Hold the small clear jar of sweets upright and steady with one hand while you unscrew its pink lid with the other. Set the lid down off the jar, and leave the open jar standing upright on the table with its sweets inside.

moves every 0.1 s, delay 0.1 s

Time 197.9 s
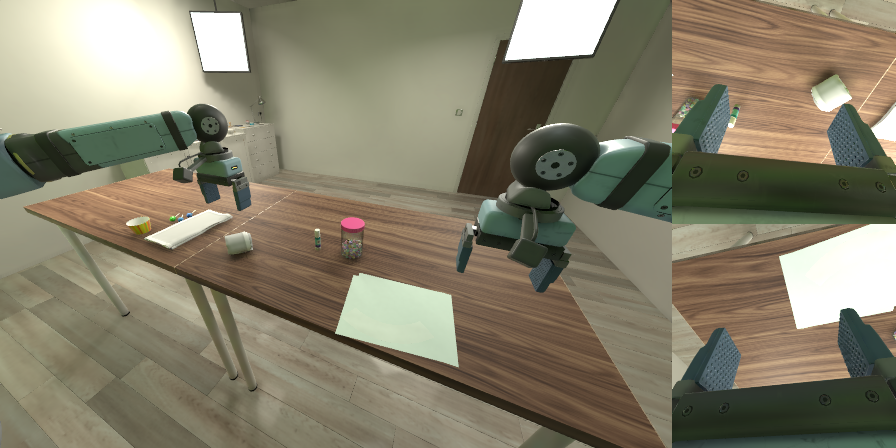C530 R558560321500600500409500542094e637525261 L428557383500600500409500542094e347525325

hold
R499501502500501501500 L503500501500502500500
R497503506500503504500 L506501503500506500500
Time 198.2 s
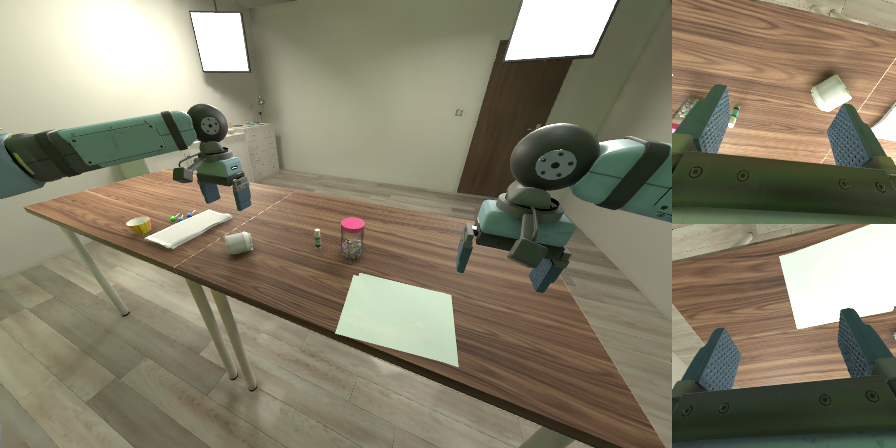C530 R558560321500600500409500542094e637525261 L428557383500600500409500542094e347525325

R494508512499507508500 L514503507500513500500
R491513519499512513500 L522504511500521500500
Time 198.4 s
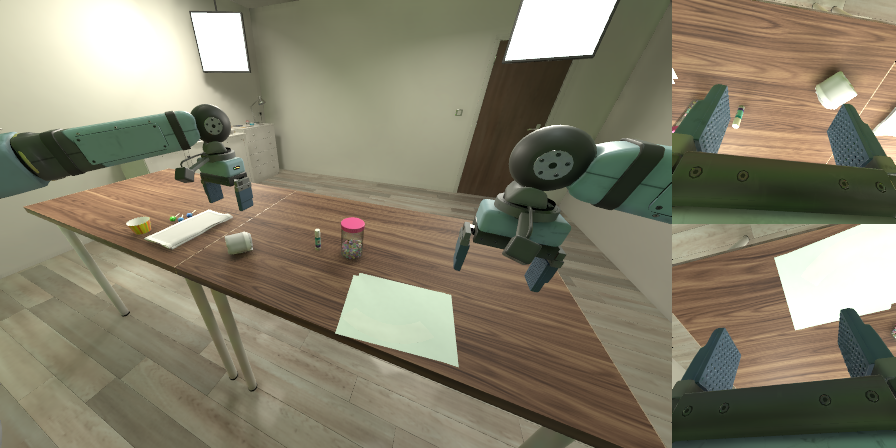C530 R557561323496600500411496545094e638526261 L430557384500600500412500548094e348525326

R488516526499516518500 L529505515500528500500
R486518530498518521500 L534507516500533500500e527489523
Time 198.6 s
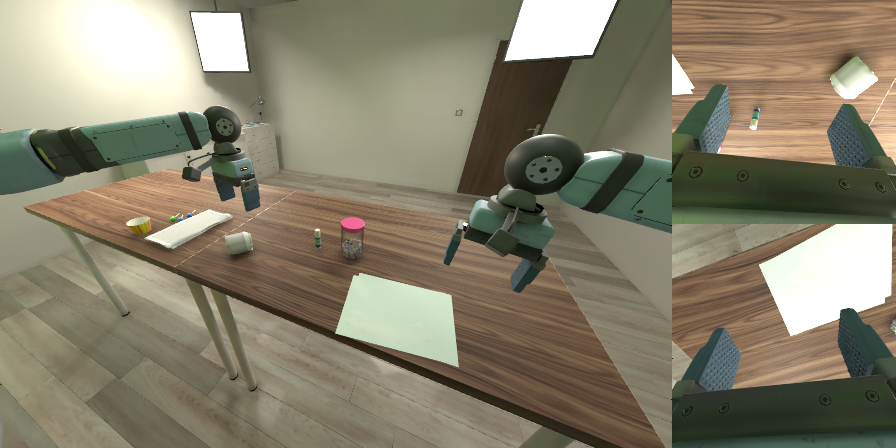C530 R555564328484599500417487554094e637530262 L435558387500600500423500564094e352523330

R485519532498519522500 L536507517500535500500e530489524
R484519533498519522500 L536507518500535500500e532492524
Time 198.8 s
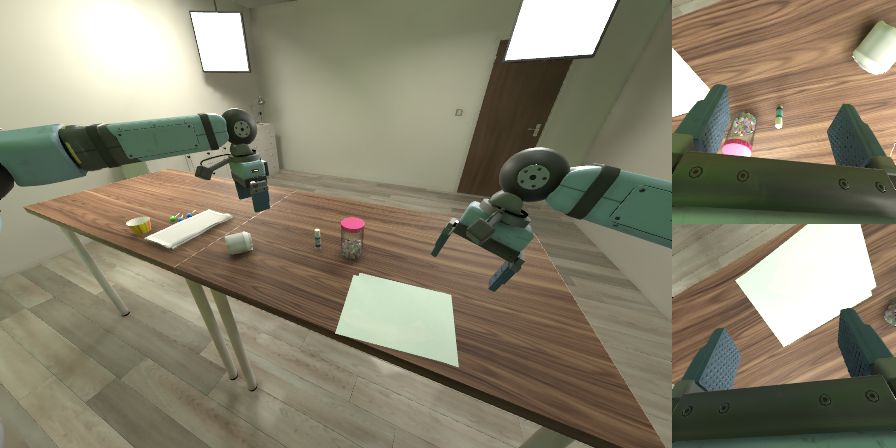C530 R552568334469595502429475565094e637537264 L443559390500600500442500582094e358521335

R484519533499519522500 L536507518500535500500e533494523
R484519533499520522500 L536508517500535500500e532496521
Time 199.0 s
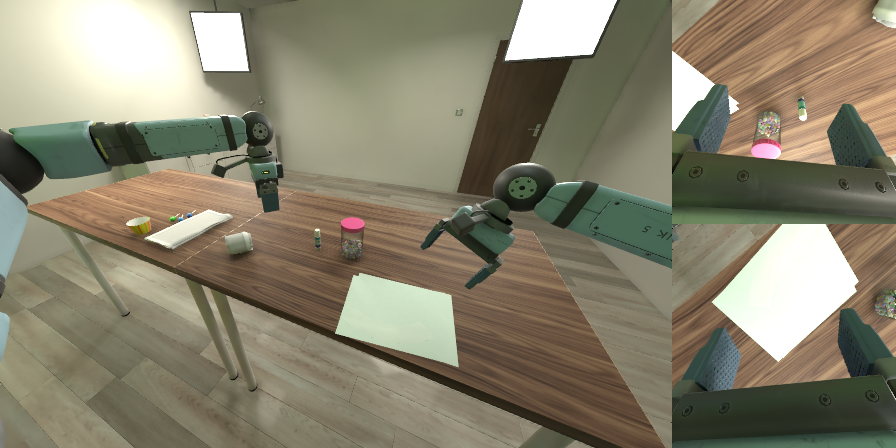C530 R548572342454588506444465575094e636544265 L451561394500600499466500594094e365519340

R485518533499520523500 L537508517501535499500e532499520
R485518534499520523500 L536507517501536499500e533500519
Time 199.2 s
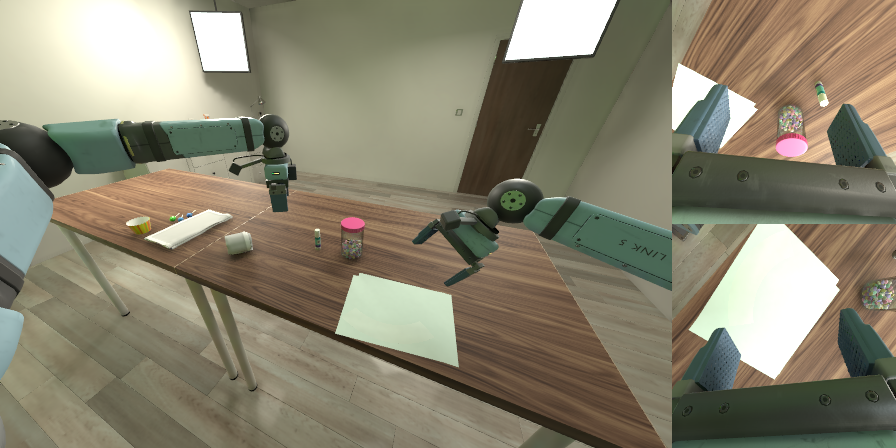C530 R545576349441580514463458583094e635551265 L459563398500600499493501600094e372518345

R485518534498519522500 L535508517500535500500e535501518
R484518534498519522500 L536509518500535500500e536503517
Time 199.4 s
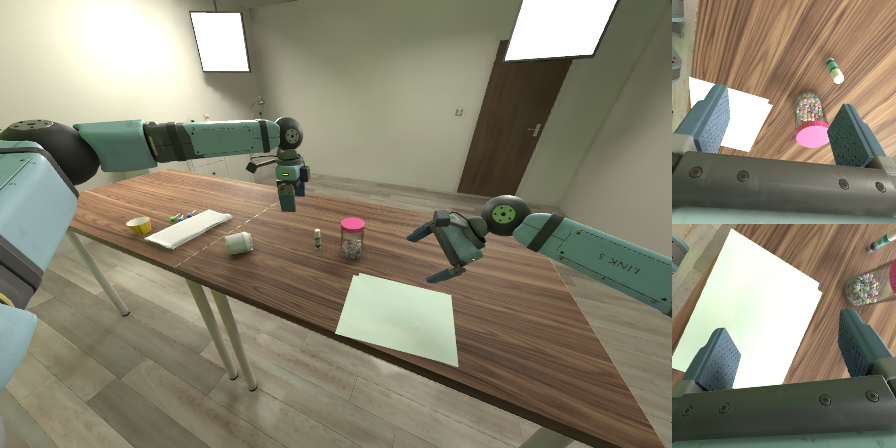C530 R542580357431569523483454587094e633559266 L467565402500600500520500598094e380518349

R485518534499520522500 L536510518501536500500e536505516
R486517534499520522500 L536510517501536500500e536505514
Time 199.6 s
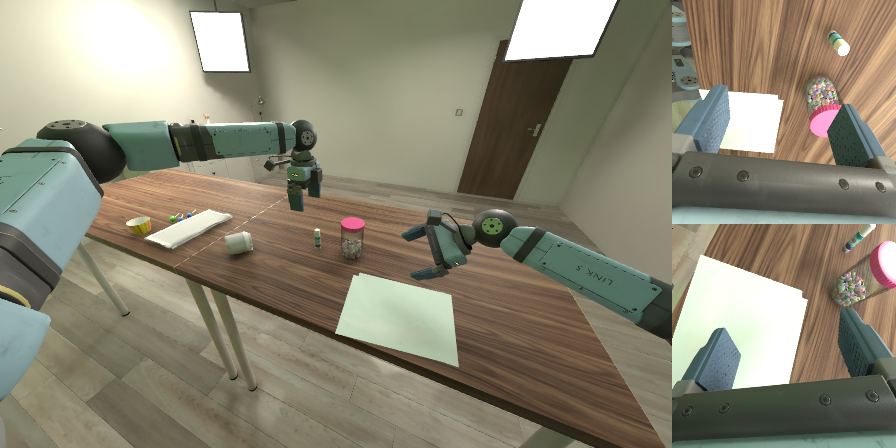C530 R539584364424557532503455589094e630567267 L476566405500600500546501589094e388519353

R486517534499520523500 L535510517500535499500e537507513
R486517534499520523500 L535511517500535499500e537508511
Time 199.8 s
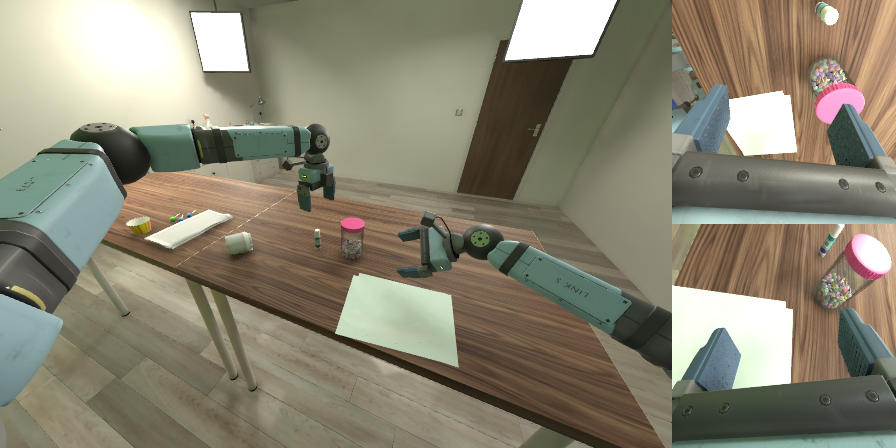C530 R536588372422544543524458587094e627574268 L484569409500600500568500573094e397520356

R486518534498520522500 L535513517500535500500e539510510
R487518533498520522500 L535513517501535500500e541509509
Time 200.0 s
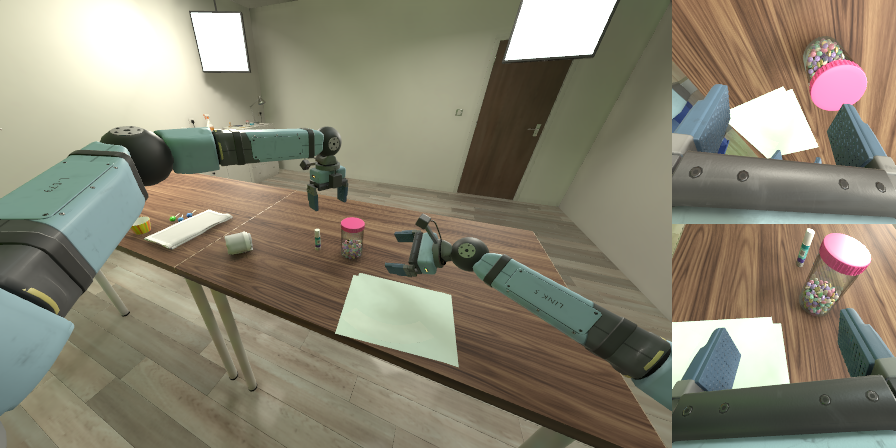C530 R533592380422532555544465583094e622582268 L492571413500600499585500552094e405521358

R486519532499520522500 L534515516501536500500e539510506
R486518532499520522500 L532518516501536500500e539514505
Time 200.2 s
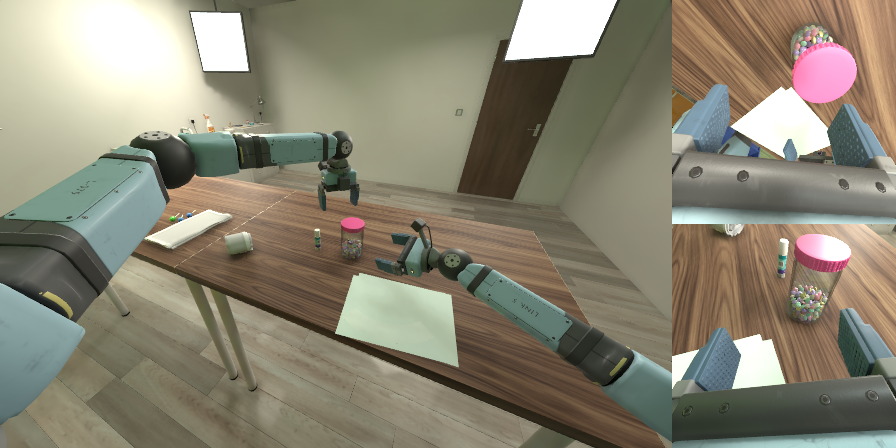C530 R530596387427520566561475575094e616589270 L500574416500600500596500527094e415524360

R488516529499518520500 L527519514500531499500e533515503
R490514523499515516500 L519519510500525499500e524513502
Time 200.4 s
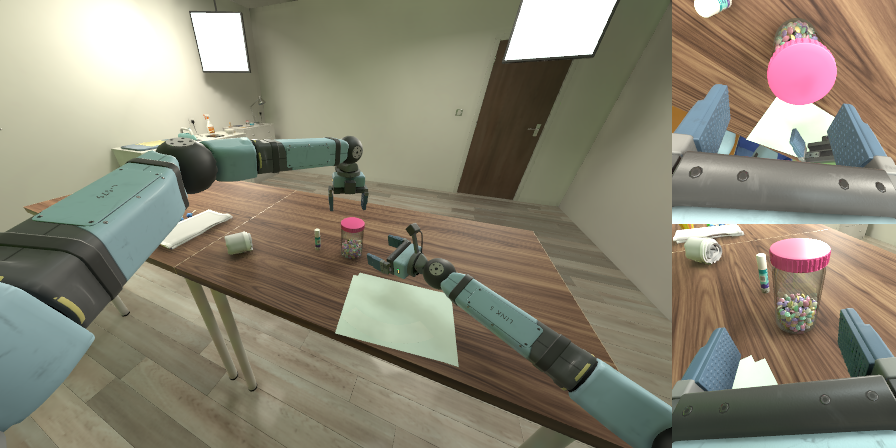C530 R527600394435509575574486566094e608596271 L507578420500600500600500501094e424527361

R492510515499511512500 L511515505501518500500
R495505509500507507500 L505510502501512500500
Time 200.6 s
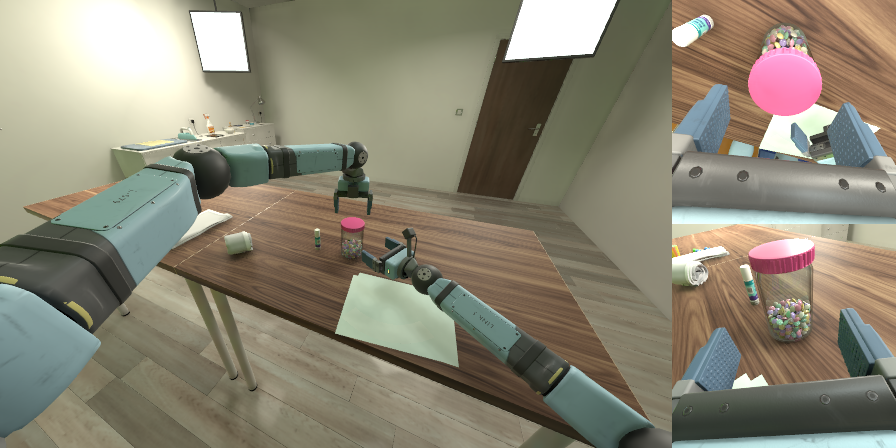C530 R526603398442503582581496558094e600601272 L510583421500600499599500483094e429530361

R497503505500504504500 L501506501500506500500
L500502500500502500500
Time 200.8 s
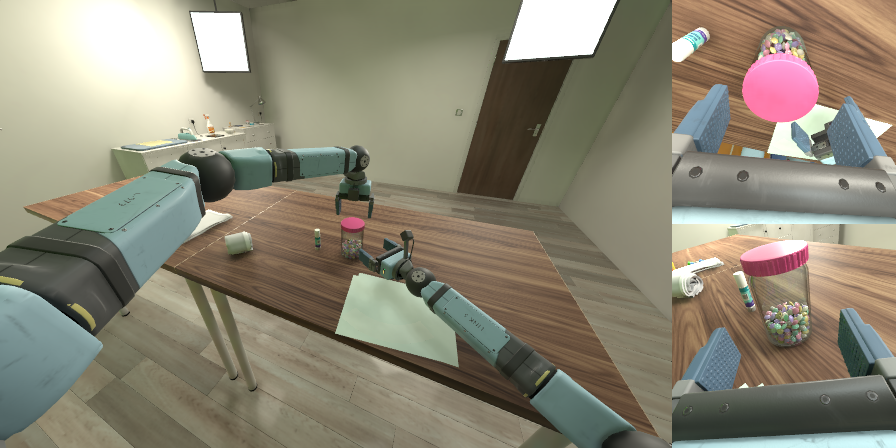C530 R525604400446500584584499554094e596604272 L511585422500600500597500476094e431531362

R499501500 L500500500
hold
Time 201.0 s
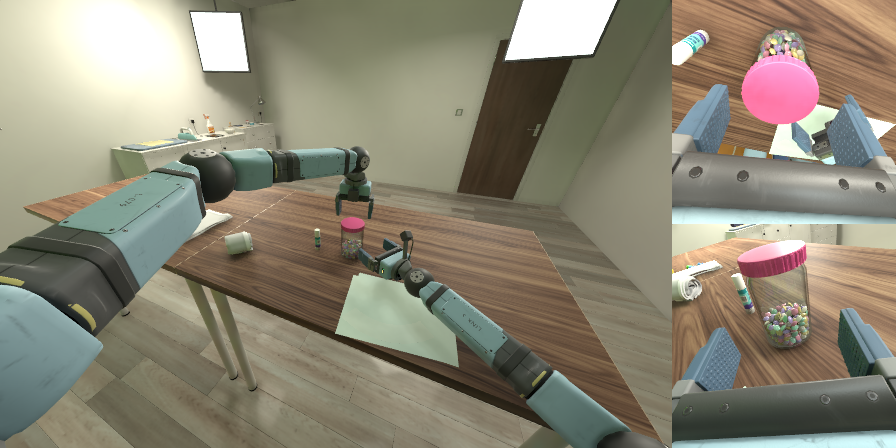C530 R525604400446500584584500554094e595605272 L511585422500600500597500475094e431532361

R500500500
R497501503 L499501499
R493503508 L498502497
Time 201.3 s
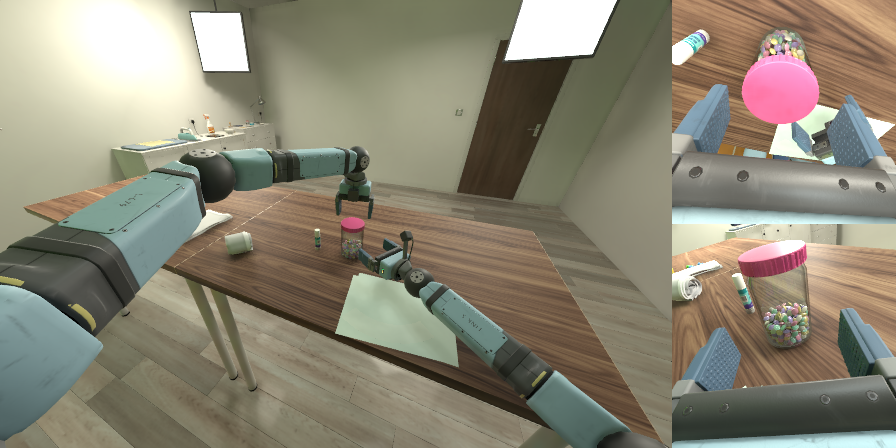C530 R525604400446500584584500554094e595605272 L511585422500600500597500475094e431532362

R487505516 L497506496
R481507524 L497511497
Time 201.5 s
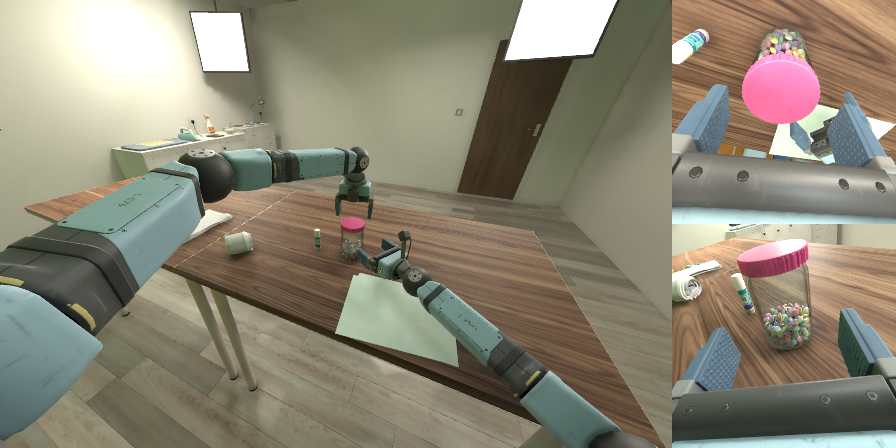C530 R523605402446500584584500554094e591606273 L511585421500600500597500475094e430532362

R478508528 L498515499
R478507530500501499500 L500516500
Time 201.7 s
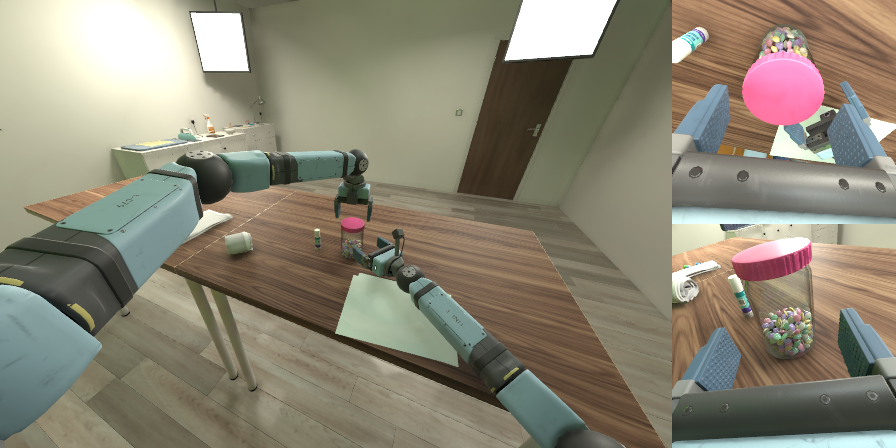C530 R519606407446500584584500554094e580609275 L510587420500600500597500475094e429533362

R480505528 L501514499
R483503524 L500511499
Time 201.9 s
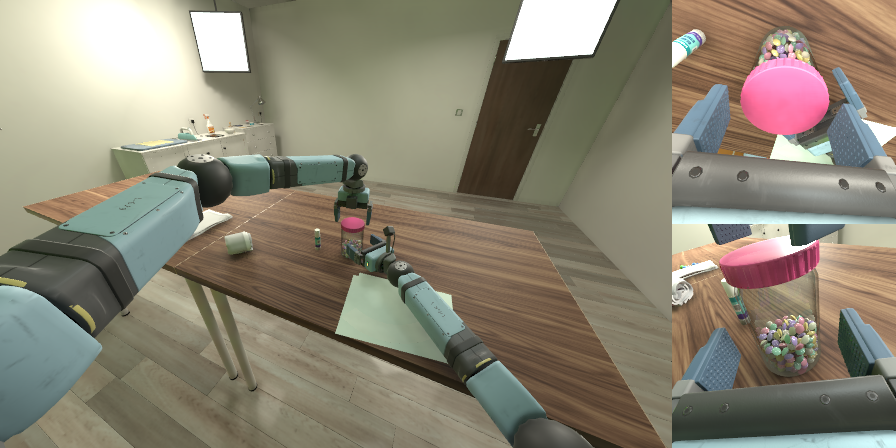C530 R515608414446500584584500554094e568608279 L510591420500600500597500475094e429535362

R487502517500500500500 L500508500
R492501511 L500506500
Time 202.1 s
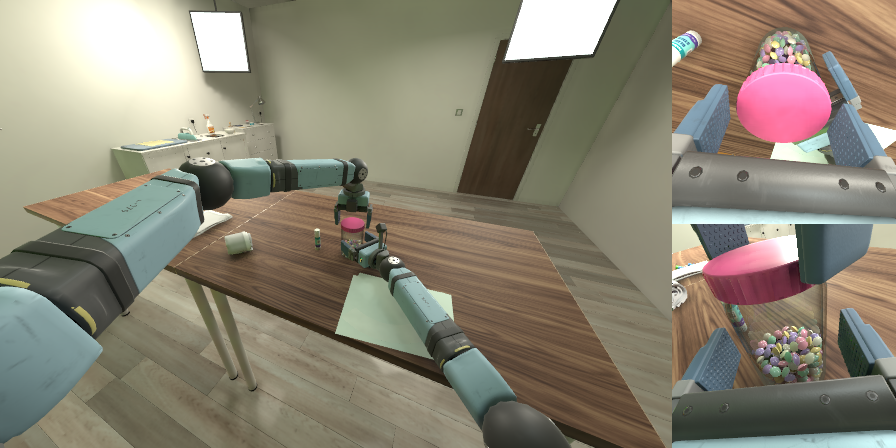C530 R511609419446500584584499554094e558604283 L510594420500600500597500475094e429536362

R497501506
hold
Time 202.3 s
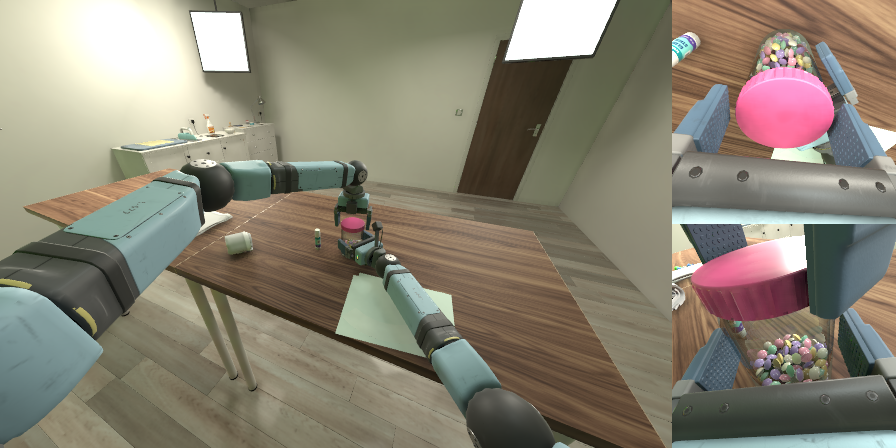C530 R509609422446500584584499554094e553600285 L510595420500600500597500475094e430537362

R499499501
R500499500500500500460 L500500500500500500460
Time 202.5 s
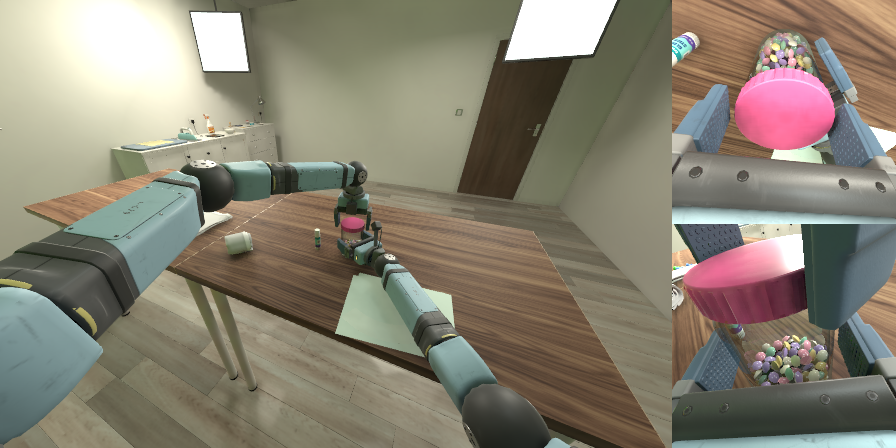C530 R509609422446500584584500554094e552600286 L510595420500600500597500475094e429537362

R500500500500500500460 L500500500500500500460
R501500500500500500460 L500500500500500500460
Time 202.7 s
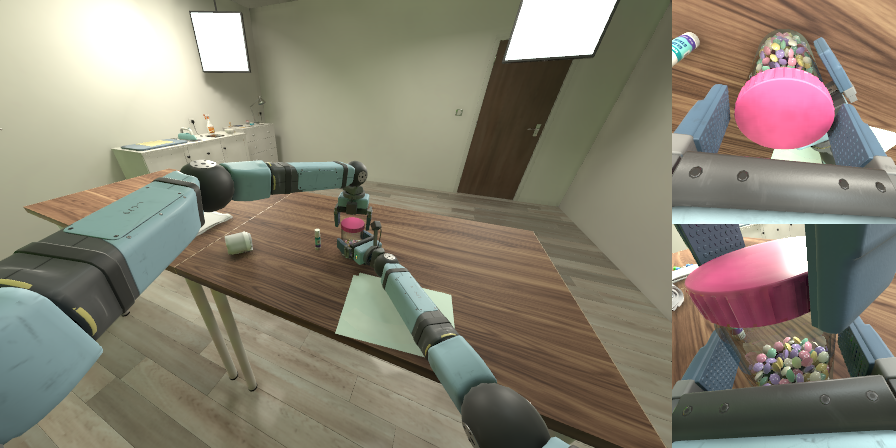C530 R508609422446500584584499554094e552599286 L510595420500600500597500475094e429537362

R500499500500500500460 L500500500500500500460
R500499500500500500490 L500500500500500500490
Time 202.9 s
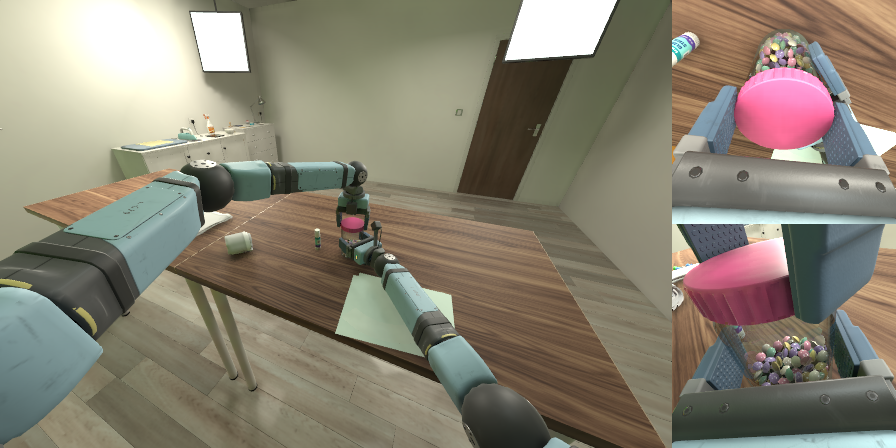C530 R508609422446500584584499554079e552599286 L510595420500600500597500475080e429537362

R500499500500500500490 L500500500500500500490
R500499500500500500490 L500500500501499500490
L500500500501494500500e502496501
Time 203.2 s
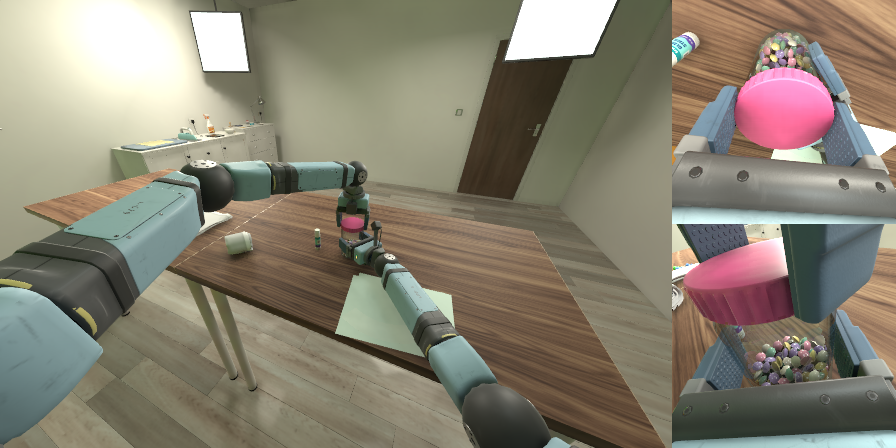C530 R509609422446500584584499554079e553599286 L510595420500600500597500475080e429537362

L500500500500486500500
L500500501500472500500
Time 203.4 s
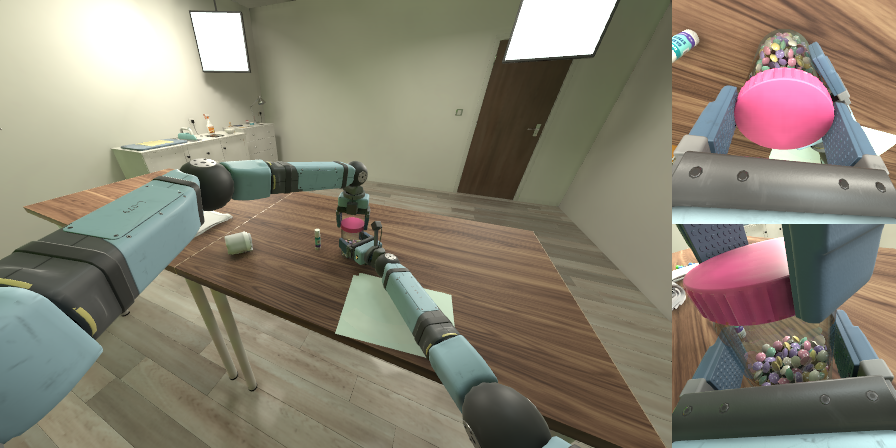C530 R508609422445500583583500555079e553599286 L510595420500600500598500480080e429536362

L500500501501460500500e501498500
L500499500501452500500
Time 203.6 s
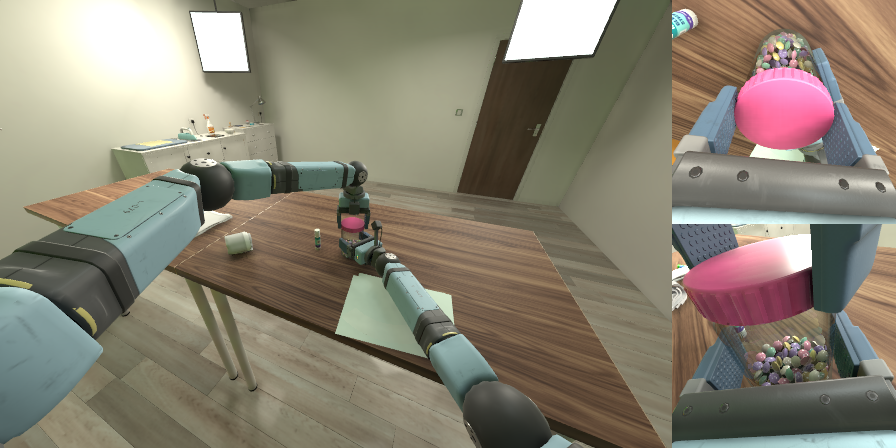C530 R508609422444500583583500556079e553599286 L510595420500600500600500503080e430536362

L500499500500447500500e502495500
L500499500500446500500
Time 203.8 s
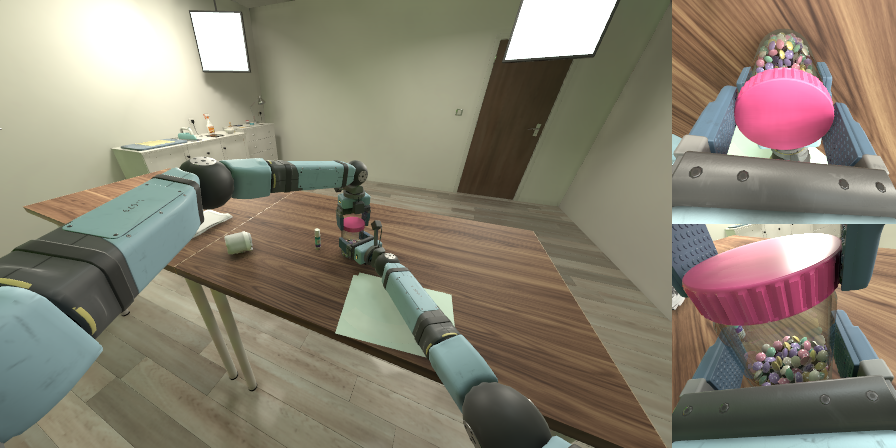C530 R509609422446500584584499554079e553599286 L510595420500600500591500540080e430536362

L500499500500447500500
L500499500500447500500e502495500
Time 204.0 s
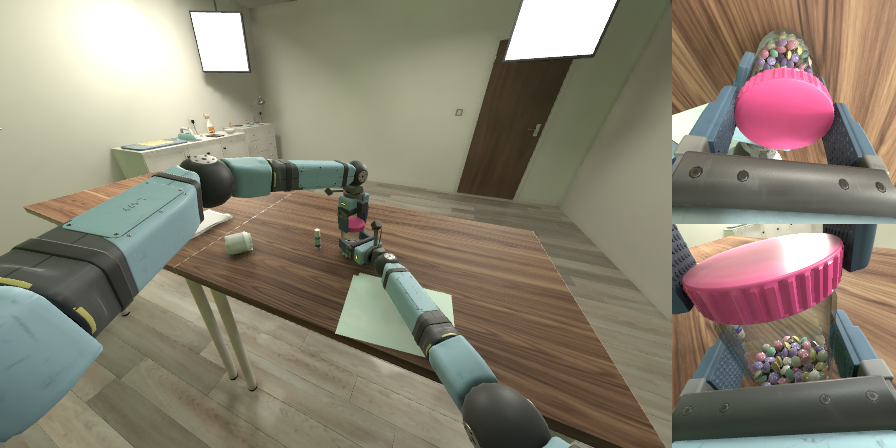C530 R509609423446500584584500554079e553599286 L510595420500600500568500574080e430535362

L500499500500446500500
L500499500500446500500
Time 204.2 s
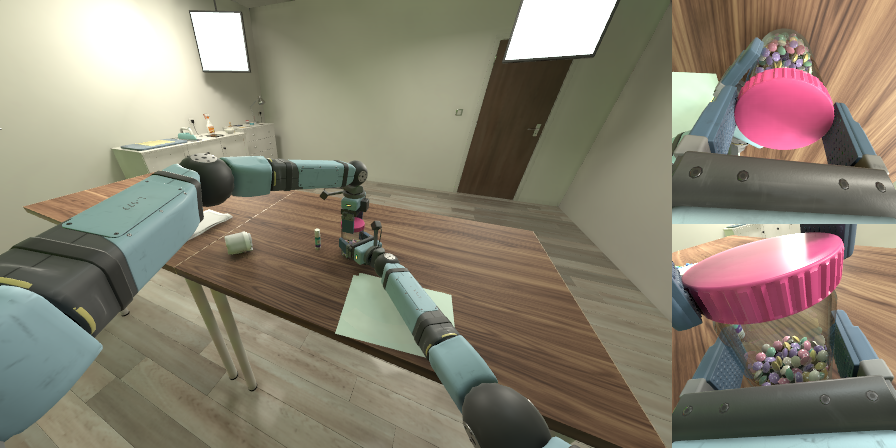C530 R509609422446500584584500554079e553599286 L510595420500600500533500594080e430534362

L499500500500447500500e501496500
L499499500500447500500
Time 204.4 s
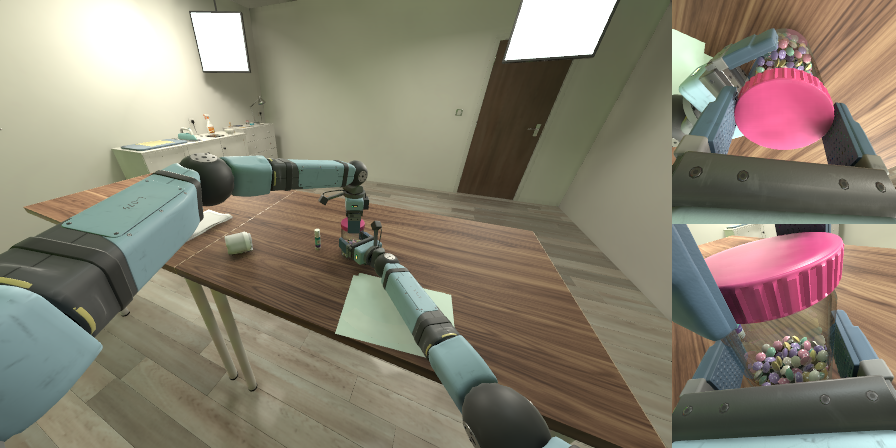C530 R508609423446500584584500554079e553599286 L510595420500600500492500600080e430534362

L500499500500446501500e502496499
L500499499500447501500
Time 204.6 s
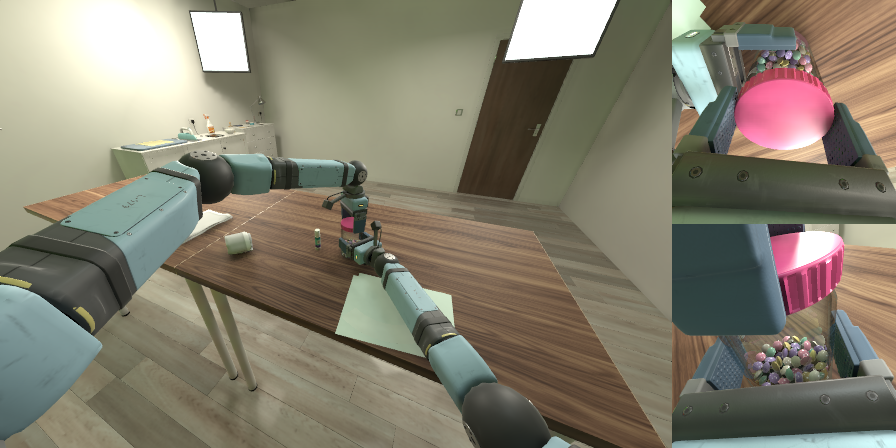C530 R508609422446500584584500554079e553599286 L510595420500600500453500588080e430532362

L500499500500447500500e501494499
L500499500500446500500
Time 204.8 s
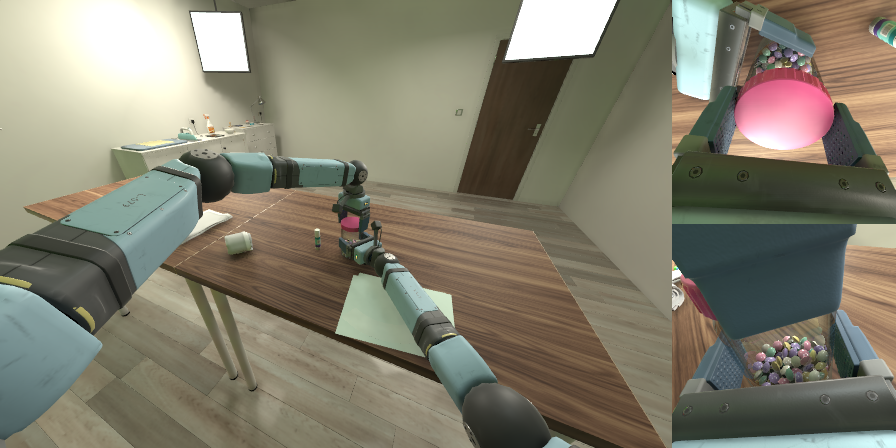C530 R508609422446500584584500554079e553599286 L510595420500600500422500563080e431532361

L500499500500446500500e501495499
L500499499500447500500
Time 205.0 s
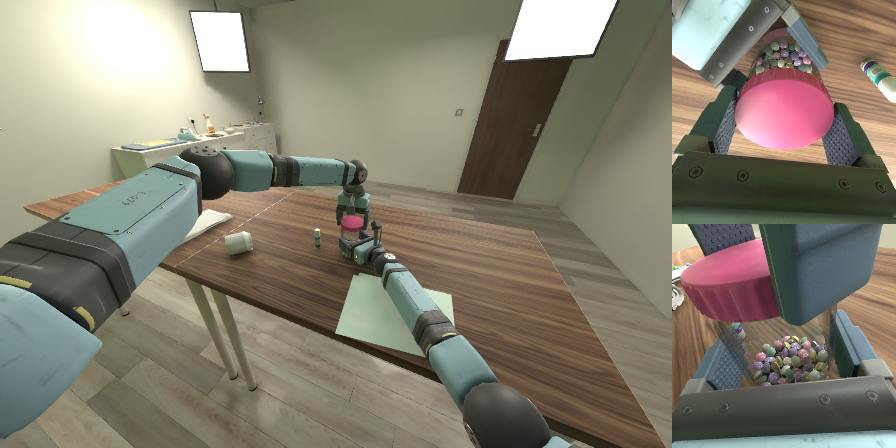C530 R509609423446500584584500554079e553599286 L510595420500600500403500526080e431530361

L500499500500447500500e502494499
L500499500500447500500
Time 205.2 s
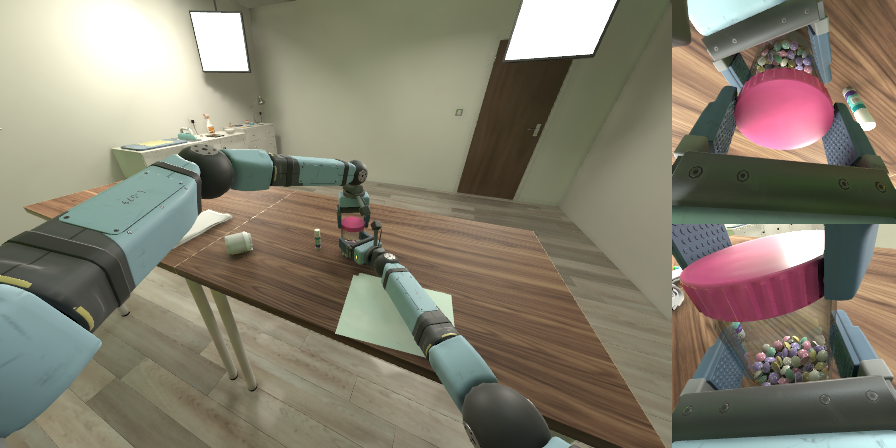C530 R508609422446500584584500554079e553599286 L510595420500600500401500486080e431530361

L500499500500446500500e502494499
L500499499500446500500
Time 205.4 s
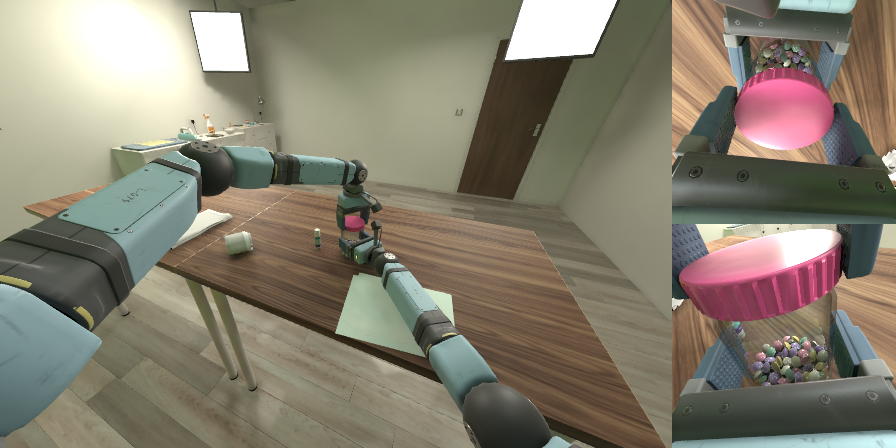C530 R508609423446500584584500554079e553599286 L510594420500600500415500448080e432528361

L500499499500447500500e502493499
L500499500500447500500
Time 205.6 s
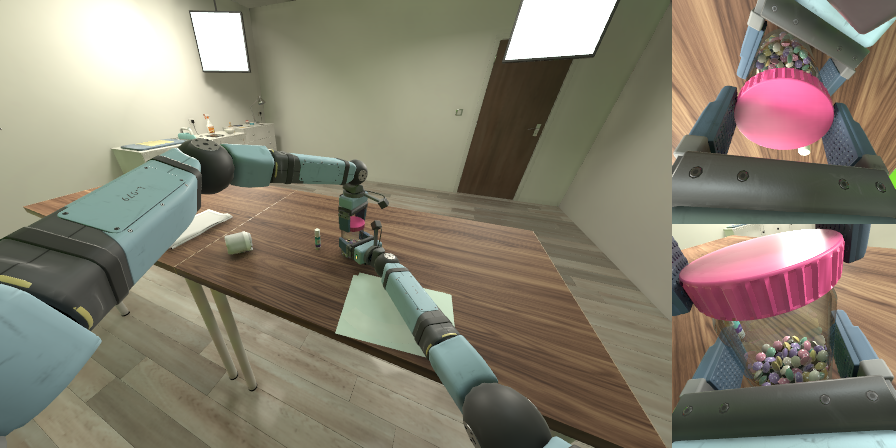C530 R509609422446500584584499554079e553599286 L510594420500600500443500418080e432527361

L500499500500450500500e503494499
L500499500500463500500
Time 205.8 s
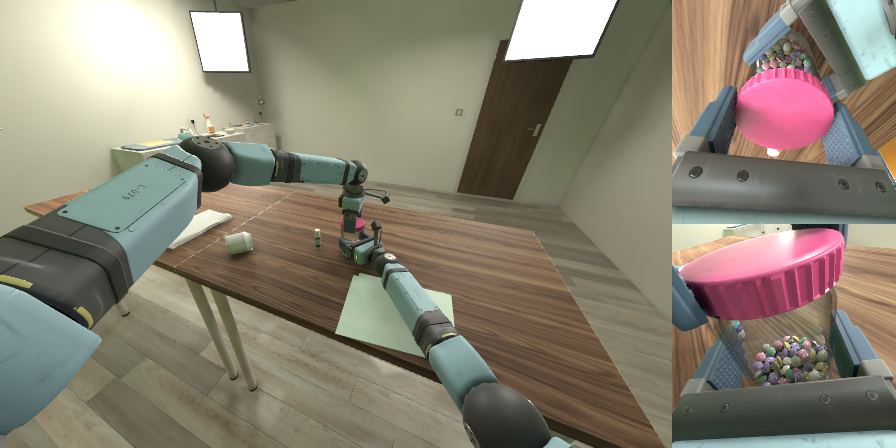C530 R509609422446500584584500554079e553599286 L510595420500600500479500402080e433526361

L500499500500478500500
L500498500500490500500
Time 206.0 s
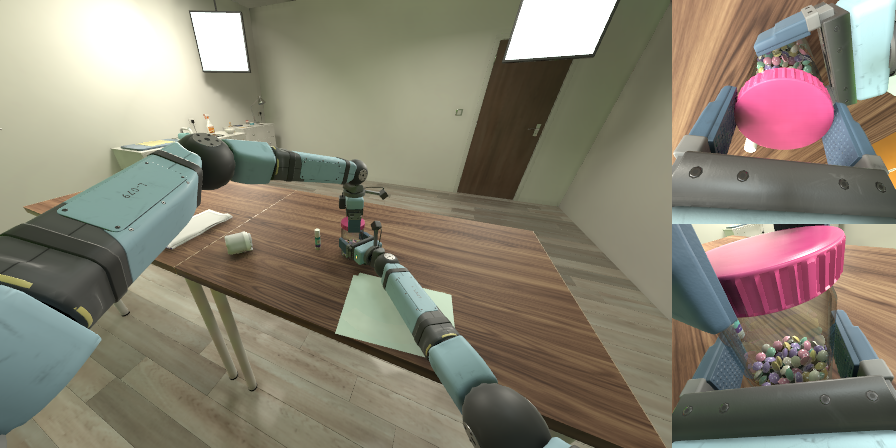C530 R508609422446500584584500554079e553599286 L510594420500600500503500400080e433525360

L500496500
hold
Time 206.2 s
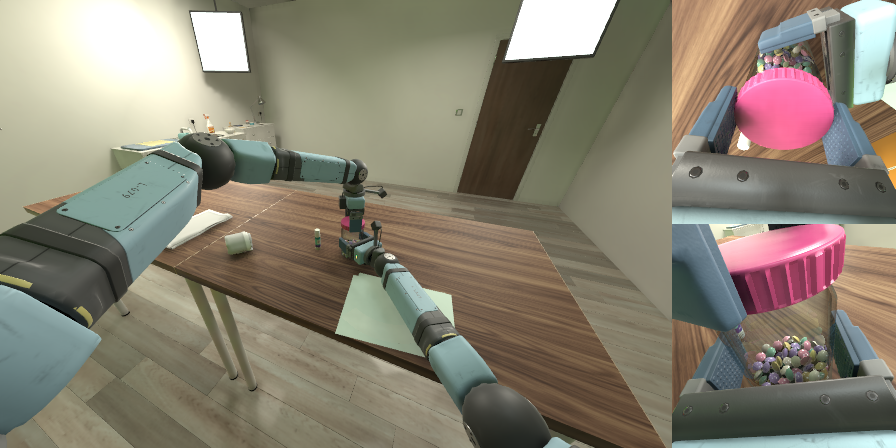C530 R509609422446500584584500554079e553599286 L510594420500600500509500400080e433524360

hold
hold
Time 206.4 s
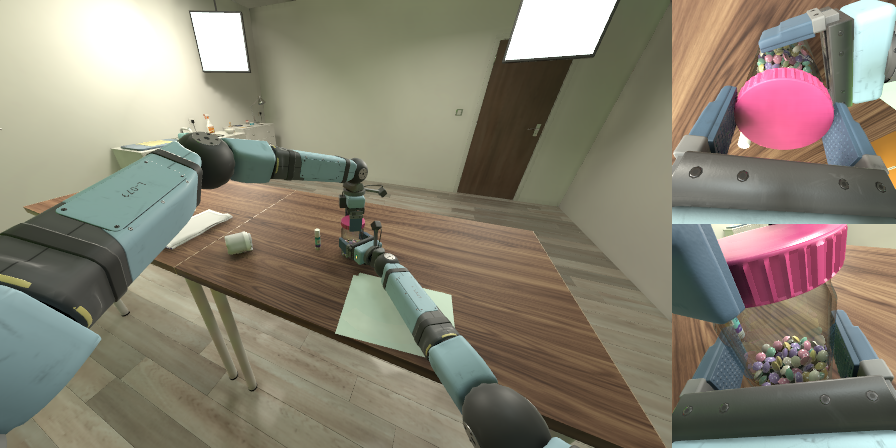C530 R508609422446500584584499554079e553599286 L510593420500600500509500400080e433524360

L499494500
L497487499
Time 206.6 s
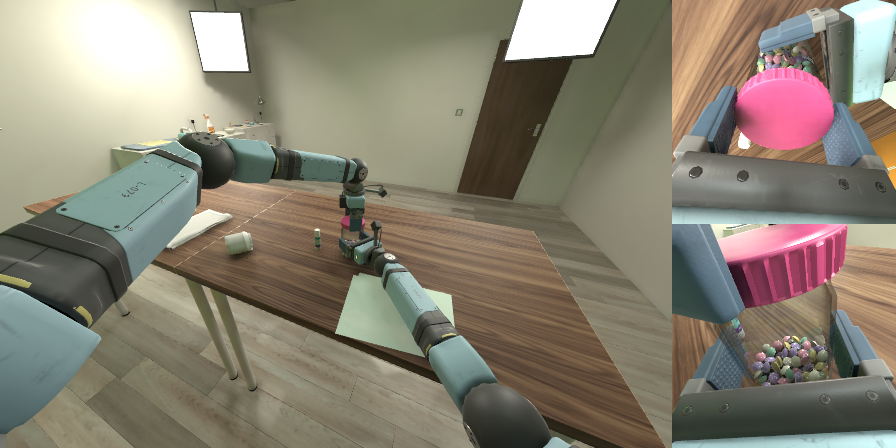C530 R509609422446500584584499554079e553599286 L510593420500600500509500400080e433524360

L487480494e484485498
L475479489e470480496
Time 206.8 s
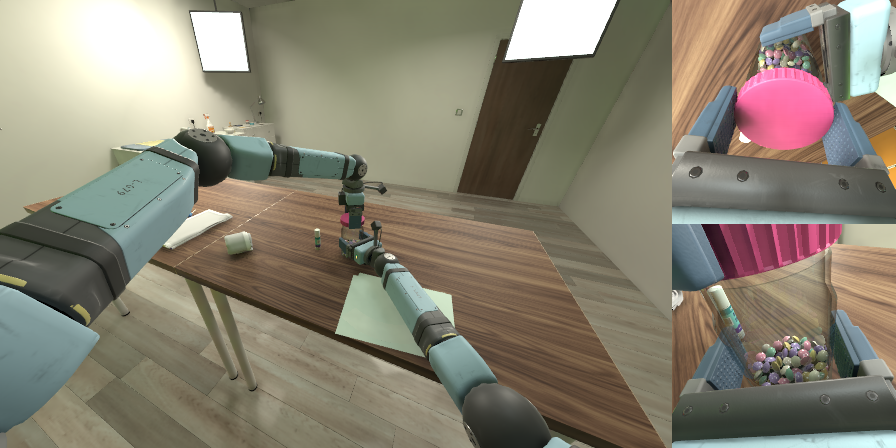C530 R508609422446500584584500554079e553599285 L509590420500600500508500400081e432523360

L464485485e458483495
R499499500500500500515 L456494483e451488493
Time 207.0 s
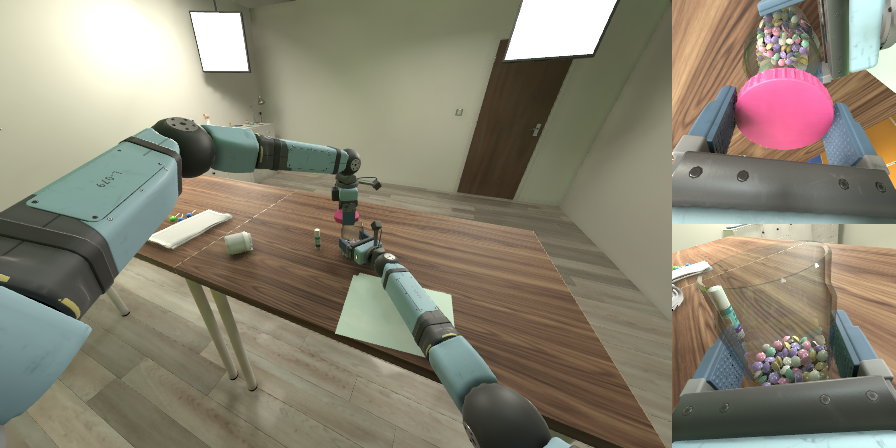C530 R509609422446500584584499554079e553599286 L502585417500600501508500400081e426518359

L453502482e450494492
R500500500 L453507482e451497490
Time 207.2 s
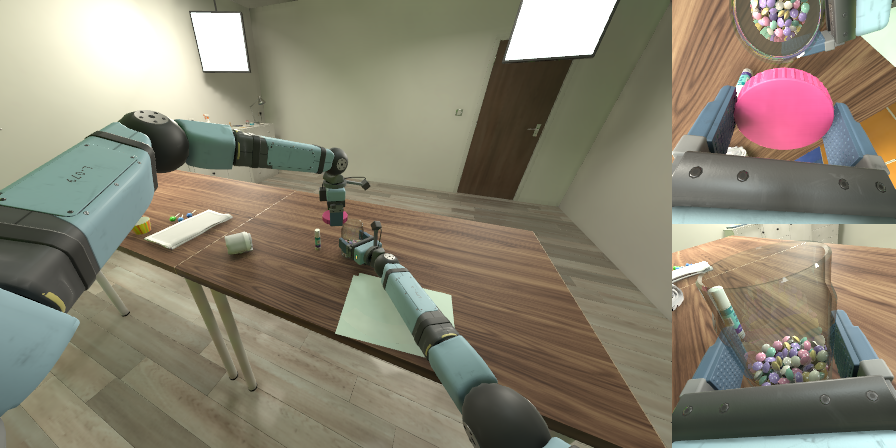C530 R508609423446500584584500554079e553599286 L492584414500600501508501400081e415515358

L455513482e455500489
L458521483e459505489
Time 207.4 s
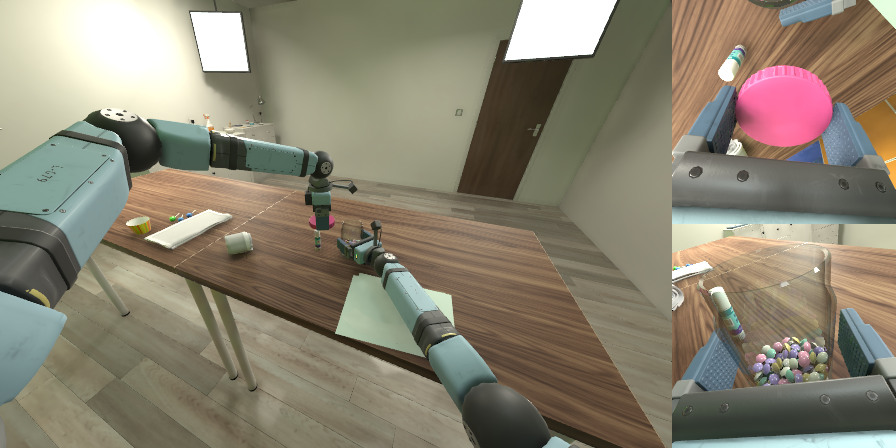C530 R508609423446500584584499554094e553599286 L482586410500600501508501400081e404515356

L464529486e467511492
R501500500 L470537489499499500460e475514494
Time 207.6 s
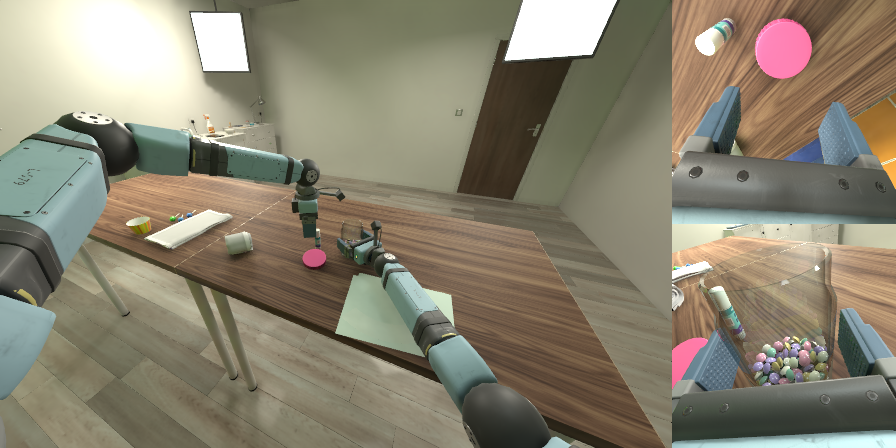C530 R508609423446500584584499554094e553599286 L473592406500600500508500400070e395516354

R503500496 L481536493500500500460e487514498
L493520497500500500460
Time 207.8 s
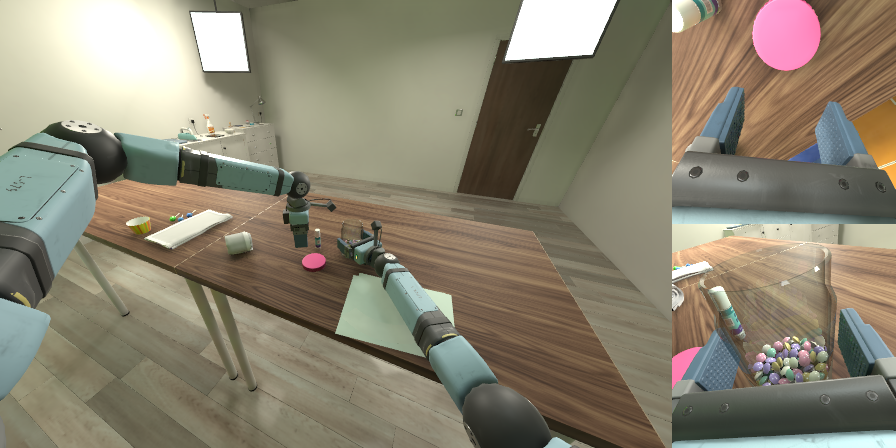C530 R509609422446500584584500554094e553599286 L467600404500600500509500400058e389519353

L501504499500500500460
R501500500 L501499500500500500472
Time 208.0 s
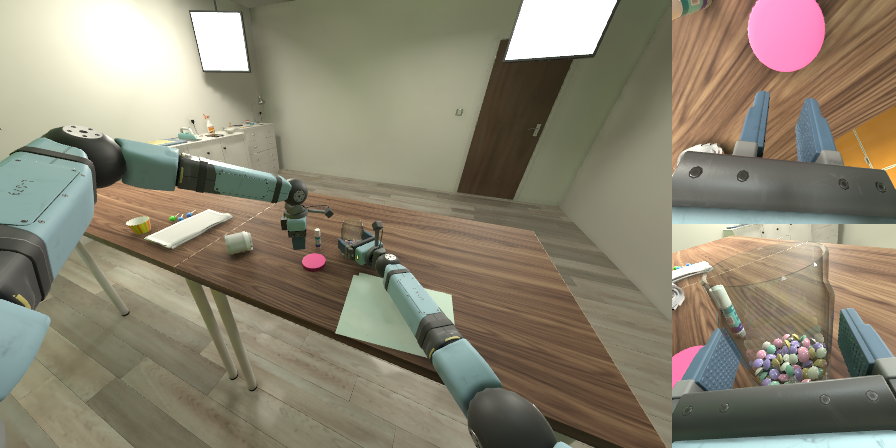C530 R509609421446500584584500554094e554601285 L466603404501600500509500400018e387521353

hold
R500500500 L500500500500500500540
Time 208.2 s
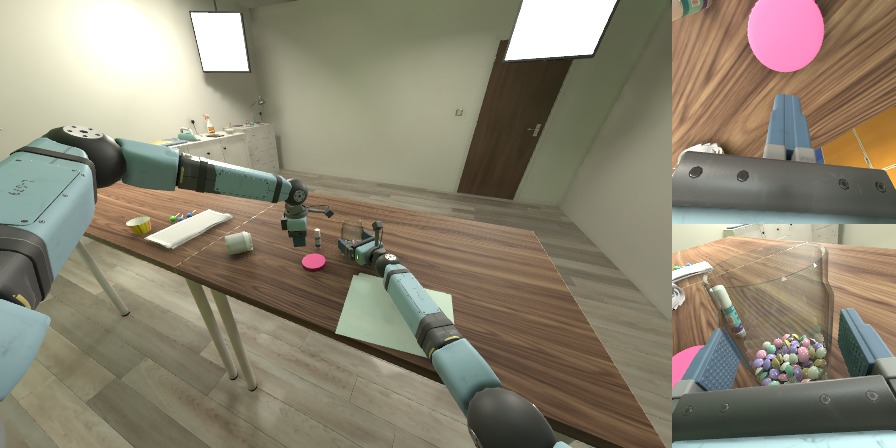C530 R509609422446500584584500554094e554601285 L466603404501600500509500400000e388521353

R502500497 L502500500500502500540
R507500491 L505500501500505500540
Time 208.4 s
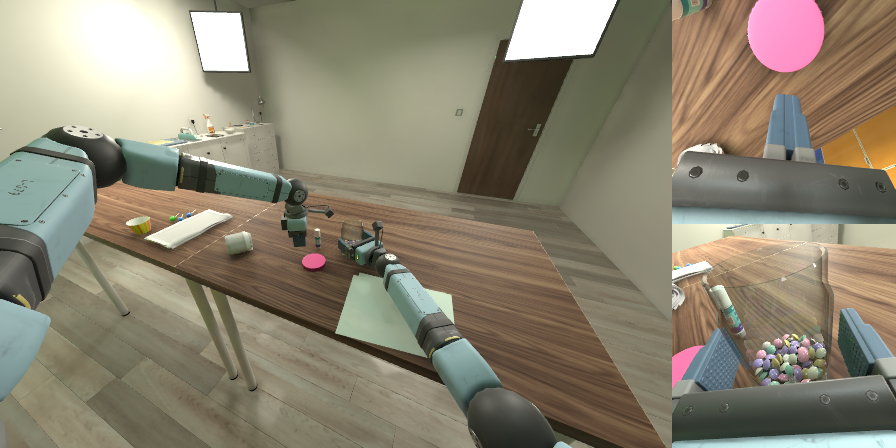C530 R509608421446500584584500554094e555601285 L466603404501600500508500400001e388521353

R515497480 L510502502500511500540
R522494468 L515505503500518501540
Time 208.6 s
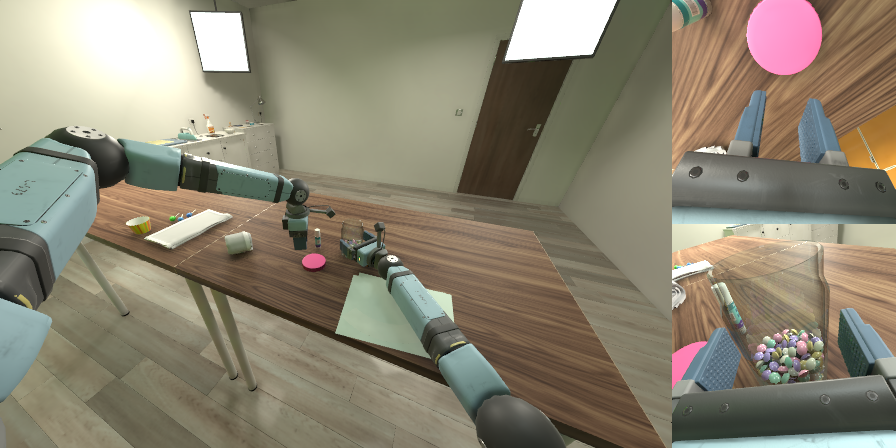C530 R511608419446500584584499554094e558603283 L468603404501600500503500400045e389521353

R525490462 L517508503500522501540
R524485462 L516510504500523500521e516506507
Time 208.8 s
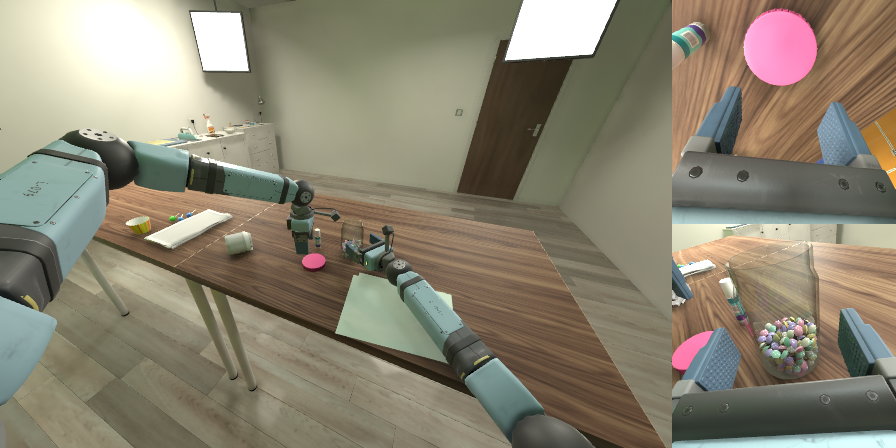C530 R517607411447500585585500553094e570608278 L471605405500600500487500401084e391522354

R519479466 L511514503500520500500e514507506
R517477471e572440506 L507515502500516500500e509507504
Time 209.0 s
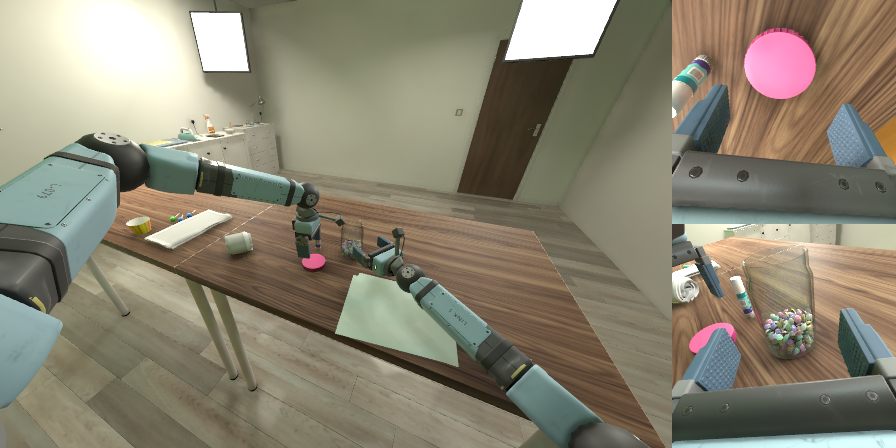C530 R521603403447500585585500553094e588605275 L474607405500600500470500405094e395524356

R515481479e546455501 L504513500500510500500
R508485487e525472500 L501508500
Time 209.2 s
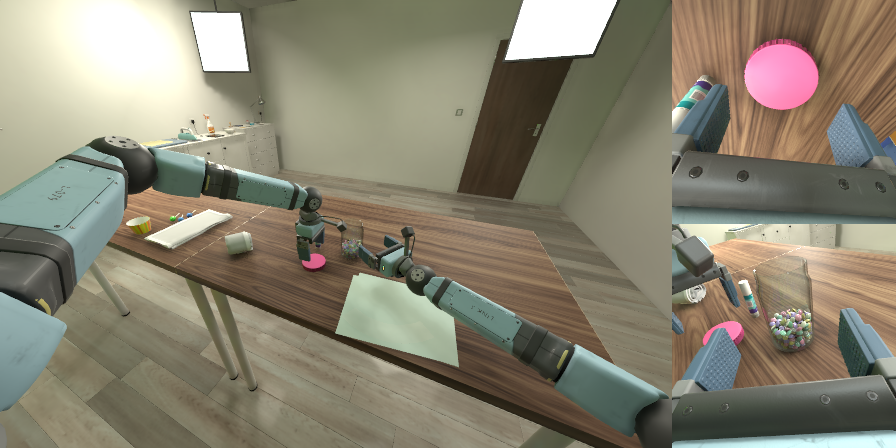C530 R525599397447500585585500553094e605591276 L476611406500600500460499408094e397525357

R504490494e512484500 L500504500500501500500
R502496498
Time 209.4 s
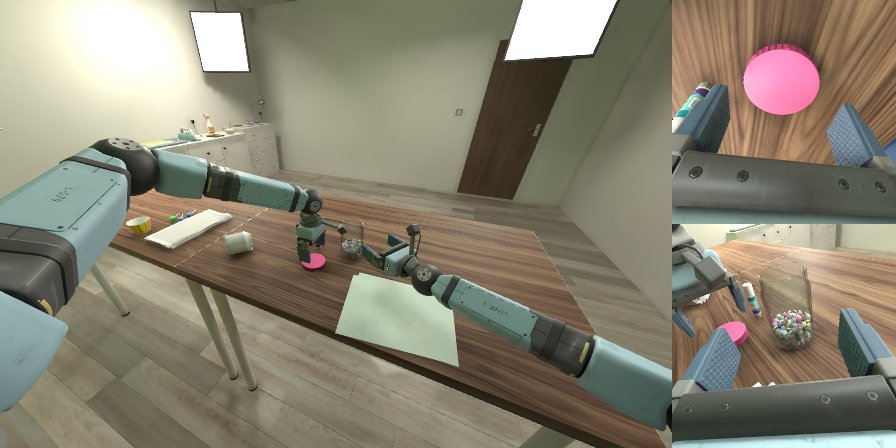C530 R526596394447500585585500553094e611584276 L476612406499600500459500409094e398526357

hold
hold
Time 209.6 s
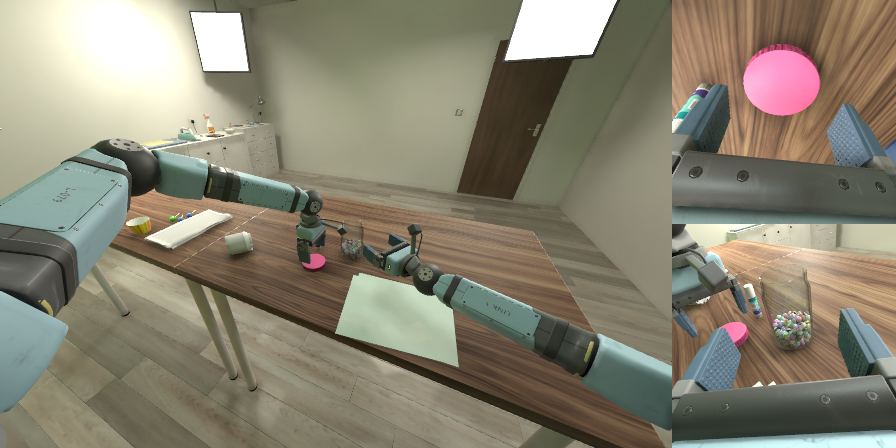C530 R527595394446500584584500554094e612583276 L476612406499600500458500409094e398526357

L500500500
L500503501
L501508501
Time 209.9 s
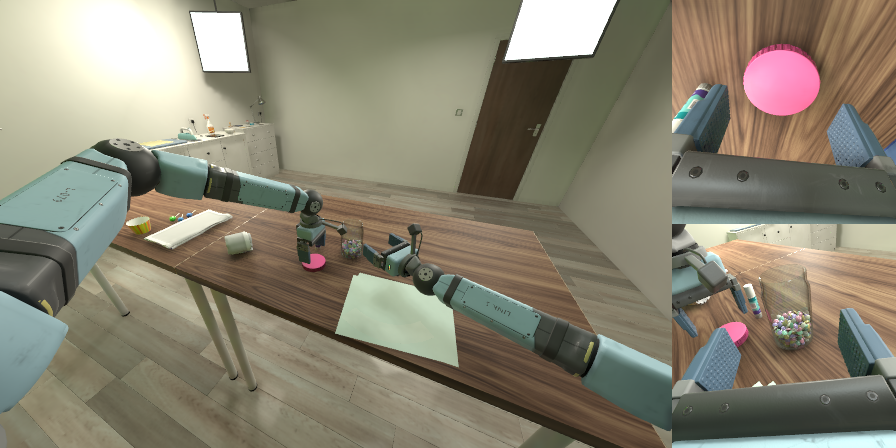C530 R527595394446500584584500554094e612583276 L476612406499600500458500409094e398526357

L501513501500500499500
L501517501
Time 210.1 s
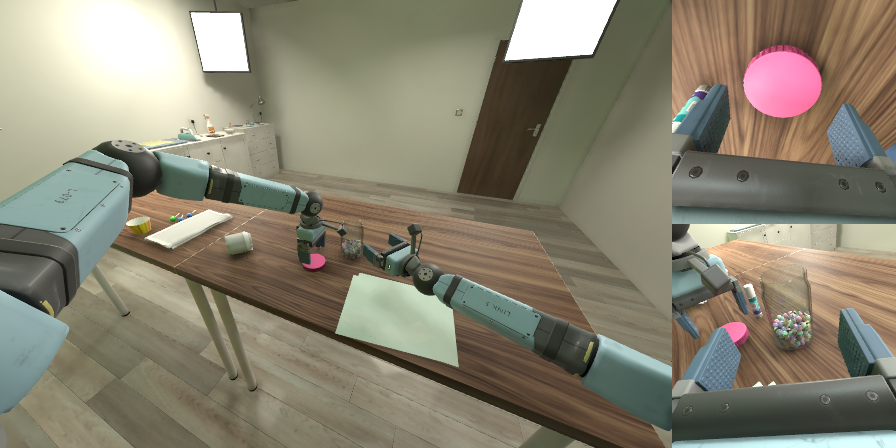C530 R527595394446500584584500554094e612583276 L476614406500600500458500409094e399527358

L500518500
L500517499501500500500
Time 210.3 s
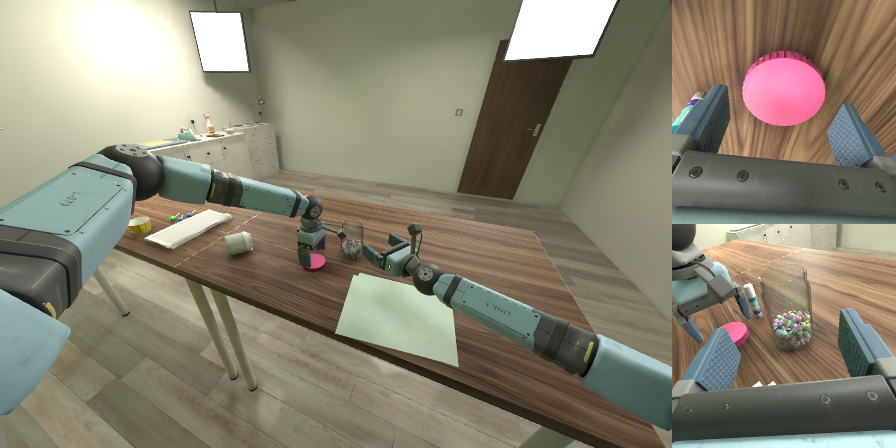C530 R527595394446500584584500554094e612583276 L476618406500600500458500409094e399529358

L500514500
L500511500
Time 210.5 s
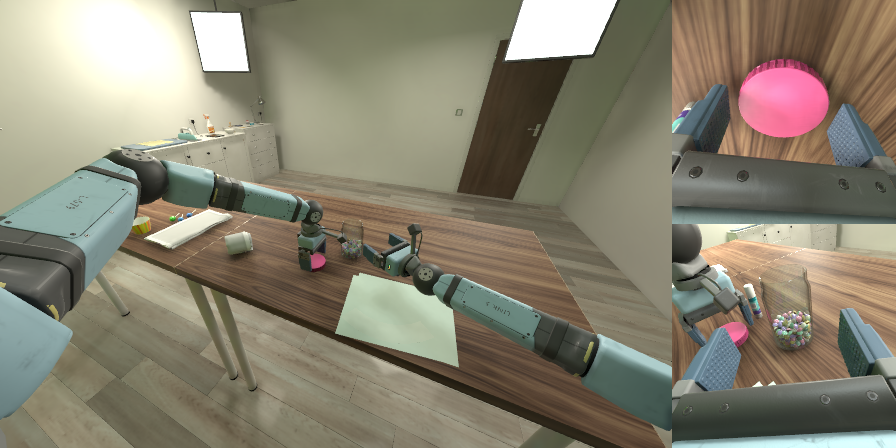C530 R527595394446500584584500554094e612583276 L476621406500600500458500409094e400531358

L500507500
hold
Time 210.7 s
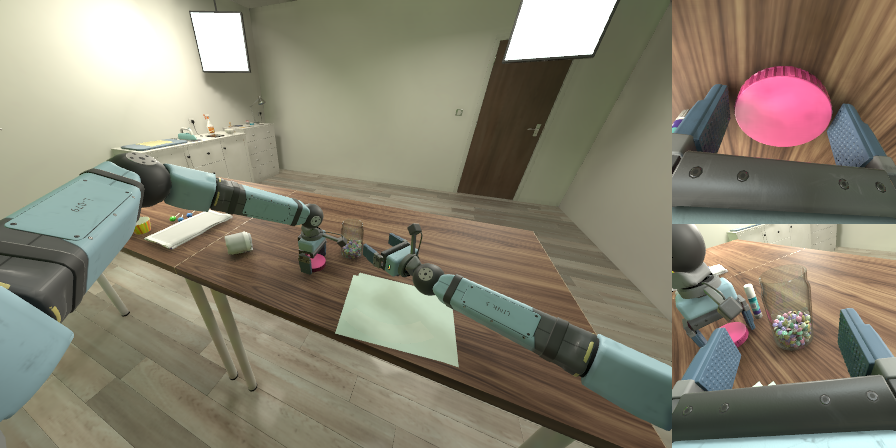C530 R527595394446500584584500554094e612583276 L476624406500600501458501409094e400533359

hold
L500500500500500500460
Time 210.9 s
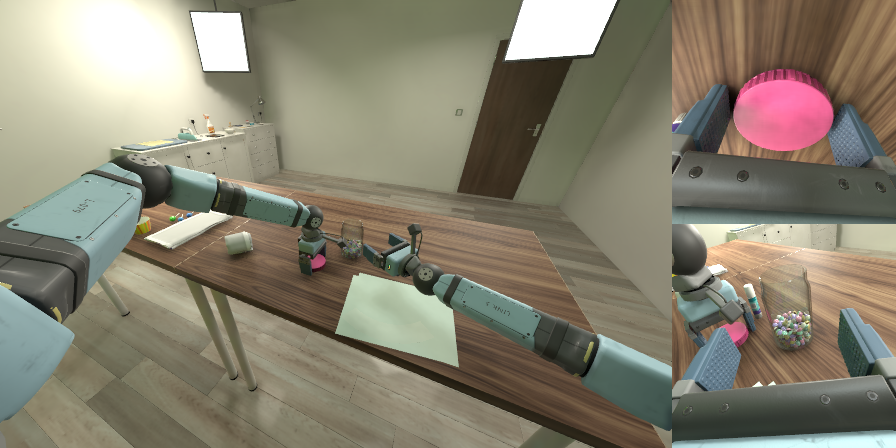C530 R527595394446500584584500554094e612583276 L476625406500600501458501409094e400533359

L500500500500500500460
L500500500500500500460
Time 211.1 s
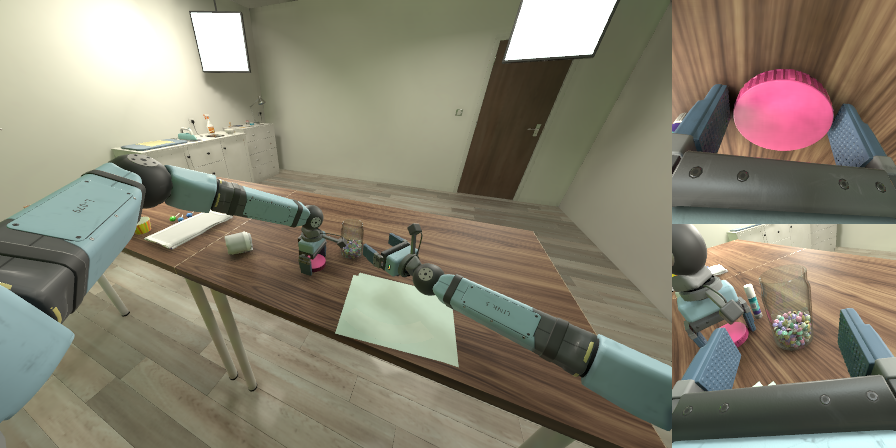C530 R527595394446500584584500554094e612583276 L476625406500600501458501409092e400533359

L500500500500500500460
L500500500500500500490
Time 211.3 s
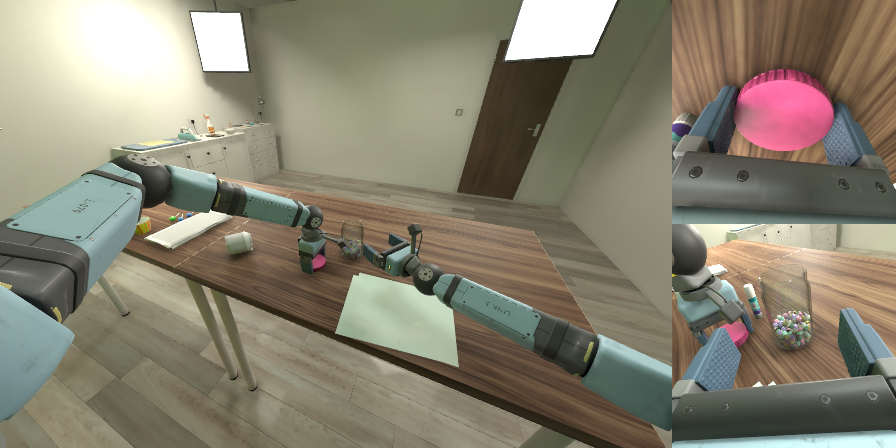C530 R527595394446500584584500554094e612583276 L476625406500600501458501409080e400533359

L500500500500500500490
L500500500500500500490
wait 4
L499495500
L497489500e496492498
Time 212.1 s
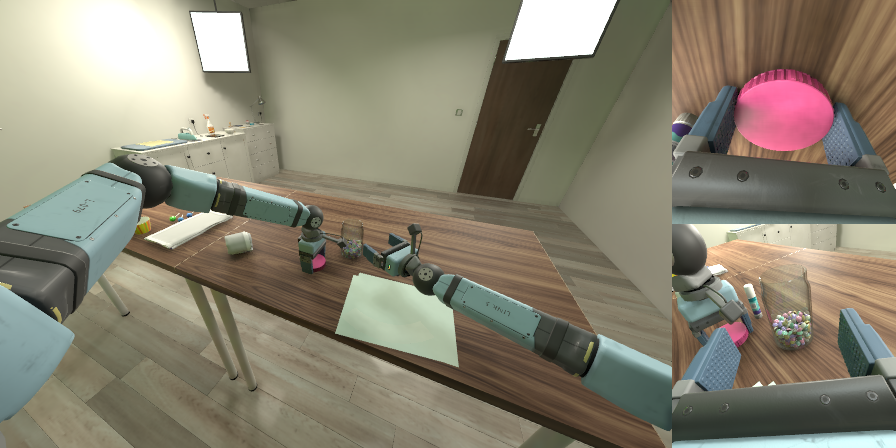C530 R527595394446500584584500554094e612583276 L476625406500600501458501409080e400533359

L490482498e486492495
L482480495499500500500e475498492
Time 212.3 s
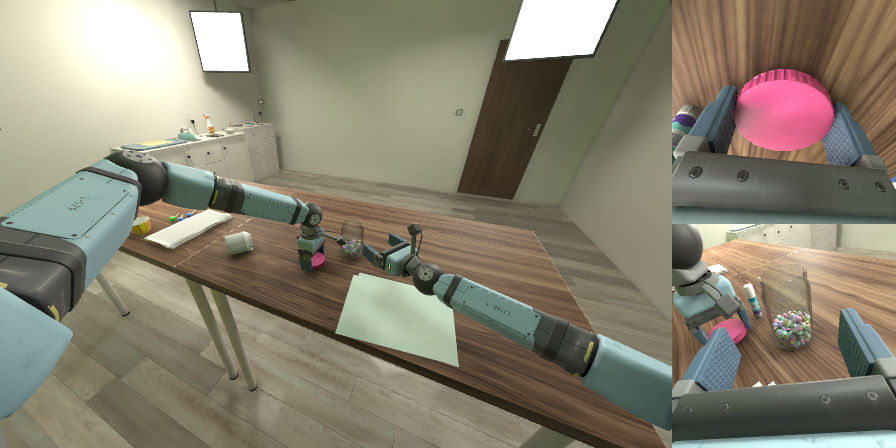C530 R527595394446500584584500554094e612583276 L475621406500600501458501409080e399532358

L475493493e472504491
R499500500 L474508494
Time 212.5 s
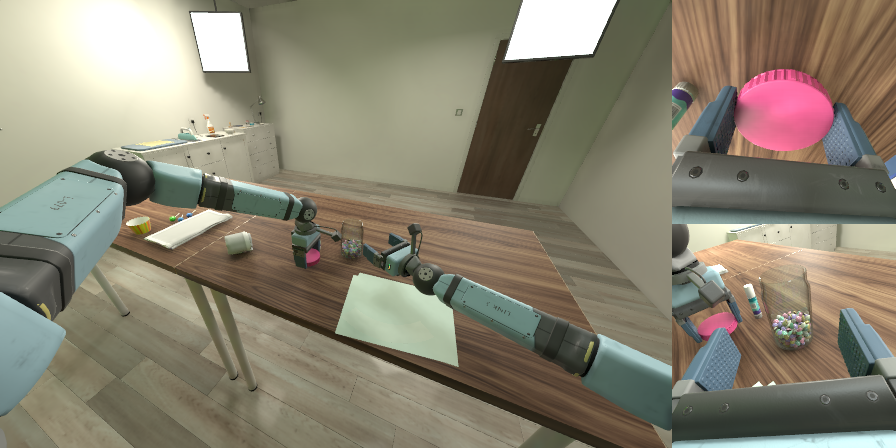C530 R527595394446500584584500554094e612583276 L471617405501600500458500409080e394531357

L483514497
L494512499
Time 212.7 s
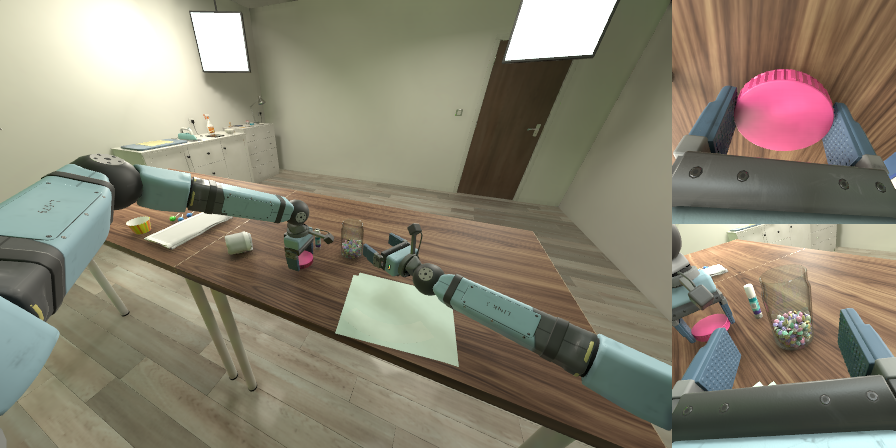C530 R527595394446500584584499554094e612583276 L465620404501600500458500409080e389532355

R501500500 L499510500500500501500
L500508500
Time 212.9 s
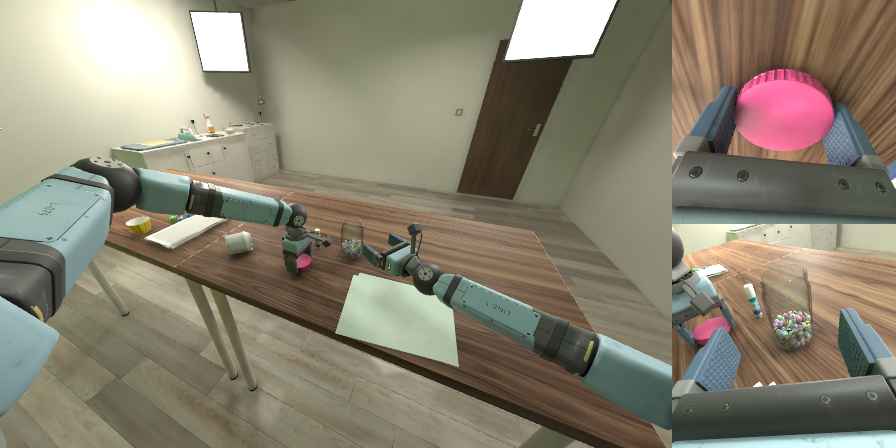C530 R527595394446500584584499554094e612583276 L464623403500600500458500409080e388534355

R500500500 L500506500
L500504499
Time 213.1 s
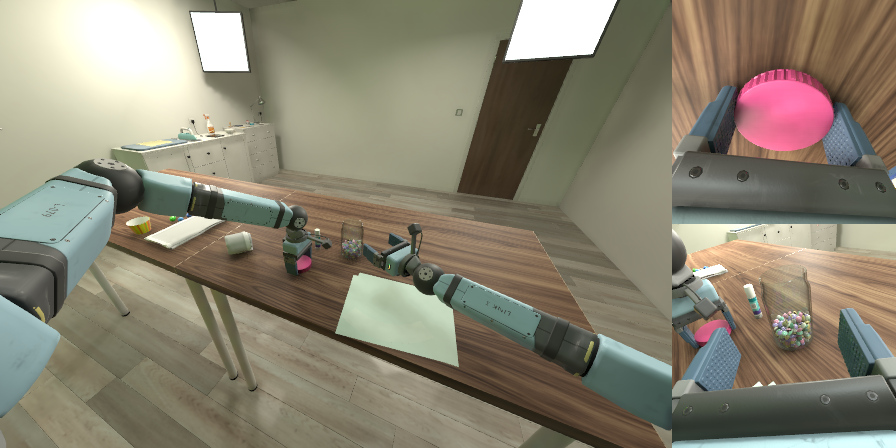C530 R527595394446500584584500554094e612583276 L464624403500600500458500409080e388534355

L500502499
L500502500500500500514
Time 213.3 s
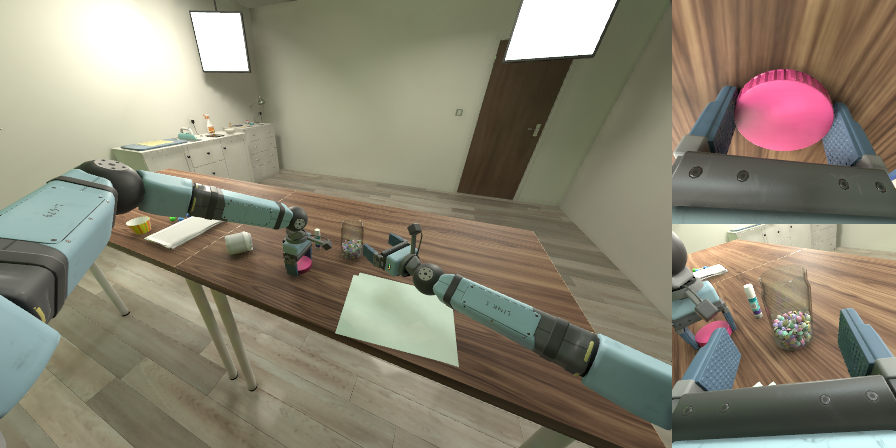C530 R527595394446500584584499554094e612583276 L464625403500600500458500409080e388535355

hold
hold
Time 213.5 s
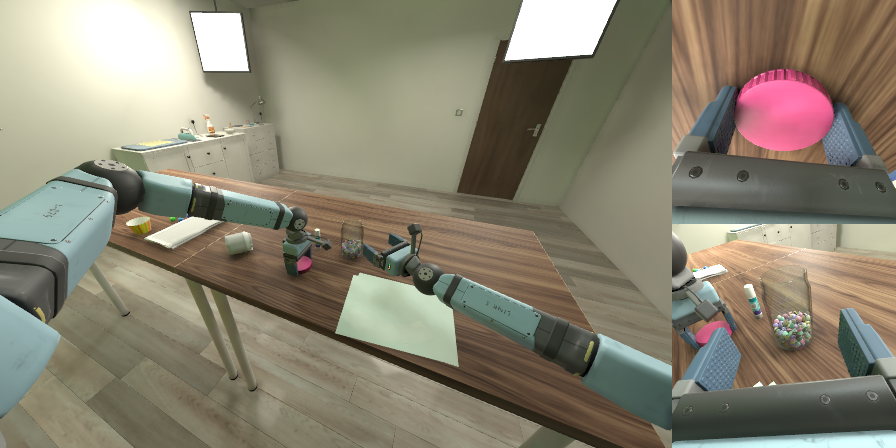C530 R527595394446500584584499554094e612583276 L464625404500600500458500409080e388535355

hold
L500499500
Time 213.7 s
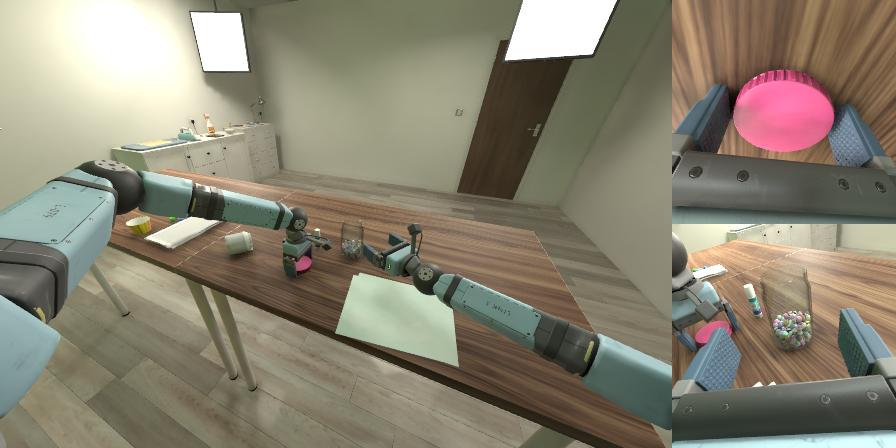C530 R527595394446500584584500554094e612583276 L464625403500600500458500409094e388535355

L500492500
L499482500
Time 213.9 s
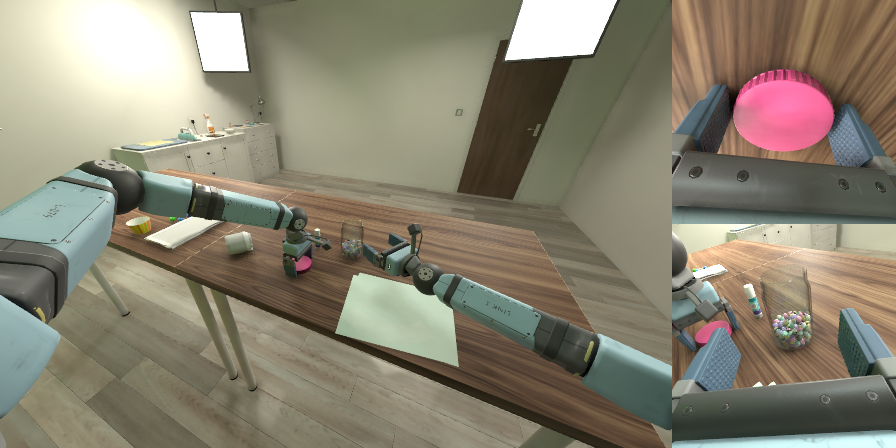C530 R527595394446500584584500554094e612583276 L464624403500600500458500409094e388535355

L498469499e492484495
L497458498e491480494
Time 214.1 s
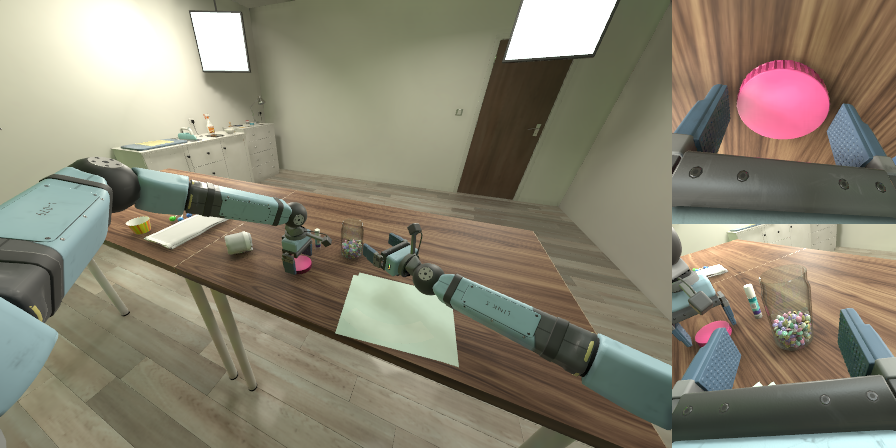C530 R527595394446500584584500554094e612583276 L464620403500600500458500409094e387534354

L494454497e486481491
L491457496e484484490
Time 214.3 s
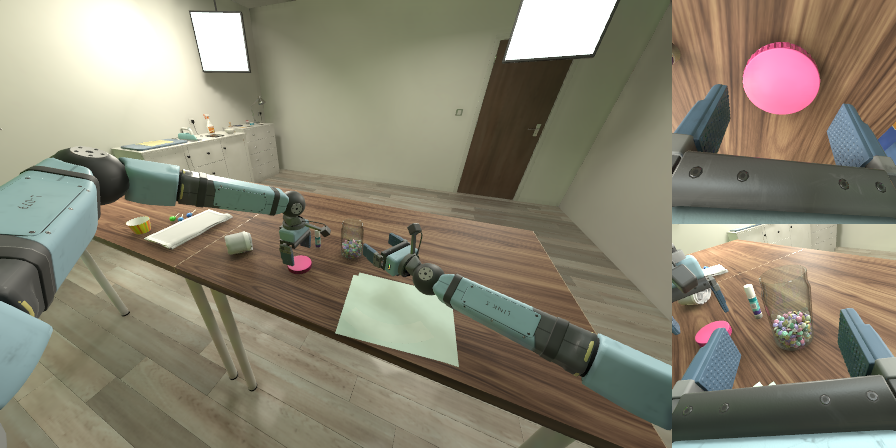C530 R527595394446500584584500554094e612583276 L463609403500600500458500409094e385529353

L491469496
L494482498
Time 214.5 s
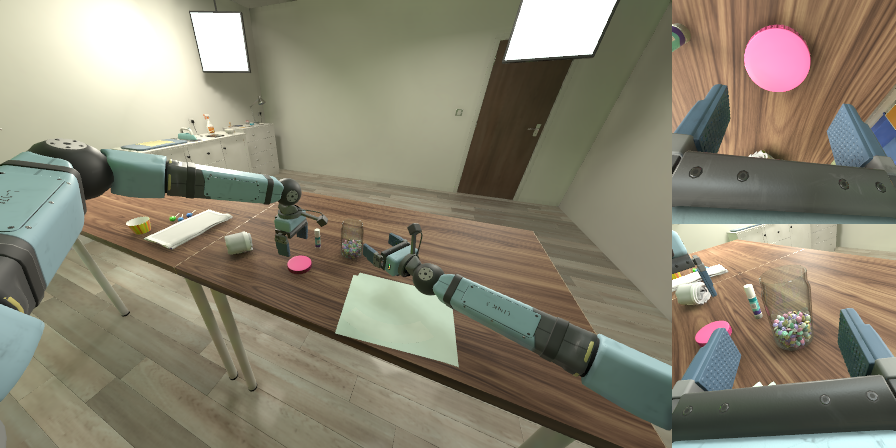C530 R527595394446500584584500554094e612583276 L461601402500600500458500409094e381525351

L497493499
hold
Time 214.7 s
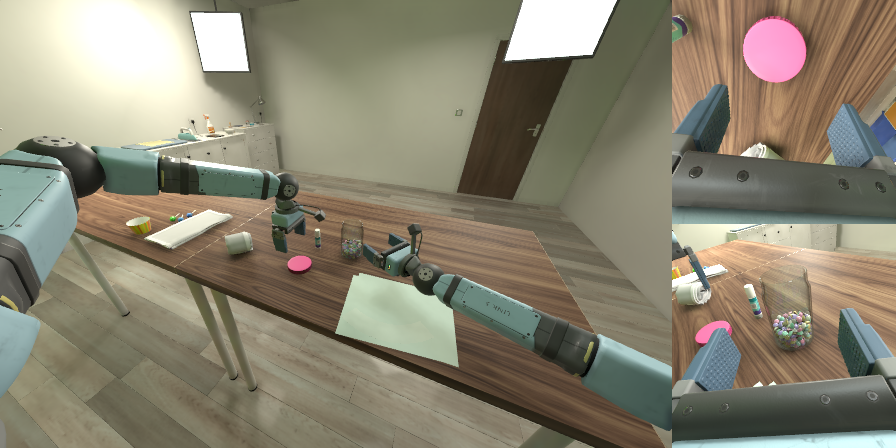C530 R527595394446500584584500554094e612583276 L460598401500600500458500409094e379524350

hold
hold
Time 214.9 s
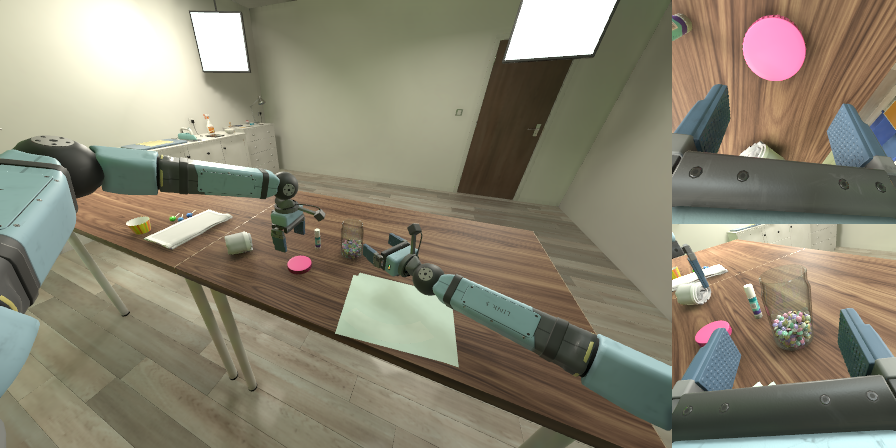C530 R527595394446500584584500554094e612583276 L460598401500600500458500409094e379524349

hold
hold
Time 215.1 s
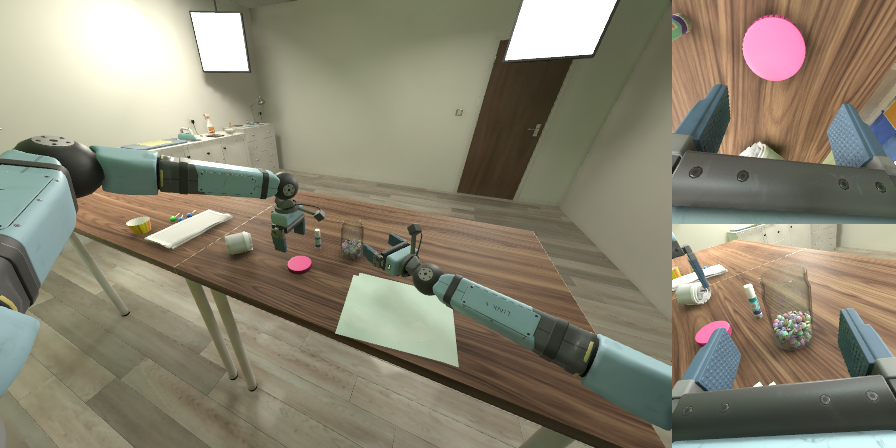C530 R527595394446500584584500554094e612583276 L460598401500600500458500409094e379524349

hold
hold
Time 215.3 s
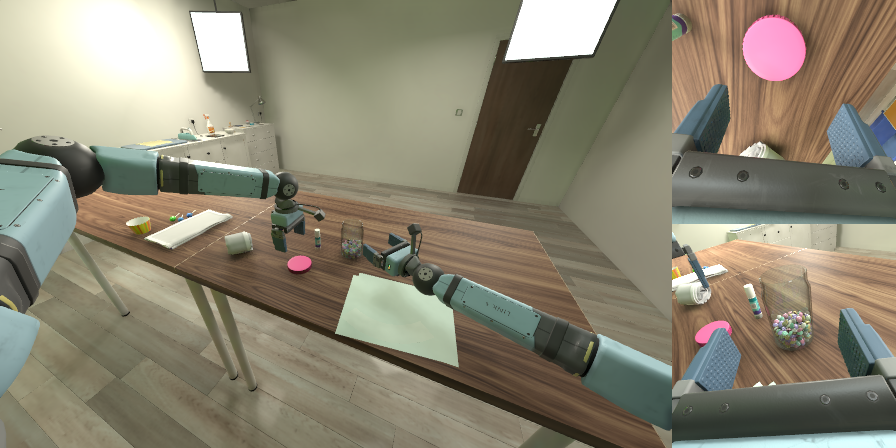C530 R527595394446500584584500554094e612583276 L460598401500600500458500409094e379524349

hold
hold
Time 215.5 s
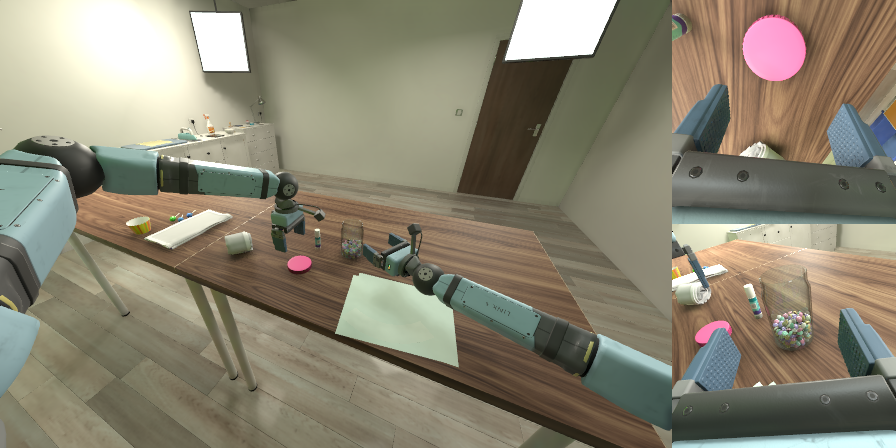C530 R527595394446500584584500554094e612583276 L460598401500600500458500409094e379524349

done
